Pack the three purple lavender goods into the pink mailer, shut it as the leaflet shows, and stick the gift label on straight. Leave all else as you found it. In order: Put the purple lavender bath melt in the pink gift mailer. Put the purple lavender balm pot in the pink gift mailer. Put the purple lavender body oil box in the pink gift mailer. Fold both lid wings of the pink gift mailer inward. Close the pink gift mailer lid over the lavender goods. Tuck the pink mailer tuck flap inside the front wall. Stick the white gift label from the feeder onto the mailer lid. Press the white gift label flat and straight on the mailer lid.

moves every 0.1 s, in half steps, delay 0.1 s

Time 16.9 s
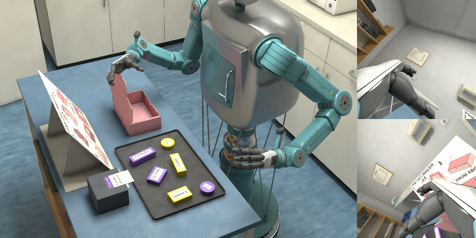C538 R449734612539494408410517461096t515488623i521606624m504606625e506771700 L544749519400494508505541591096t515512623i521394624m504394625e637746588

hold
R499484509t500506501i500494501m500494500 Lt500494501i500506501m500506500
R500458522501500502500t500511501i500489501m500488500 Lt500489501i500511501m500512500
R493454540504494516500t500511501i500488501m500488500 Lt500489501i500512501m500512500
R483470554509486533500t500512500i500488500m500488500 Lt500496500i500505500m500499500
R473488561514482544500t500512500i500489500m500488500 Lt500490501i500505501m500502500
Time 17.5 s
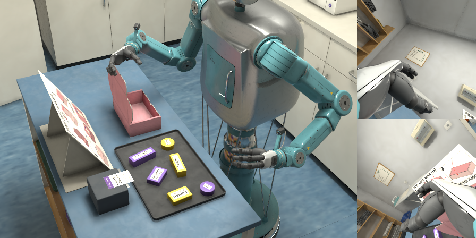C538 R449727618542499409410511458080t515499624i521594626m504595625e502769703 L544749519401494508505541591081t515501624i521406626m504405625e637746588

R472496559515480548500t500508500i500495500m500493500 Lt500497500i500502500m500503500
R474498558516480550500t500509500i500495500 Lt500496500i500503500m500505500
R475498556514480550500t500502500i500498500m500498500e462472522 Lm500505500
R475498556513480549500t500503500e464472517 Lt500491500i500504500
R476498553515480548500t501514499i500491499m500493499e462470518 Lt501480499i500511500m500507499
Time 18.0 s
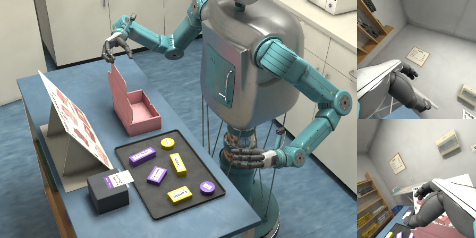C538 R442727633550532420421480442059t515511624i521584626m504586625e490760714 L544749519401494508505541591072t515496625i521410626m504408625e637746588

R479500554516480550500t500501500i500498500m500497500 Lt500497500i500501500m500501500
R479500554516480550500t500507500i500495500m500497500 Lt500508500i500496500
R479500554515480548500t499494500i500503500m500501500 Lt499513500
R477500555515480548500
R477500555515480548500
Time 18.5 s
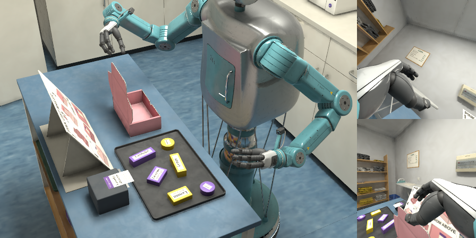C538 R436729649542563435447459426050t515515624i521580625m504582625e481752719 L544749519401494508505541591070t515495625i521410626m504410625e638746588

R479500554515480548500
R485502547512484540500
R488502535510488529500
R491502521507494517500
R497500508
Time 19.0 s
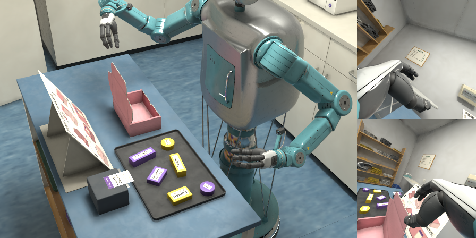C538 R431729661525581448474453415055t515512624i521582625m504582625e476745723 L544749519401494508505541591072t515496624i521410626m504410625e638746588

hold
hold
hold
B497496500
B489487498
B478476496
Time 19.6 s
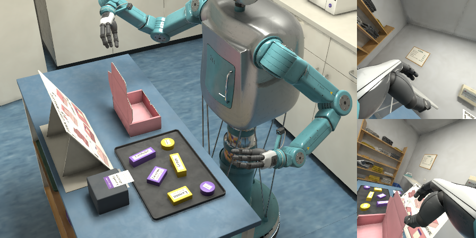C538 R430730662524582449475454415055t515512624i521582625m504582625e476744724 L544749519400494508505541591072t515496624i521410626m504410625e638746589

B470467495
R502500506498500501500 B465461495
B464460495
B467463495
B475471496
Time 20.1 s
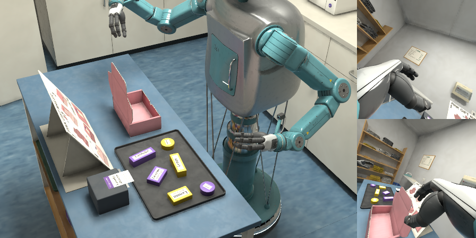C538 R437730691523582448474453416055t515512624i521582625m504582625e485745755 L548749546401494510507542591072t515496624i521410626m504410625e643746615

B485483498
hold
hold
hold
hold
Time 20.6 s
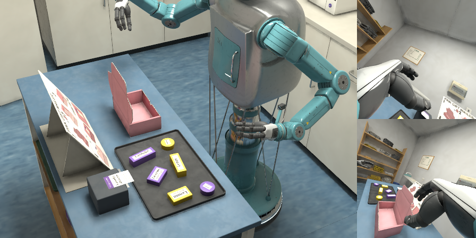C538 R440730699522582447473453416055t515512624i521582625m504582625e487745760 L550749554401494511507541591072t515496624i521410626m504410625e645746621

hold
hold
hold
hold
hold
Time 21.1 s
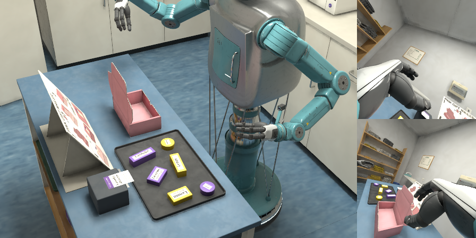C538 R440730699522582447473453416055t515512624i521582625m504582625e487745760 L550749554401494511507541591072t515496624i521410626m504410625e645746621

L497500499
L490504497
L476510495499498498500
L460514493498496494500e482522482
L444518490497496493500e477526470
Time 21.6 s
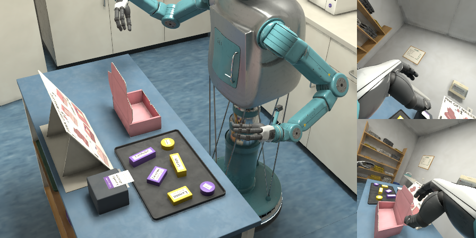C538 R440730699522582447473453416055t515512624i521582625m504582625e487745760 L546750553401495510507542591072t515496624i521410626m504410625e643748620

L427522491498498490500e470532463
L412524495497500486500e458538457
L399526501492502481500e452542451
L386526508488506477500e444540443
L377526516486510471500e435536436
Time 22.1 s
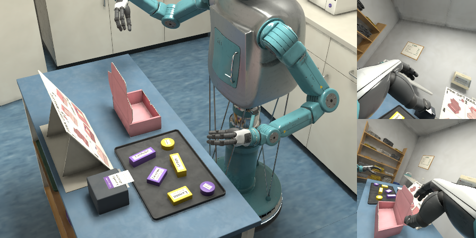C538 R440730699523582448473453416055t515512624i521582625m504582625e487745760 L520758553401510510514546588072t515496624i521410626m504410625e630760606

L371524527480514467500
L371522538474520463500
L376520545466524460500e420516421
L386520549458528455500e416506422
L399520554452532453500e416496422
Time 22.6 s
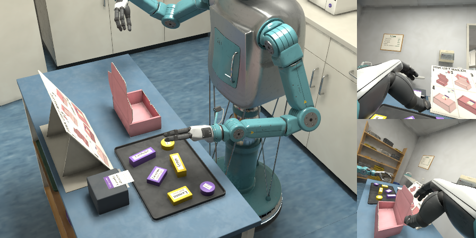C538 R440730699522582448473454416055t515512624i521582625m504582625e487745760 L490765562411542519542556572072t515496624i521410626m504410625e614765591

L417522549445534451500e419484419
L435524542441536451500e422474422
L453524528437536452500e428464424
L470524512435536453500e434456430
L486522497436534455500e441452436
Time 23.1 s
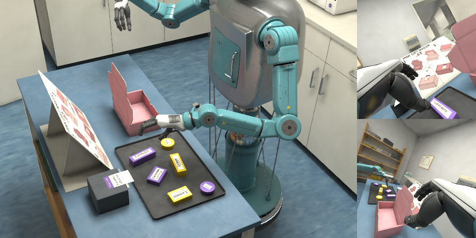C538 R440730699522582448473453416055t515512624i521582625m504582625e487745760 L473773572448585505585551516072t515496624i521410626m504410625e589759568

L498518486441532455500e449450443
L508514473444530458500e455450449
L514506466449526460500
L519502462455522464500
L519498462464520470500
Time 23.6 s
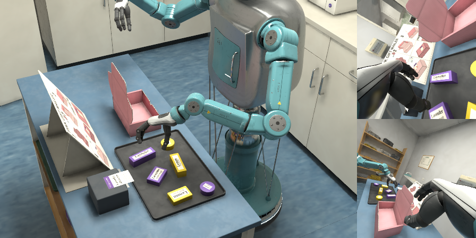C538 R440730699522582448473453416055t515512624i521582625m504582625e487745760 L475776564476593471596517477072t515496624i521410626m504410625e580749558

L518498465470516474500
L515496472476512479500
L511496480483506485500e492478486
L508498488493504492500
hold
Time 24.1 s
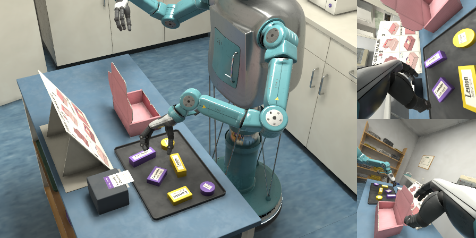C538 R440730699522582447473453416055t515512624i521582625m504582625e487745760 L480776556490587452593492465072t515496624i521410626m504410625e576740552

L500500500500500500500
hold
hold
R500502500 L500502500
R500514500e500510506 L500514500e497518503
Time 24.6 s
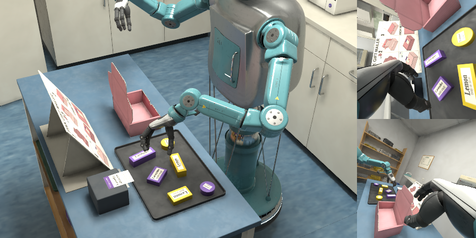C538 R440730699522582447473453416055t515512624i521582625m504582625e487745760 L480776556490587452593492465072t515496624i521410626m504410625e575740552

R497532499e500524511 L500532500499500498500e495542504
R497544499e498536512 L498544501e494554502
R499542498e497540510 L498542501e496554500
R503530501e499534507 L500530500e499546498
R503514501e499516507 L502514499e500526500
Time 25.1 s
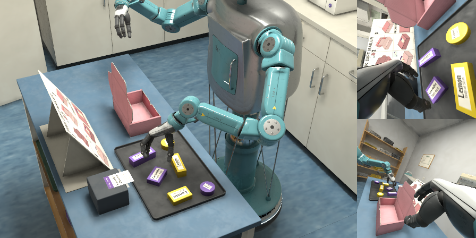C538 R439739699522582448473454416055t515512624i521582625m504582625e487751762 L480785556491587452593491465072t515496624i521410626m504410625e575750552

Le501508502
hold
hold
R500502500
hold
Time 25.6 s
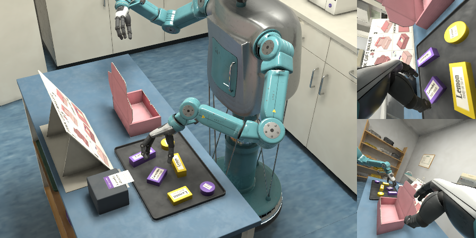C538 R440740699522582447473453416055t515512624i521582625m504582625e487753763 L480786556490587452593491465072t515496624i521410626m504410625e575753552

L498518496501500502500
L498542490
L497556488
L497558486500502500500
L497548488
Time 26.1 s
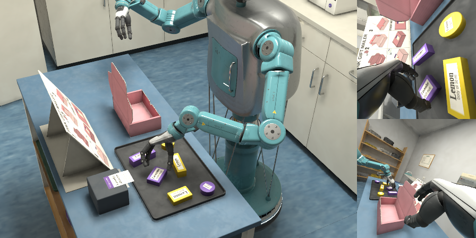C538 R440740699522582447473453416055t515512624i521582625m504582625e487753763 L479796553490587452593491464072t515496624i521410626m504410625e576756554

L499536492
L498520496
hold
L500502500
hold
Li500500499
hold
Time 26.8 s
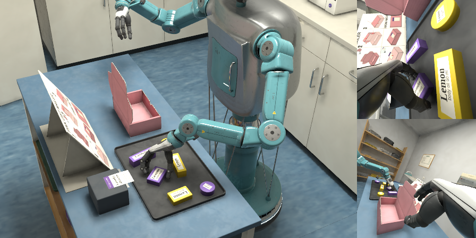C538 R440740699522582447473453416055t515512624i521582625m504582625e487753763 L479801552489587452593492464072t515497624i521410625m504410625e577757555

hold
L499500498
hold
Li501501500
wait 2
Lt500496500i500506501m500504500
L500502500t500495500i500507501m500505500
Lm500505500
Lt500496500i500505500m500505500
Lt500496500i500504500m500505500
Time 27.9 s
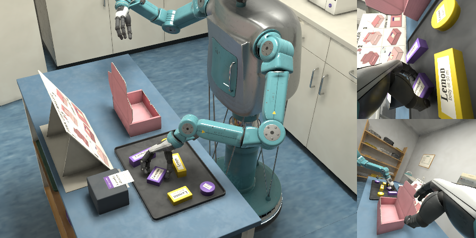C538 R440740699522582447473453416055t515512624i521582625m504582625e487753763 L479801552489587452593492464063t515493624i521415626m504414625e577757555

Lt500496500i500504500m500505500
Lt500496500i500505500m500505500
Lt500496500i500505500m500505500
Lt500496500i500505500m500505500
Lt500496500i500505500m500505500
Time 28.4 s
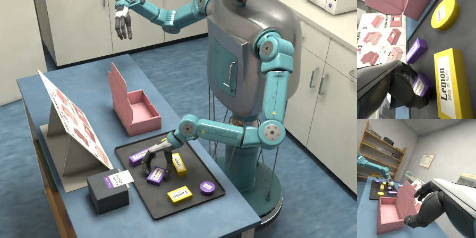C538 R440740699522582447473453416055t515512624i521582625m504582625e487753763 L479801552489587452593492464051t515488624i521421626m504422625e577757555

Lt500501500i500506500m500505500
Lt500499500i500501500m500501500
Lt500492499i500504499m500502499
Lt501484498i500506499m500502499
L500488500t501482497i500509498m500504498
L500458500m500505499
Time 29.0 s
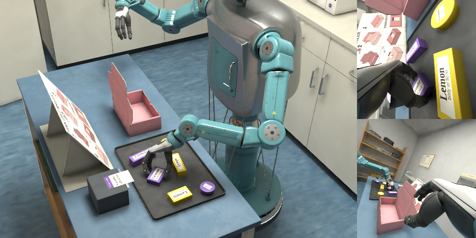C538 R440740699522582447473453416055t515512624i521582625m504582625e487753763 L479801552490587452593492464046t515485624i521424625m504424625e577757555

L497432514500502500500t501483497i500511498m500507498
L491430551500508500500t501484498
L486444588500516500500
L483466611500520500500
L482480620500520500500
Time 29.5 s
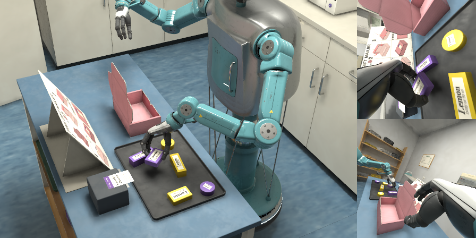C538 R440740699522582447473453416055t515512624i521582625m504582625e487753763 L477786565486587453590492457045t515485624i521424625m504425625e573755554

L479488623500520500500
L475488623500522500500
L473488624502522499500
L470488621502522499500
L467488620500522500500
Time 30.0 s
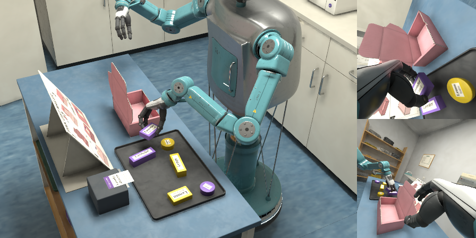C538 R440740699522582448473454416055t515512624i521582625m504582625e487753763 L470783598477587457580492440045t515485624i521425625m504425625e558760564

L464488618500522500500
L463488615500522500500
L465488603501520502500
L474490578501516502500
L484494550500510500500
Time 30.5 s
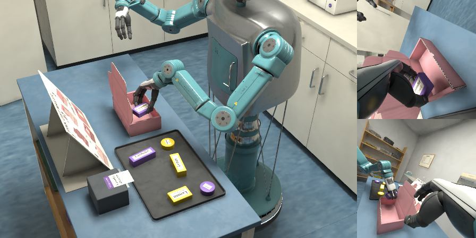C538 R440740699522582448473454416055t515512624i521582625m504582625e487753763 L461780627469587462567491426045t515485624i521425625m504425625e540760580

L494498522
L499500507503502501500
L500500500
hold
L500508500
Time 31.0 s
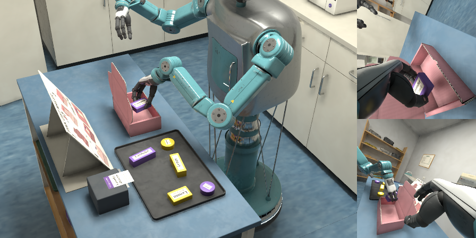C538 R440740699522582447473453416055t515512624i521582625m504582625e487753763 L459779632468587464565492424045t515485624i521425625m504425625e537760584

L500530500
L500552500
L501564502
L501566502
L501558502
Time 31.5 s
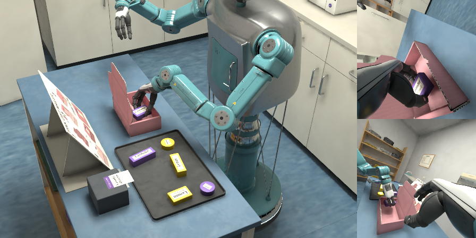C538 R440740699522582447473453416055t515512624i521582625m504582625e487753763 L459791632468587464565492424045t515485624i521425625m504425625e540763584

L501546502
L501534502
L500524500
hold
hold
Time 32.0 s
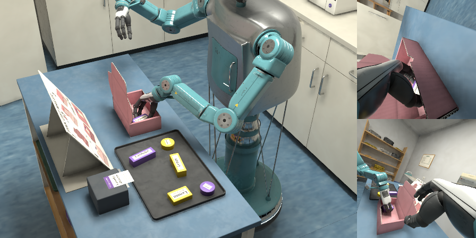C538 R440740699522582447473453416055t515512624i521582625m504582625e487753763 L459801632468587464565492424045t515485624i521425625m504425625e544767586

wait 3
L500498500
hold
hold
Lt500486498i500509499m500506499
Lt500494500i500504500m500502500
Lt500501500i500499500m500499500
Lt500501500i500499500
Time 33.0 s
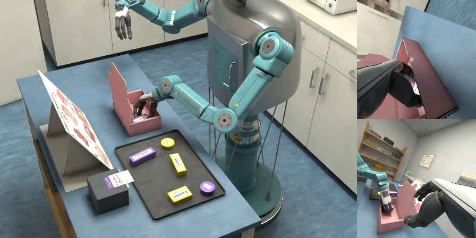C538 R440740699522582447473453416055t515512624i521582625m504582625e487753763 L459801632468587464565492424046t515486624i521424626m504424625e544766586

Lt500501500i500498500m500498500
Lt500502500i500498500m500498500
Lt500504500i500496500m500496500
hold
Lt500501500i500497500m500496500
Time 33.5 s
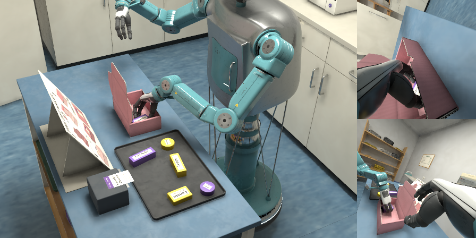C538 R440740699522582447473453416055t515512624i521582625m504582625e487753763 L459801632468587464565492424054t515489624i521420626m504421625e544766586

Lm500498500
Lt500499500
hold
L500498500
L502474504
L504444505
L514418497500498500500
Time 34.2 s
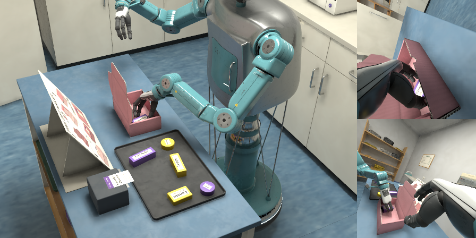C538 R440740699522582447473453416055t515512624i521582625m504582625e487753763 L459797633468587464565492424056t515489624i521418626m504418625e543766586

L525406483499494498500
L541430453499488498500
L558472420500484500500
L567500399500480500500
L568508396500478500500
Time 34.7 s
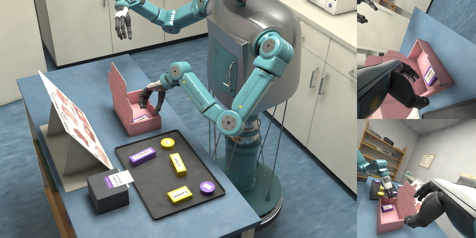C538 R440740699522582447473453416055t515512624i521582625m504582625e487753763 L472781618471587461573493432056t515489624i521418626m504418625e550764574

L569508398499478498500
L569508398499478498500
L568508396500478500500
L566508397500478500500e599468440
L567506399499478498500
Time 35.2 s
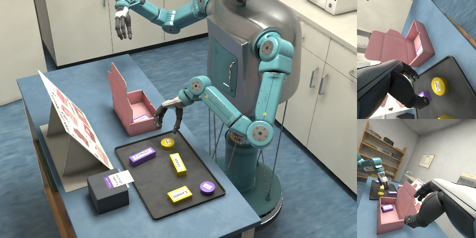C538 R440740699522582447473453416055t515512624i521582625m504582625e487753763 L488783593479587457584493445056t515489624i521418626m504418625e569762561

L567506399499480498500
L569506398500480500500
L568506396500478500500
L566506397498478501500
L567508399498480501500
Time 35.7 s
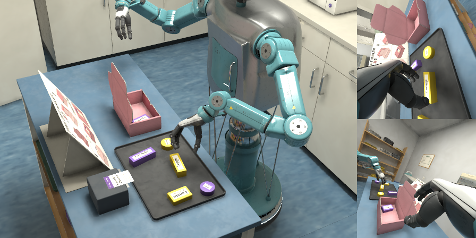C538 R440740699522582447473453416055t515512624i521582625m504582625e487753763 L507784566488588453593493463056t515489624i521418626m504418625e597747548

L567508399500480500500
L564506402500480500500
L551502423500484500500
L534502447500490500500
L520502470500494500500
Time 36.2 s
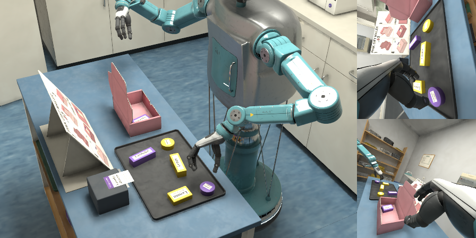C538 R440740699522582447473453416055t515512624i521582625m504582625e487753763 L522786543495587452597494478056t515489624i521418626m504418625e613716543

L508500488
hold
hold
Lt500501500i500498500m500498500
Lt500507500i500492500m500492500
Lt500510500i500490500m500490500
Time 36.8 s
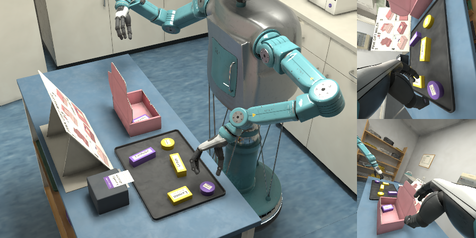C538 R440740699522582447473453416055t515512624i521582625m504582625e487753763 L524786540496587452598494480057t515489624i521417626m504417625e612709542

Lt500508500
hold
hold
L500502500
L500520496
L500542489
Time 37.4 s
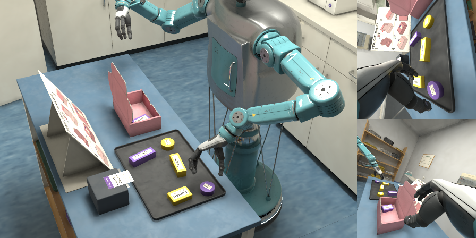C538 R440740699522582447473453416055t515512624i521582625m504582625e487753763 L524786540495587452598494480075t515498624i521408626m504408625e612709542

L499554487
L499556487
L498548490
L499536492
L500518496
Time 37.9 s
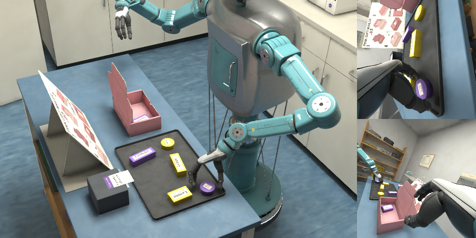C538 R440740699522582447473453416055t515512624i521582625m504582625e487753763 L524800537496588452598494480075t515498624i521408626m504408625e613723544

L499506498
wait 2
Lt500499500i500501500m500502500
Lt500495500i500504500m500505500
hold
Lt500495500i500504500m500505500
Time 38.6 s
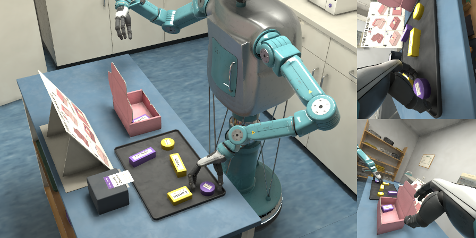C538 R440740699522582447473453416055t515512624i521582625m504582625e487753763 L523801537495587452598494480073t515497624i521409626m504410625e613725545

Lt500496500i500504500m500505500
Lt500496500i500504500m500505500
Lt500496500i500505500m500505500
Lt500496500i500504500m500505500
Lt500496500i500505500m500505500
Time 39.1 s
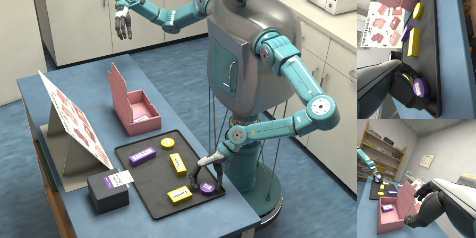C538 R440740699522582447473453416055t515512624i521582625m504582625e487753763 L524801537496587452598494480059t515491624i521415626m504417625e613725545

Lt500496500i500505500m500505500
Lt500496500i500505500m500505500
Lt500496500i500505500m500505500
Lt500501500i500505500m500501500
Lt500495499i500503499m500501499
Lt500488499i500505499m500503499
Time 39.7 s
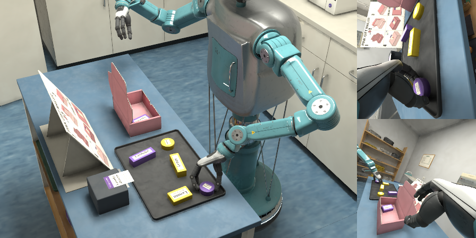C538 R440740699522582447473453416055t515512624i521582625m504582625e487753763 L524801537496587452598494480049t515488625i521423626m504424626e613725545

Lt501481498i500508499m500505499
L500498500t501484498m500505499
L500476500t501483498i499511499m500507499
L498446501i499512498m500508498
L483432522500508500500
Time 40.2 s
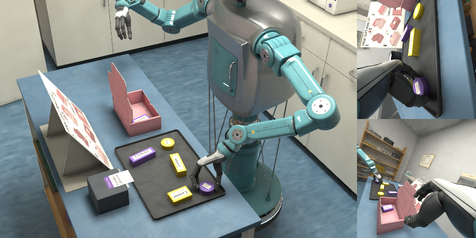C538 R440740699522582447473453416055t515512624i521582625m504582625e487753763 L524799537496587452598494480046t515485624i521423626m504424625e613723544

L464436549500518500500
L445456572499528498500
L434478586500534500500
L430492593500538500500
L428494594500540500500
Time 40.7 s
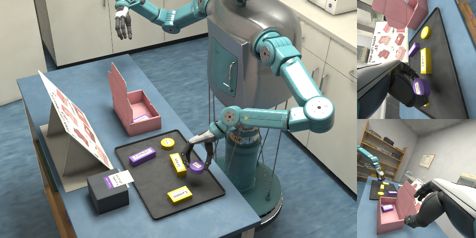C538 R440740699522582448473453416055t515512624i521582625m504582625e487753763 L513786550487587453592493462046t515486625i521424625m504425625e609729544

L428492594500540500500
L428492592501540502500
L428492592501540502500
L430492592500540500500
L430492592500540500500
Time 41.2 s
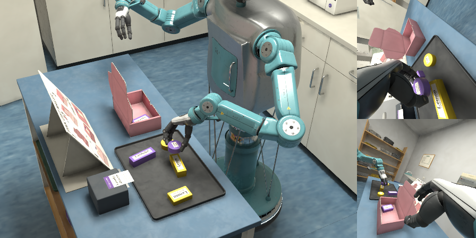C538 R440740699522582448473454416055t515512624i521582625m504582625e487753763 L493784576471587461573493432046t515486625i521424625m504425625e588749549

L430492592501542502500
L428492592501542502500
L428492592500540500500
L430492592500540500500
L430492592502540499500
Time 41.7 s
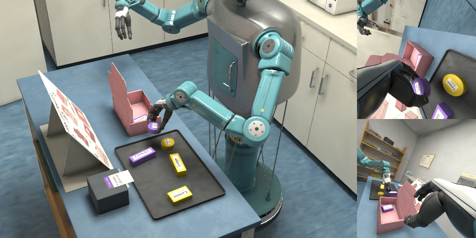C538 R440740699522582448473454416055t515512624i521582625m504582625e487753763 L473782601458587474542493410046t515486625i521424625m504425625e561755557

L427490591503538501500
L427490591501538502500
L431492589501536502500
L434492586500534500500
L446494570500528500500
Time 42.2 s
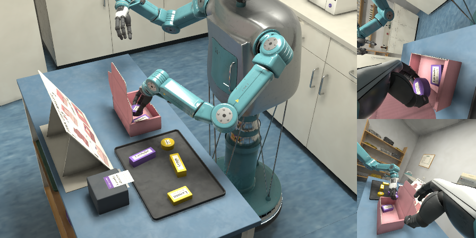C538 R440740699522582448473454416055t515512624i521582625m504582625e487753763 L454780625452587491508494401046t515486625i521424625m504425625e536751572

L461494548501520502500
L480498525501510502500
L493498509
hold
hold
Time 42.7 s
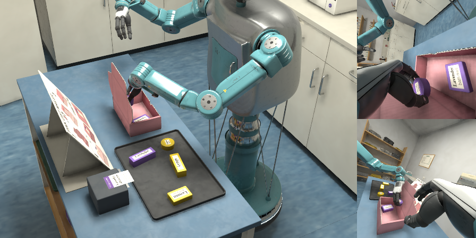C538 R440740699522582448473453416055t515512624i521582625m504582625e487753763 L445779637451587498492494401046t515486625i521424625m504425625e526746583

hold
hold
hold
L499502498
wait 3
L500522500t500483497i500510498m501506499
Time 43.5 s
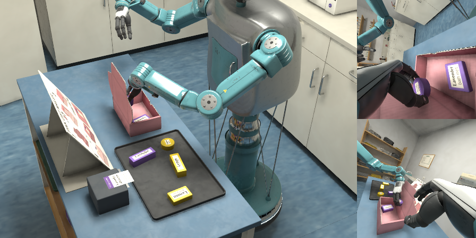C538 R440740699522582447473453416055t515512624i521582625m504582625e487753763 L445779637451587498492494400046t515486625i521424625m504425625e526746583

L500546500
L501564502
L499568503
L501562502
L501548502
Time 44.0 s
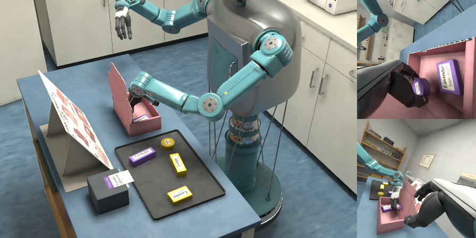C538 R440740699522582447473453416055t515512624i521582625m504582625e487753763 L445792637451587498492494400046t515485624i522424625m504425625e528751585

L500536500
L500526500
L500516500
hold
hold
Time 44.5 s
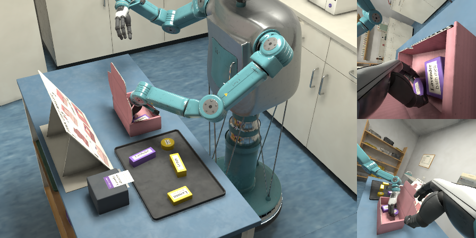C538 R440740699522582447473453416055t515512624i521582625m504582625e487753763 L445801637451587498492494400046t515485624i522424625m504425625e529754588

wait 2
Lt501487498i499508499m500505499
Lt500496500i500503500m500502500
Lt500501500i500499500m500499500
Lt500501500i500499500m500499500
Lt500501500i500498500m500498500
Lt500502500i500498500m500497500
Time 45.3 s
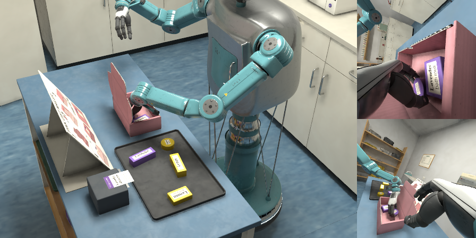C538 R440740699522582447473453416055t515512624i521582625m504582625e487753763 L445801637451587498492494400050t515487625i522422625m504424626e529754588

Lt500505500i500494500m500493500
Lm500493500
Lt500502500
hold
hold
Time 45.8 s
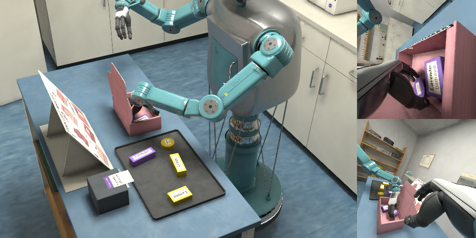C538 R440740699522582447473453416055t515512624i521582625m504582625e487753763 L445801637451587498492494400061t515491625i522416625m504416626e529754588

hold
L500496500
L504472500
L508444499
L514418492
L520410481502494499500
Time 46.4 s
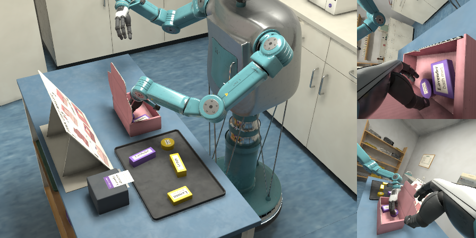C538 R440740699522582447473453416055t515512624i521582625m504582625e487753763 L447790637451587498492494400061t515491625i522416625m504416626e529752584

L533438448507484501500
L544476417512474502500
L547500399514470503500
L546506397517468504500
L542510396517466504500
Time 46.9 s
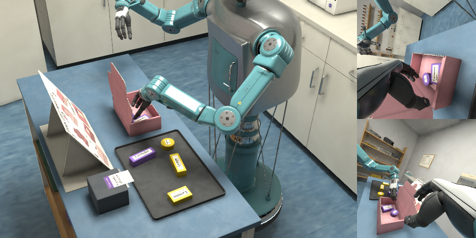C538 R440740699522582447473453416055t515512624i521582625m504582625e487753763 L456782619449586496512502401061t515491625i522416625m504416626e541754570

L538510393517464504500
L533510391517464504500
L529508393517462504500
L524508395517462504500
L522508402517464504500
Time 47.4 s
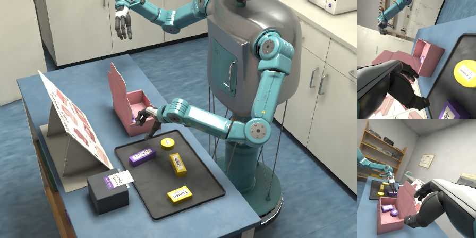C538 R440740699522582447473453416055t515512624i521582625m504582625e487753763 L465784590448585492544519412061t515491625i522416625m504416626e565757558

L517506421512470502500
L511504448507480501500
L505502474503490501500
hold
hold
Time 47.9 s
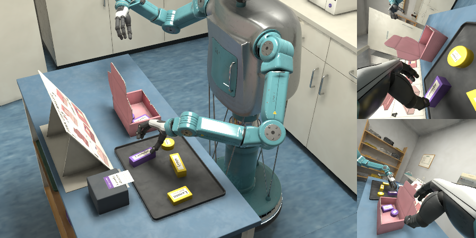C538 R440740699522582447473453416055t515512624i521582625m504582625e487753763 L469785575449585489559526424061t515491625i522416625m504416626e576757555

hold
hold
hold
L499500503
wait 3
L494522500t500498500i499501500m500501500
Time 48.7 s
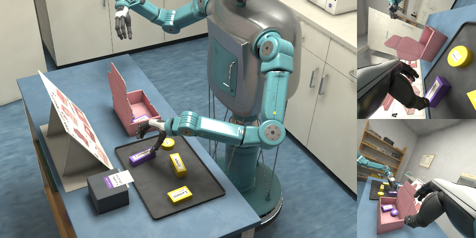C538 R440740699522582447473453416055t515512624i521582625m504582625e487753763 L468785576449585489559526424061t515491625i522416625m504416626e576757555

L488546498t501492500i499505500m500503499
L484558498t500497500i500502500m500501500
L484554498500498500500t500492500i500505500m500503500
L488544498t500502500i500499500m500501500
L493532499m500501500
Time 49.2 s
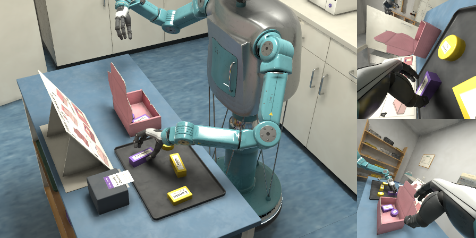C538 R440740699522582447473453416055t515512624i521582625m504582625e487753763 L465798575449585489560526424050t515485625i521420625m504418625e573761559

L496518500m500499500
hold
hold
Lt500498500i500503500m500503500
Lt500495500i500505500m500505500
Lm500505500
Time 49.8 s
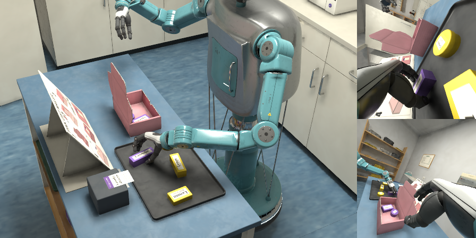C538 R440740699522582447473453416055t515512624i521582625m504582625e487753763 L464800575449585489560526424053t515487625i521419625m504419625e572761560

Lt500495500i500505500m500505500
Lt500496500i500505500m500505500
Lt500496500i500505500m500505500
Lt500496500i500505500m500505500
Lt500496500i500505500m500505500
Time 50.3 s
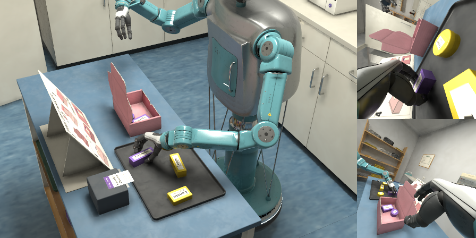C538 R440740699522582447473453416055t515512624i521582625m504582625e487753763 L464800575449585489560526424038t515480625i521427625m504427625e572761560

Lt500495500i500505500m500505500
Lt500500499i500505500m500501500
Li500505500
Lt500495499i500502499m500503499
Lt501487498i500504498m500505498
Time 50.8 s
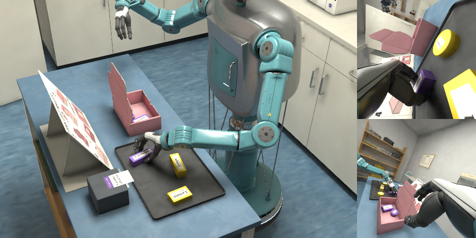C538 R440740699522582447473453416055t515512624i521582625m504582625e487753763 L464800575449585489560526424034t515480624i521433626m504430626e572761560

Lt502481496i500507497m500506498
L500494500t501482496i500509498
L501466502
L503436507m500506498
L509426537500504500500
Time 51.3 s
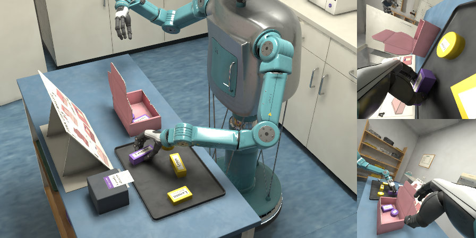C538 R440740699522582447473453416055t515512624i521582625m504582625e487753763 L465793576449585489560526424030t515477624i521433625m504431625e573760558

L515432574500508500500
L521450604500510500500
L521466619500510500500
L514478624503510501500
L502480625503510501500
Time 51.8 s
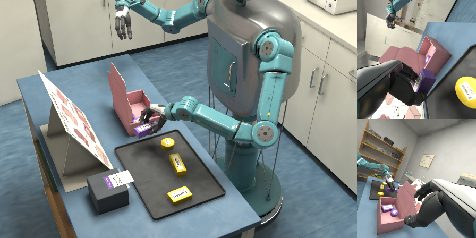C538 R440740699522582447473453416055t515512624i521582625m504582625e487753763 L469782599448585492554526420030t515477624i521433625m504431625e572761559

L484484623500510500500
L465488620500512500500
L448494616500512500500
L437496610500510500500
L433496605500508500500
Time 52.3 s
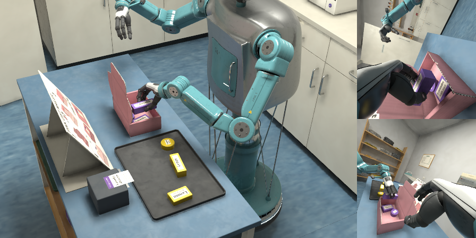C538 R440740699522582448473454416055t515512624i521582625m504582625e487753763 L461779631448585497546526415030t515477624i521433625m504431625e555767574

L436498598500508500500
L449498577501508502500
L464498554
L483500527
L494500507
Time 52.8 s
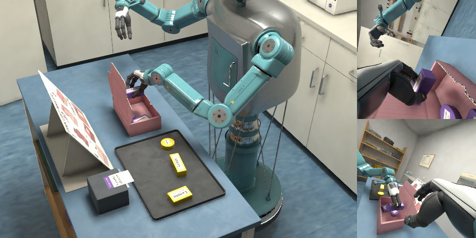C538 R440740699522582448473453416055t515512624i521582625m504582625e487753763 L447779652447585500542526413030t515477624i521433625m504431625e537764591

L499500498
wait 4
L499500498
hold
hold
hold
L500522500
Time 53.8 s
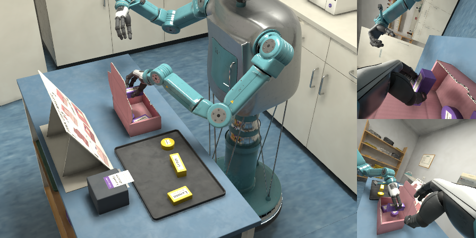C538 R440740699522582447473453416055t515512624i521582625m504582625e487753763 L447779652447585501542527413030t515477624i521433625m504431625e537764591

L500546500
L501564502
L501568502
L501562502
L503550501
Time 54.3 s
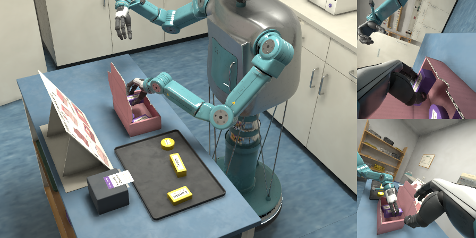C538 R440740699522582447473453416055t515512624i521582625m504582625e487753763 L447791652447585501542526413030t515477624i521433625m504431625e540767592

L501536502
L500526500
L500514500
hold
hold
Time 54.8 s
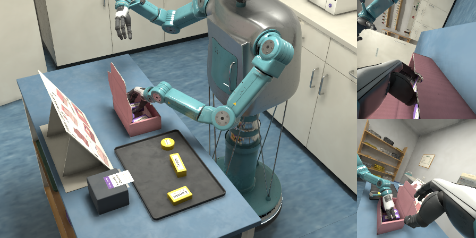C538 R440740699522582447473453416055t515512624i521582625m504582625e487753763 L447800652447585501542527413030t515477624i521433625m504431625e542768594

R497500471 L500500500t500488498i499507498m500504499
R493502436 Lt500496500i500502500m500502500
R492506406500498500500 Lt500501500i500499500m500499500
R489506390500498500500 L502496499t500501500i500498500
R490506381498498501500 L504470500t500501500i500498500m500498500
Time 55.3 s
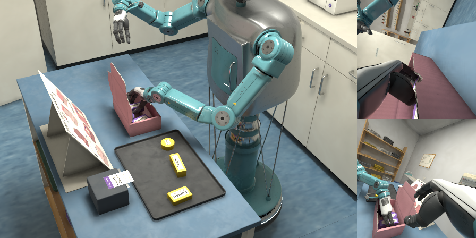C538 R439740688523582448474454415055t515512624i521582625m504582625e483754758 L447800652447585501542526413032t515479625i521432625m504430625e542768594

R487506380498498501500 L508442499t500502500i500497500m500497500
R482508382 L511414495502500499500m500497500
R475508391 L511396491507498495500i500496500m500497500
R472508421500500500500 L510388477519492488500
R473508450 L507392460529486482500i500497500
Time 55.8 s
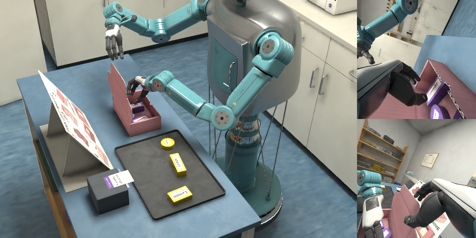C538 R434742655524582448475454415055t515512624i521582625m504582625e471753736 L449780651449586503543529415039t515481625i521428625m504426625e539765589

R482506477 L505394450537482478500e484460444
R493502492 L504396446540480477500e483444427
L504402440542480476500t500499500e492452438
L505410438542480476500
L507428428542480476500
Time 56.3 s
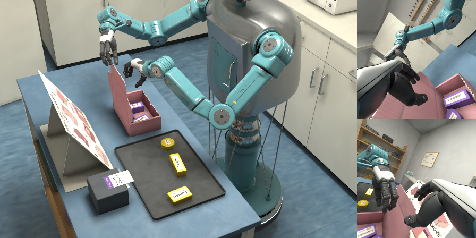C538 R430743650524582448475454415055t515512624i521582625m504582625e470753733 L451755639463590524562543434040t515481625i521426625m504426625e536755577

L505448418540480477500
L494470416538482478500
L480486424534484482500
L468498455520490490500
L463504483
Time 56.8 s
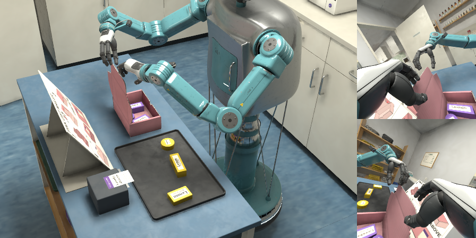C538 R430743650524582448475454415055t515512624i521582625m504582625e470753733 L451742620474583550580547463040t515480625i521426625m504426625e540753570

L474504500
hold
hold
L500500500
Lt500503500i500498500m500497500
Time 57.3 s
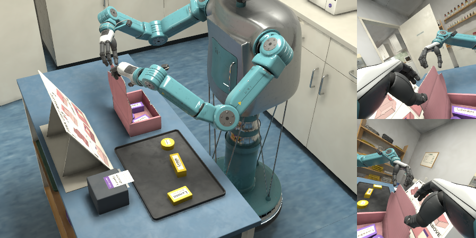C538 R430743650524582448475454415055t515512624i521582625m504582625e470753733 L446743618475582552581547465040t515480625i521426625m504426625e537752571

R497500499 L497500499t500508500i500493500m500492500
R497500497 Li500493500
hold
R499504498 L498504501
R497524493 L493526503
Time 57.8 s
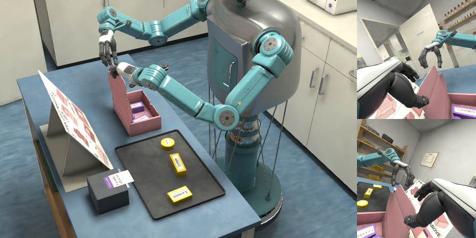C538 R430743650524582448475454415055t515512624i521582625m504582625e470753733 L445743617474582552581547465054t515488625i521419625m504418625e537751571

R497546488499498503500 L487548505
R500548489493492509500 L492548506497508510500
R505536496488484518500 L500534506492516523500
R512520504482476529500 L509520507488524533500
R516510508477470538500 L516510508486530540500
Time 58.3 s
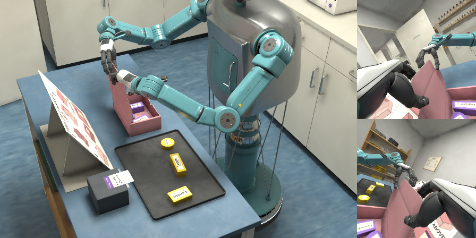C538 R430753648521581445487447416055t515512624i521582625m504582625e473757731 L444752619470581551573554457055t515488625i521418625m504418625e539755574

R520506511475466538500 L521506509486532545500
R519506509475466538500 L521506509486532545500
R519508509477466540500 L520506507483534544500
R518508512481466543500 L520508507480534541500
R520510511484468545500 L521510509475534540500t497500500
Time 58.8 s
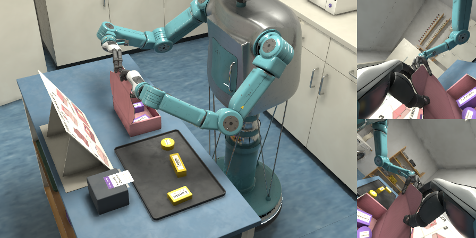C538 R435754651511573433532433433056t518512624i520583625m504582625e475760730 L449754621454573551531567433055t518488625i521417625m504418625e542759576

R519512509489468546500t496499500i502498500 L519514509470532538500t495500500
R516516507496468547500t494499500i502497500 L514516507464530534500t494501500
R510520503502472551500t494498500 L507520506460528529500t493502500i501502500
R501528497508480551500t493498500 L499528503455520527500t493502499
R498536494512488549500t494497500i502497501 L492534501455512523500t494503499
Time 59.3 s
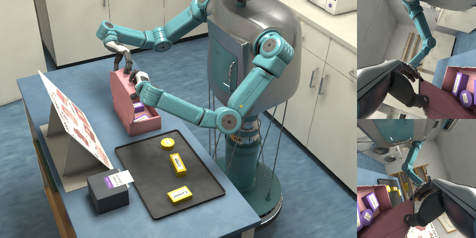C538 R438757652498571430573453450054t516514624i520583625m504582625e474759729 L452757623445571543492547412054t516487625i521418625m504418625e540758575

R494534492510496539500 L489534500464502517500i501501500
R493530492509502527500t497497500 L489528500474496511500
R494518496505504513500t499498500 L493518499485496506500t499503500
R496506502t500498500 L498504496t501502500
R496486521t503500500i500500499 L515486483t503500501
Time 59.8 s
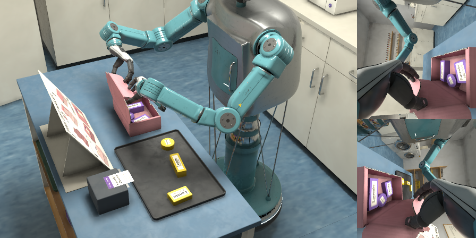C538 R437764651480573435583477449056t512511624i522580626m504583625e475760731 L450764622436573525487523403056t511489624i522418625m504418625e540756574

R493472542t503501500i499501499 L529472466
R483470563t503501500m500498500 L538470445t503499501i499500500m500501500
R472474574m500498501 L540474434
R471482566 L533482439t501499500
R479488550i500501500m500498500 L526488453
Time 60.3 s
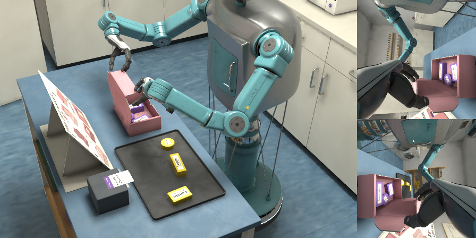C538 R432757667480573435583477449055t515511624i521581625m504583626e474756739 L459757608436573525488523403055t515489625i521418625m504418625e547755565

R489496526 L514494475
R497498508 L505498491
R498500501m500501500
hold
Rt500501500i500499500m500499500 Lm500501500
R492514497497502508500t500505500i500495500m500495500 L491514495496500506500t500495500i500505500m500505500
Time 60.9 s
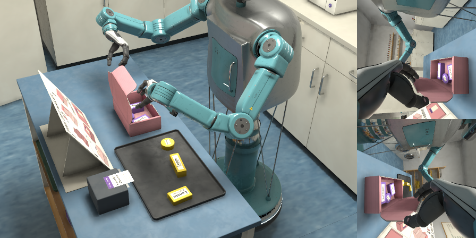C538 R430757670480573435583477449055t515511624i521582625m504582625e473754741 L461756605436573526488523403055t515488625i521418625m504418625e549755564

R478534494491504521500 L479534485491498519500
R472550485487504527500t500505500i500495500m500495500 L469550487489496526500i500505500m500505500
R474558474487504527500t500504500i500496500m500497500 L462558496487496527500t500496500i500504500m500504500
R487554464491504519500i500498500m500499500 L464554513491496519500t500496500m500502500
R503542460496504506500t501512498i500492499m500496499 L471542529497496508500t500498500m500501500
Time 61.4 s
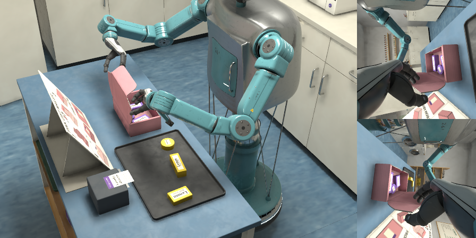C538 R425766667467564430585487448044t515517624i521576625m504576625e477759739 L455765603425563519486514402044t515483625i521424625m504424625e551759567

R512524467500514494500t500502500i500499500m500499500 L482522531506486498500t500496499i500503499m500502499
R515508483502530484500t500509498i500494499m500496499 L496508523513470488500t500500499i501500500m500501500
R517498495502540478500t500496501i500503501m500501501 L507498517517460484500
R519496499500546474500 L511496515520454481500t500499500i500499500
R517496495499550477500t500496501m500502501 L509496516517452484500m500499500
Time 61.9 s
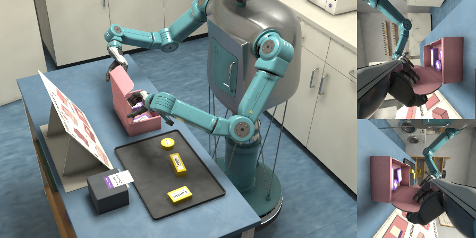C538 R427771661458567439569480430037t515520624i521572625m504573625e486767740 L452771609425566506510521403042t514483624i522426625m504426625e554765572

R519498492499550483500e549530508 L506498519513450490500t502496500i499502500m500501500
R521498489501552493500t501500500e555534501 L504498524505448496500t502493500i500504500m500502500
R523500486502554504500t502502500m500502500e559536491 L502500527496446502500t502491499i500505500m500502500
R524502479505552511500e560538473 L500500530490446502500e498534574
R525502472508552514500t502503500e561540449 L496500536484446502500t501500500i500496500m500498500e482518568
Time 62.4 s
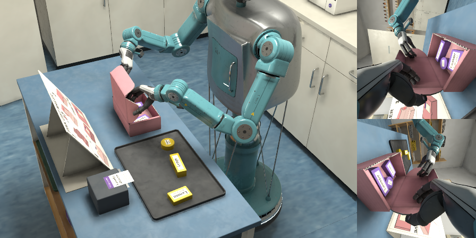C538 R431771660442571461532476408043t514516625i521574626m504574625e497773741 L453771612432571480550525417037t514480624i521429625m504428625e557772582

R524500469503544512500t502504500e558536437 L490500539489454505500t501503500e478510557
R521500467493530505500m500499500 L488498539499468509500t501503501e483506544
R514500475492516501500t502505500 L492498527505484507500e490502523
L496500512
Rt502505500 Lt503497500
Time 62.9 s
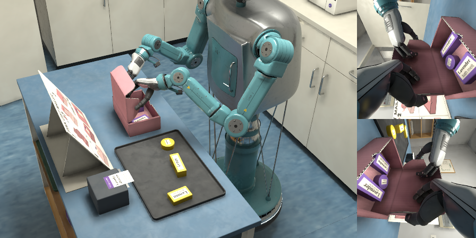C538 R436771653428567482501476403042t515517625i521574626m504574625e510781728 L451771620440567455574524437043t514484625i521426625m504426625e553775595

R502502499t501505499 Lt503496500
hold
Lt503495500
R500500500 L500500500
R501500497497500499500 L499500503503500501500t503495499m500499500
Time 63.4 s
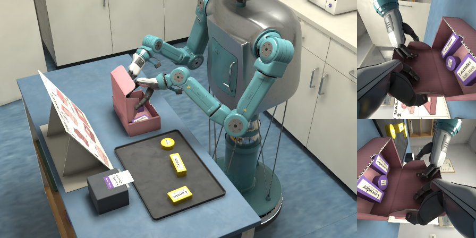C538 R436771653427567482502476403040t515519624i521574626m504574625e511781728 L451771620440567455574524437042t514483625i521426625m504426625e553775595

R504498490490498496500 L496502510510502504500e502498488
R507500486486498493500 L495504515514502507500e504496483
R504500490 L497502510e502498488
R503500501503500501500 L504500500497500499500t502497500e498496490
R501496519516502507500 L514496488485498491500e488486475
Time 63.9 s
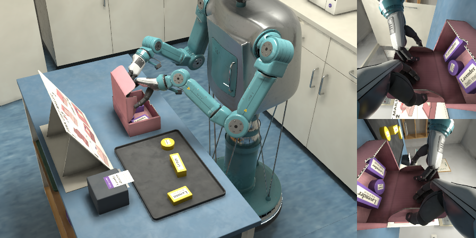C538 R437771651430567477502469405039t515519624i521574626m504574625e512782727 L451771622438567460572531438040t515480624i521426625m504425625e554775593

R501492539521498509500 L531490474480502489500e491478452
R502484562513484501500 L551482460490516491500e522478422
R501476575502476488500 L558476452508524493500e544474408
R497464571491480473500t500499501 L550466453528520489500t499500500
R490460554485492459500t499498501 L535460460541508483500t498502500
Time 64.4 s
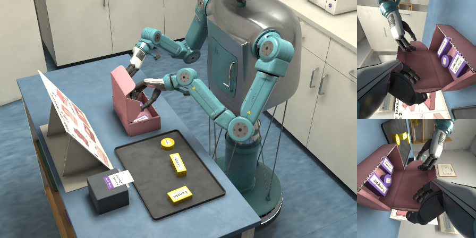C538 R437768663431569477511479403037t516522624i521574626m504574625e506778739 L460768615439569461568521430038t517478624i521425625m504425625e557770578

R485458537486506450500t499497500 L519456466547494478500
R479458522489516446500 L503458471548484476500t499502500
R469468508491518445500 L486468471550480473500
R458478498491518445500 L470478469550482473500
R450486488491520445500 L458488467550482473500
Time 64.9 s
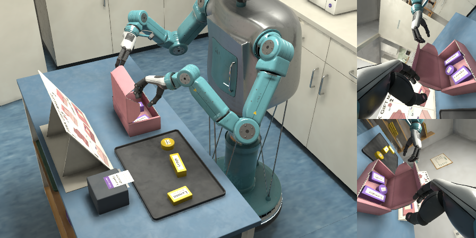C538 R433758671469590470491466407040t515519624i521574626m504574625e488768740 L464758607457590495579534449040t515480624i521425625m504425625e554763570

R446490483491520445500e443472452 L454492467548482474500
R446492483489518448500 L454492467546482475500
R451494486490516454500 L458494472542484476500
R463496489492512464500 L467496479532486483500
R476498495495508478500 L479498487520490490500
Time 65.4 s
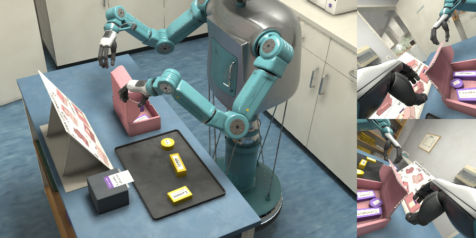C538 R422756668505593464463469413040t515519624i521574626m504574625e477762731 L454756600476593527591531474040t515480624i521425625m504425625e545760572

R490498497498504490500 L491498493
hold
L500500500500500500500
hold
hold
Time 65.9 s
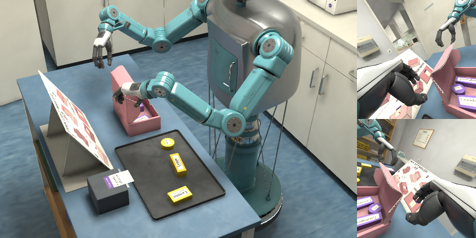C538 R420756667513592462456471415040t515519624i521574626m504574625e475760729 L451756599479592534594529480040t515480624i521425625m504425625e543758573

hold
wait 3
R511512480500502500500t500496500i500505500m500505500 L494512522t500506500i500495500m500495500
R523524462t500494500i500506500m500506500 L486522545t500507500i500494500m500494500
R533528454 L482526555500502500500
R535522453 L482522557500504500500e490500513
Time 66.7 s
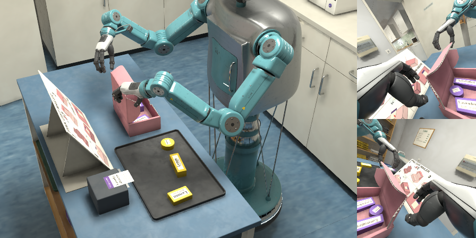C538 R424759661513592462455471415050t515514624i521579626m504580625e478763726 L449759606480592534594528480051t515486624i521420625m504420625e542760577

R535514458499490503500 L488514555499512503500t500501500e490492502
R535508468497478503500 L497508546500520504500e493490494
R537512489486468497500 L514512535510532509500
R535520507475462493500 L529520523521538515500
R538526519470466501500 L538524519519534525500
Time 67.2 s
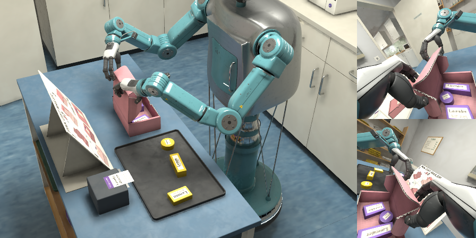C538 R432763655520589459471466411053t514512624i521580626m504580625e480766724 L450762617482589541587534464053t514488624i521420625m504419625e541759576

R541528520469474515500t501501501 L543528519509526533500t501498500
R545534520470480527500t501502501 L545534520500520541500
R543538521471484534500e567540511 L544540519495518545500
R538544519473482535500t501502500 L541544516492518544500
R533544517477480533500t501502500 L534544514491518541500t501498500
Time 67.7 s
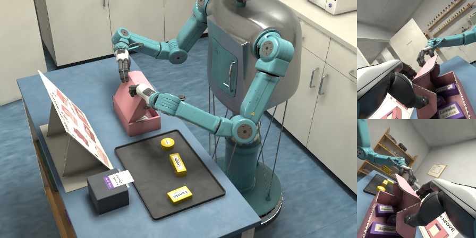C538 R443770659514579440499440420053t515513625i521581626m504580625e493774728 L460770622464579550561560449053t515487624i521419625m504419625e556770578

R524538512483484527500 L524538512492516529500i500502500
R516528507488488518500 L516528508495512519500
R510516503495492509500 L509516505496508510500t501498501i500502501
Ri500498500
Ri500498499
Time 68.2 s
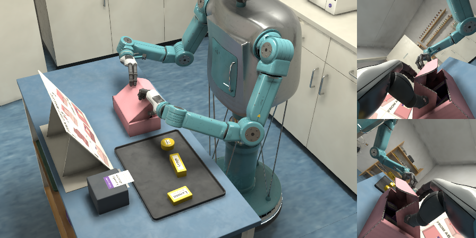C538 R448777661508573432520432429052t516513625i521581626m504580625e501778729 L465777624454573550541568439052t516487625i521420626m504419625e564774581

Rt500502499 Lt500498500
R500500500502502499500
R501496502512506497500 L503498501494494490500
R503492503526512496500 L505492502486486477500i501501499
R508488503539520495500 L508488503479480465500
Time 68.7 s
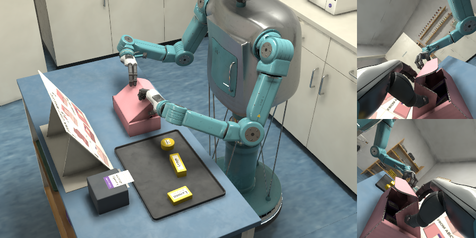C538 R448777662506579439515439422051t515514624i521580625m504580625e500777731 L466777624458579544549561438052t515486625i521419626m504419625e563773579

R510488504546524492500i500499501 L509486505476476458500t500499499
R508486503547526489500t500499501e476488510 L508486503477472455500t500500499
R506486500548528485500e467484498 L506486504480470456500t500501500i500502500
R506486498544532482500e461482490 L502486506484470455500t500502500
R506486498544532480500e456480481 L500486506487468453500
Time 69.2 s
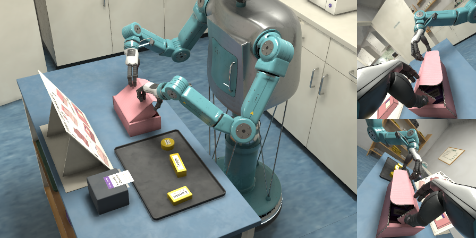C538 R450774664505596473491474404052t515514625i521580626m504580625e496775733 L468774624482596521579527444051t515486624i522420625m504419625e555768576

R505486496541532479500e446470485 L499488507489466453500e432464513
R506488493540534477500e438456502 L499488509492466454500i499501500e433448495
R507490495534538477500i500500499e442452511 L499490509494464459500e444442484
R507494495524540479500e455460512 L499492509500460468500e458452487
R510498492507544484500e481478523 L501496513508454484500e487484499
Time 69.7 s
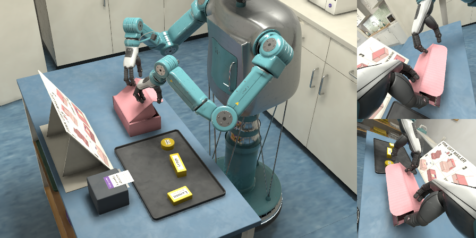C538 R452771664523597504456514411052t515513625i521580625m504580625e479764733 L469771626518597515596486476052t515487624i521421625m504419625e536755576

R513502490493548488500e506500526 L502502516514452497500i500499500
R512502493488540492500i500501501e520512518 L502502514512462504500
R508502494491526495500 L500502511509474505500e512512502
R505502496495514498500 L500502504505486502500e506500493
hold
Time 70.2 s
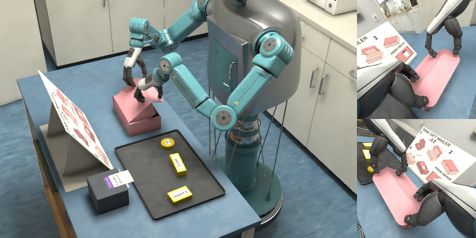C538 R455771661529595491433513427052t515513625i521581626m504581625e482764736 L469771630511595528599487504052t515487624i521420625m504419625e538757577

hold
L501500502
hold
hold
Lm500501501
L501500502
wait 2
R503506501489498509500 L503506501500502515500m500501500
R503510503475496519500 L505512502502502532500
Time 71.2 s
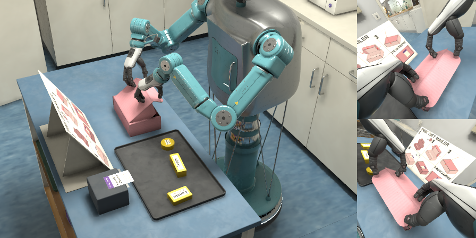C538 R455771661528595490432512427052t515513625i521581626m504581625e482765736 L469771630510595528599488505052t515487624i521420625m504419626e538757577

R507514506463494526500 L510516503504504546500
R507518506456492531500 L510518504504508552500
R506520504462482533500 L507518506499518550500
R504518498469470534500t500500499 L500518506495530545500m500500499
R500516494477460533500t499500499 L494518507490540539500
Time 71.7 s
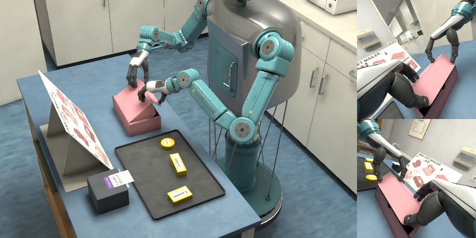C538 R456776661506591459447468422053t516513625i521581626m504580625e503771752 L470776632472591531594533491052t515487624i521420625m504420626e559767571

R499516492484456530500e498486522 L492516506487546531500
R498516490491454530500t499501500e482486509 L492514506484546524500
R498516490498458527500i500499500e472488501 L493516505482542518500t499499500i501501500
R506518493509472516500t498503500 L499520509482526503500t499498500
R513522499521490504500 L506522510484508487500
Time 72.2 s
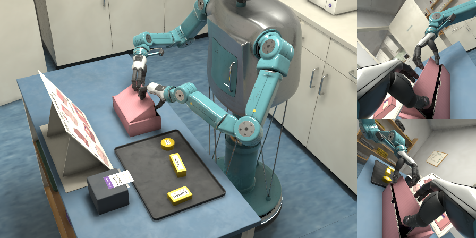C538 R456780658501589455487456411054t517511624i521581626m504580625e499768755 L468780633465589529577545454054t517488624i521419625m504420625e558758562

R514520503525512492500t498504500i500498500m500499500 L511520511491488473500t498497500
R511516506524526484500t499507500i500496500m500498500 L513516505499474470500
R509520507518526482500 L512520502503474475500e494512518
R507528508510516483500t500499500i500499500m500501500 L509528501506484482500t500501500e502510510
R505532507502506488500 L507532501507494491500t500501500
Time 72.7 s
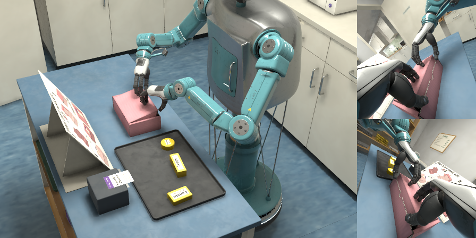C538 R459785660505595471470473408047t515517624i521578626m504580625e498768754 L471785634480595523590527465051t515486624i522420625m504419625e555760566

R503530503500500494500t500496500 L504530500505500496500m500500501
R503520501i500501500 L503518501
L500506500502500499500m500501501
R500502500500500500500m500499500
hold
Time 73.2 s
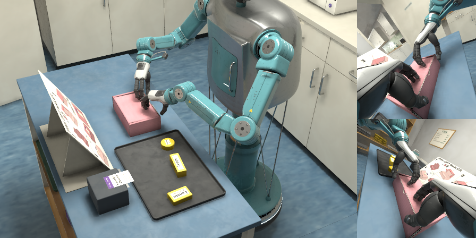C538 R460789661509595470468475409052t515514624i521580626m504581625e500769755 L472789635483595526591526467052t515487624i522420625m504419625e557762567

R498498501 L502500499t500497500i500503500m500503500
R497476510 L510480487t500495500i500505500m500506500
R489450515498498501500m500498501 L516456470501500502500
R462440507490494508500m500499500 L513450436500492511500t500499500i500501500m500501500
R429448497483488518500 L505464407501484519500t501494499i499504499m500502499
R405462485478484524500m500501500e461494468 L499480388502478525500t501500500i499500500m500501500
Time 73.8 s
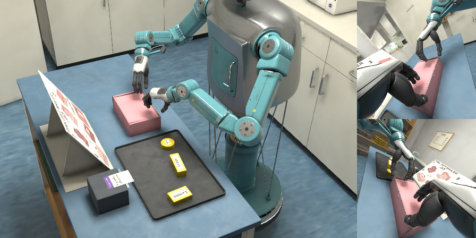C538 R454780662506594466472469409051t515514624i521580626m504580625e494765755 L475781625477594526591530470044t515483624i522424625m504424626e565758559

R398476479476484525500m500501500 L494488381503474529500t501494499i500504499m500504499
R418484480479488522500 L493494378501474530500t500501500i500500501m500501500
R444490484485492517500 L490498376501474530500t500496500i500502500m500501500
R471496492493496509500 L491500378502474532500t499502501i500499501m500499501
R490500497 L491502378502472532500m500499500
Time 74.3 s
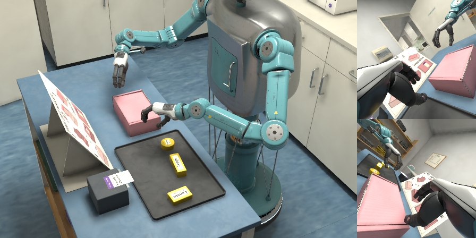C538 R433774657494587450490450414051t515514624i521580626m504580625e487765746 L472778593448583519584554492037t516479624i521427625m504426625e585756554

L493506378502472532500
L491508378502472532500t500501500
L489512379501472530500
L489514379501472530500
L490516381501472530500
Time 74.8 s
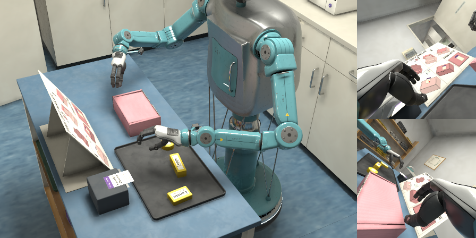C538 R433774657494587450490450414051t515514624i521580626m504580625e487765746 L468779560424565505565575511040t515481625i521426626m504426625e592764562

L489516390501474530500
L490512413501478523500
L493508440502484514500
L494504470501492508500
hold
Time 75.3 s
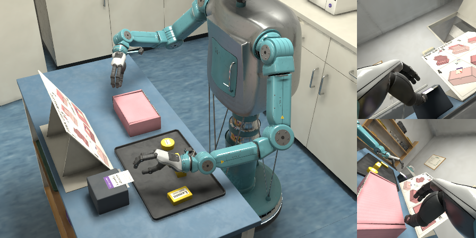C538 R433774657494587451490450414051t515514624i521580626m504580625e487765746 L466782537413549492546586522040t515481625i521426626m504426625e586769567

hold
hold
hold
L500500500
Le503490486
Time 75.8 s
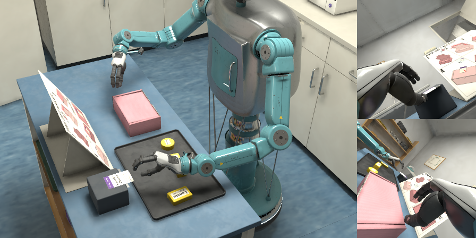C538 R433774657494587451490450414051t515514624i521580626m504580625e487765746 L466782536412547491545587523040t515481625i521426626m504426625e585770568

Le504484479
Le504482479
Le502482480
Le504480477
R500500500 Le501480476
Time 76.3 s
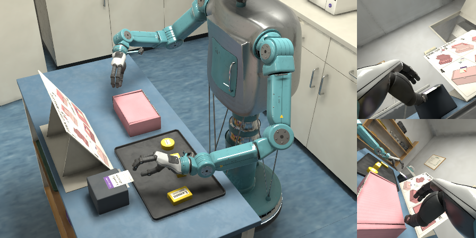C538 R433774657494587450490450414051t515514624i521580626m504580625e487765746 L466782536412548491545587523040t515481625i521426626m504426625e586765562

Le500476474
Le499472472
Le497470471
Le495468472
Le492466471
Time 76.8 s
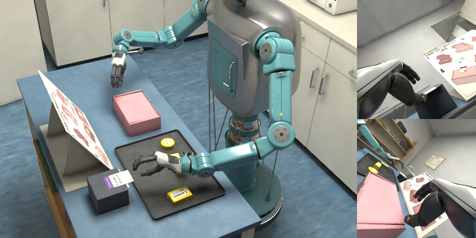C538 R433774657494587451490450414051t515514624i521580626m504580625e487765746 L466782536412547491545587523040t515481625i521426626m504426625e586760557

L497502499t500497500i500504500m500502500e487468473
L480512498t500494500i500506500m500505500e469486489
L459522495i500506500
L453524496t500495500i500506500m500504500
L460522497t500495500i500506500m500505500
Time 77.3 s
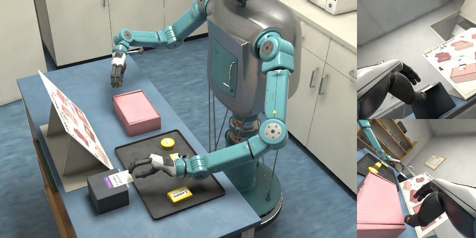C538 R433774657494587451490450414051t515514624i521580626m504580625e487765746 L460785535412547491544587523030t515476625i521432626m504430625e579755553

L478514498i500506500
L491504499t500495500i500506500m500505500
Lt500495500i500506500m500505500
Lt500495500i500506500
Lt500495500i500507500m500505500
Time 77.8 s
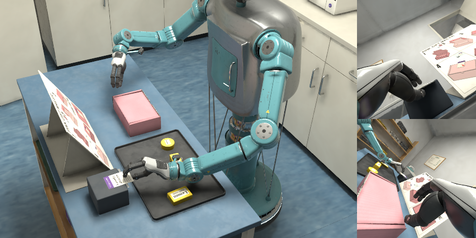C538 R433774657494587451490450414051t515514624i521580626m504580625e487765746 L456787535412547491545587523015t515469625i521441626m504437625e572756555

Lt500495500i500507500m500505500
Lt500495500i500506499m500505500
Lt500495500m500505500
Lt500495500m500505500
Lt500500499m500505500
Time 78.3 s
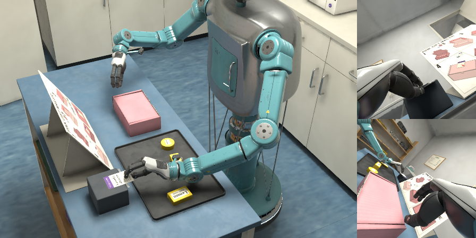C538 R433774657494587451490450414051t515514624i521580626m504580625e487765746 L456787535412547491545587523002t515463625i521448626m504444625e572756555

Li500501500m500503500
Lt500491497i499505498m500502499
Lt501482494i499510496m500503497
L502498499t502477492i499513494m500505496
L505474502t502480493i499514494m500507496
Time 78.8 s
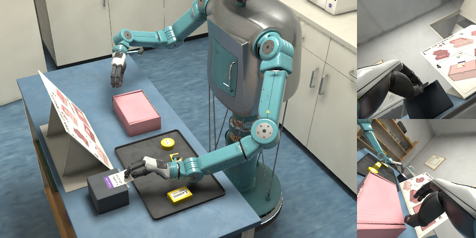C538 R433774657494587450490450414051t515514624i521580626m504580625e487765746 L456786535412547491544587523000t515460624i521448626m504445625e572756555

L509448505t502482493
L515428509
L516426517e541490490
L521450552497500503500i498514493e542506502
L529480587496502506500
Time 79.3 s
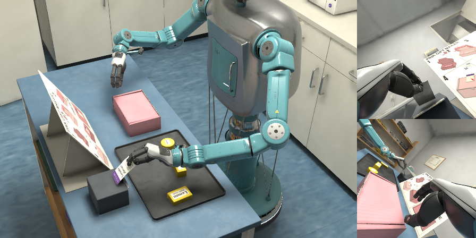C538 R433774657494587450490450414051t515514624i521580626m504580625e487765746 L459772538412547490544587523000t515458624i521448626m503446624e580754552

L532506610497502508500
L527516619497502510500
L519520624497500508500
L510516624497500508500
L500510626496502506500
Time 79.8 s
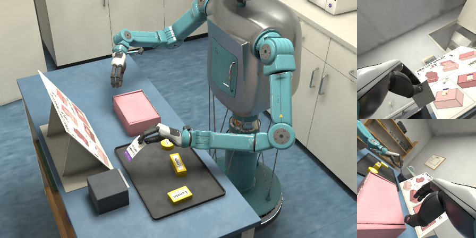C538 R433774657494587450490450414051t515514624i521580626m504580625e487765746 L466774571409541490538590520000t514457623i518448625m503447624e588766564

L489504626496502506500e476544557
L482498624e465542562
L477496624499502503500
L476496625499502503500
L477496624498502505500
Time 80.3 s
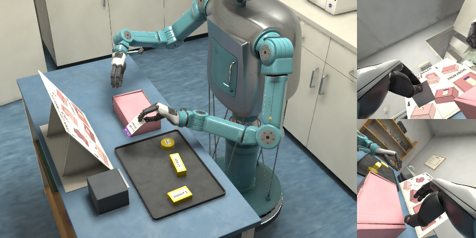C538 R433774657494587451490450414051t515514624i521580626m504580625e487765746 L461774604408537490535592517000t514457623i518448625m503447624e580778582

L477496622t502485494i501516494m501505498
L477496622499500503500e448514573
L476496625499500503500e445508570
L478498619498502505500
L487512600
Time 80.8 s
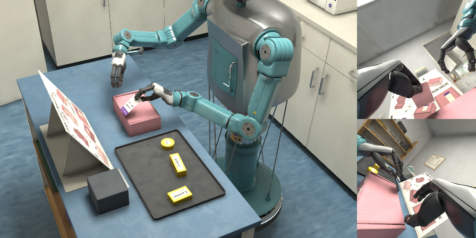C538 R433774657494587451490450414051t515514624i521580626m504580625e487765746 L456773634407534489532593516000t513458624i517449625m504447624e569781598

L499528576
L509538544
L512538519
L508524503500502500500
L503510501
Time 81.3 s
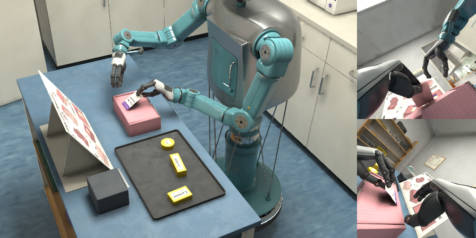C538 R433774657494587451490450414051t515514624i521580626m504580625e487765746 L456781648406533490531594515000t513458624i517449625m504447624e565782610

Li503516493m500504498
L500500500
hold
hold
L499500498
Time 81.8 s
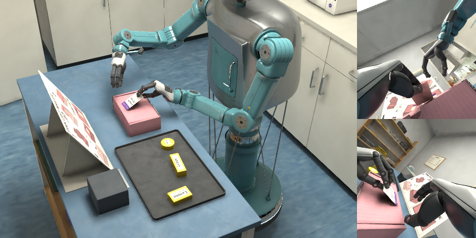C538 R433774657494587451490450414051t515514624i521580626m504580625e487765746 L456781648406533490531594515000t513458624i517449625m504447624e565782610

L498500496
hold
hold
hold
R511504474 L501500502506502504500
R526508446 L500502504514504507500
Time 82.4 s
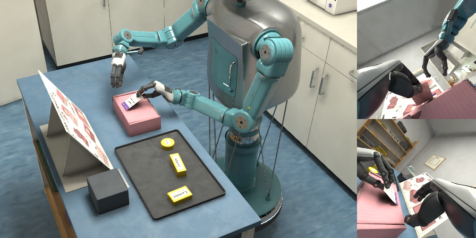C538 R433774657494587451490450414051t515514624i521580626m504580625e487766745 L456781648406532491531594515000t513458624i517449625m504447624e565782609

R538512419 L500510504513504505500
R543514409 L499516503506502504500
R536522425 L501512502
R523534452
R511538478
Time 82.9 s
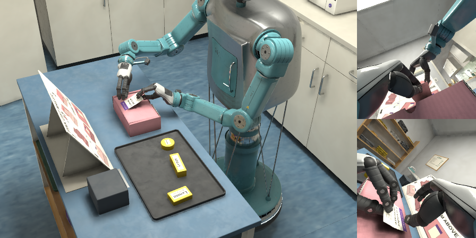C538 R442779637494587451490450414051t515514624i521580626m504580625e488770734 L456783649404529495527594521000t513458624i517449625m504447624e563781610

R504532494
R500520500 Li503516492m501503499
hold
hold
Rt500496501
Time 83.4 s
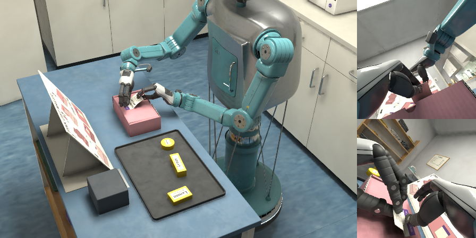C538 R443783636494587451490450414049t515516624i521580626m504580625e490771734 L456783649405529495528594521000t513459624i517449625m504447625e563781610

L500500500t503488496i503513495
Rt499495501 Lt501496499i501504499m500501500
Lt500501500i499500500m500499500
Rt499494500 Lt499501500i497499500m500498500
Lt500502500i499498500m500497500
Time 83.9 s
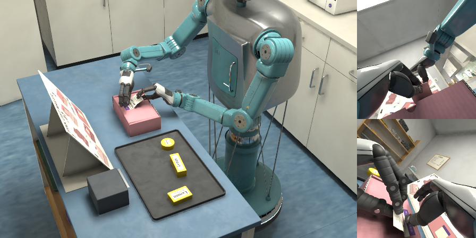C538 R443783636494587451490451414049t515516624i521580626m504580625e489771734 L456783649404529495527594521000t513460624i518448625m504447625e563781610

Rt500493500 Lt500502500i499497500m500497500
Lt501506500i499492500m500494500
Rt500493501 Lt502514500i501488500m500489500
R500510500t499492501 Lt503522500i501483501m500490500
Lt503524499i503487500m500487500
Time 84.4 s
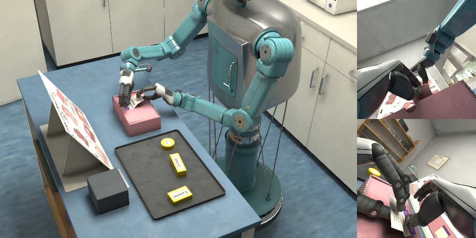C538 R443783636494587451490450414050t515515624i521580626m504580625e489771734 L456783649404529495527594521010t513466624i517441625m504440625e564781610

Lt504519498i503490500m500490500
Rt500492500 Lt504516498
Rt500491500 Lt503515499i502497500
Lt502513500
hold
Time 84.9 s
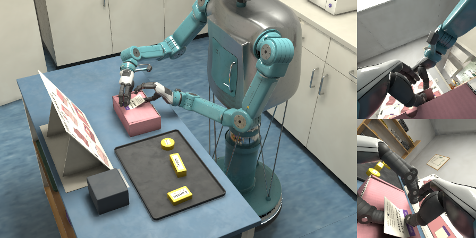C538 R443783636494587451490450414051t515514625i521580626m504580625e489771734 L456781648404529494527594521039t516480622i521426625m504426625e563781609

hold
Rt499491499 Lt502514501
hold
Lt502515501
Rt499491500 Lt501515501
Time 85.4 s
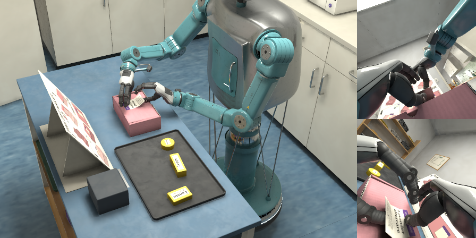C538 R443783635494587451490450414051t515514624i521580626m504580625e489771734 L456782648404529494527594521039t516480623i521426625m504426625e563781609

Rt499491500 Lt501515501
hold
hold
hold
Rt499490501 Lt501512500
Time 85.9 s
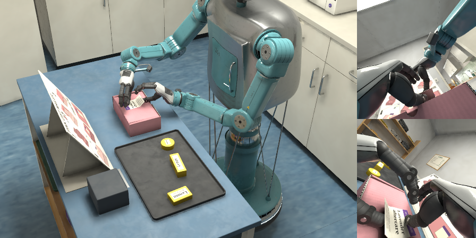C538 R443783635494587451490450414051t515514624i521580626m504580625e489771734 L456782648404529495527594521042t515483624i521426625m504426625e564781609

hold
Lt501511500
Lt502510500
L503512503
L519508499t502509500
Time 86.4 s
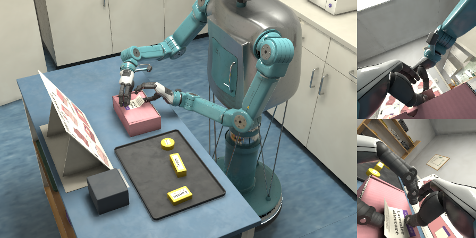C538 R443783635494587450490450414051t515514624i521580626m504580625e489771733 L456782648404529495527594521043t515483625i521426625m504426625e564781609

L539504490t501509500e532506478
L553496472e546506459
L555488449t497507499
L547474420t498502500
R501510502 L542466396t498494500
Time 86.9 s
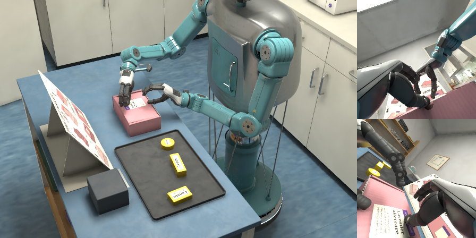C538 R443783635494587450490450414051t515514625i521580626m504580625e489771733 L467779641405530495528594521050t516490625i521426625m504426625e576782598

R503500503t498489500 L539460389t499491500e555478408
R507490506 L537462394e548470411
R523490514 L527468418t500495500
R538498519t500498500 L520478444
R530512516t501507500 L510490472
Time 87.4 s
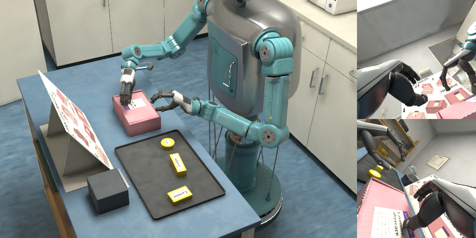C538 R445781637494587451490450414061t513504625i521580626m504580625e490771735 L476771617405530495528594521041t515482625i521426625m504426625e587777580

R511520506t502509500 L503498490
R503518501t502508500
R502512499t502505500
R504498498t501502500
R509486501
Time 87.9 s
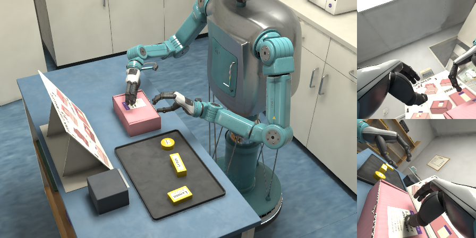C538 R449783639494587451490450414050t515515624i521580626m504580625e494772739 L477769613405529495528594521040t515481625i521426625m504426625e589776578

R524486512t500499500e516504513
R539498521
R530512516t500498500
R513520505
R502516499
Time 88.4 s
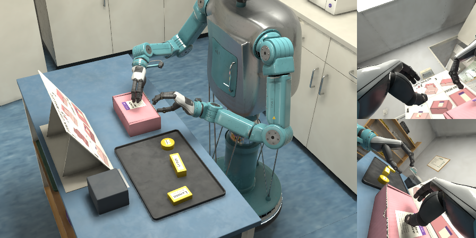C538 R455782642494587451490450414051t515514624i521580626m504580625e498773742 L477769613404529495527594521040t515481625i521426625m504426625e589775578

R500504500
R500482500
R496456506t500498500
R481440532
R466438559
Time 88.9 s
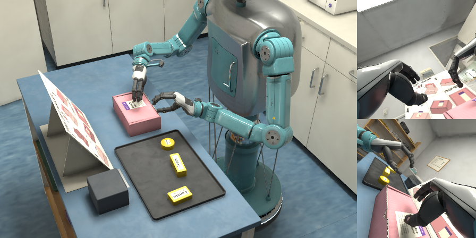C538 R455779642494587451490450414051t515514624i521580626m504580625e497773743 L477769613405529495528594521040t515481625i521426625m504426625e589776578

R458444576
R454450582e482466546
R455454579
R459458573
R467468557
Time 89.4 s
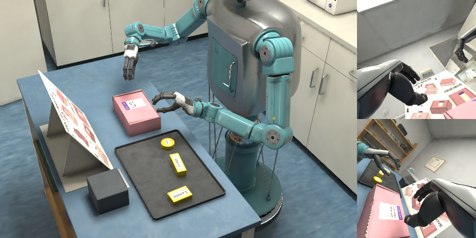C538 R445765661494587450490450414052t515513624i521580626m504580625e491764755 L477769613404529495527594521040t515481625i521426625m504426625e589776578

R478480537
R490490517
R496496506
hold
hold
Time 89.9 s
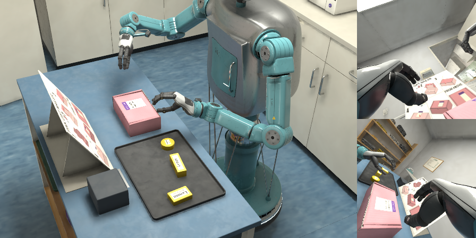C538 R440760670494587450490450414052t515513624i521580626m504580625e490760759 L477769613405529495527594521040t515481625i521426625m504426625e589776578

hold
hold
hold
hold
hold
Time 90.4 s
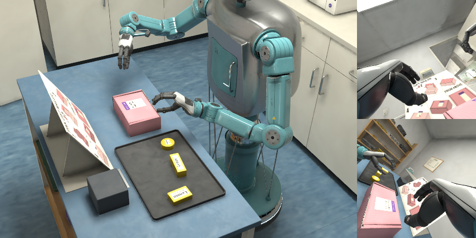C538 R440760670494587451490450414052t515513624i521580626m504580625e490760759 L477769613405529495527594521040t515481625i521426625m504426625e589776578

hold
hold
hold
hold
hold
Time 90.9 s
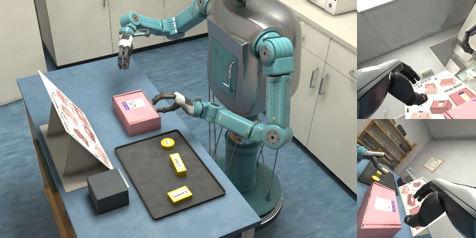C538 R440760670494587451490450414052t515513624i521580626m504580625e490760759 L477769613405529495527594521040t515481625i521426625m504426625e589776578

done
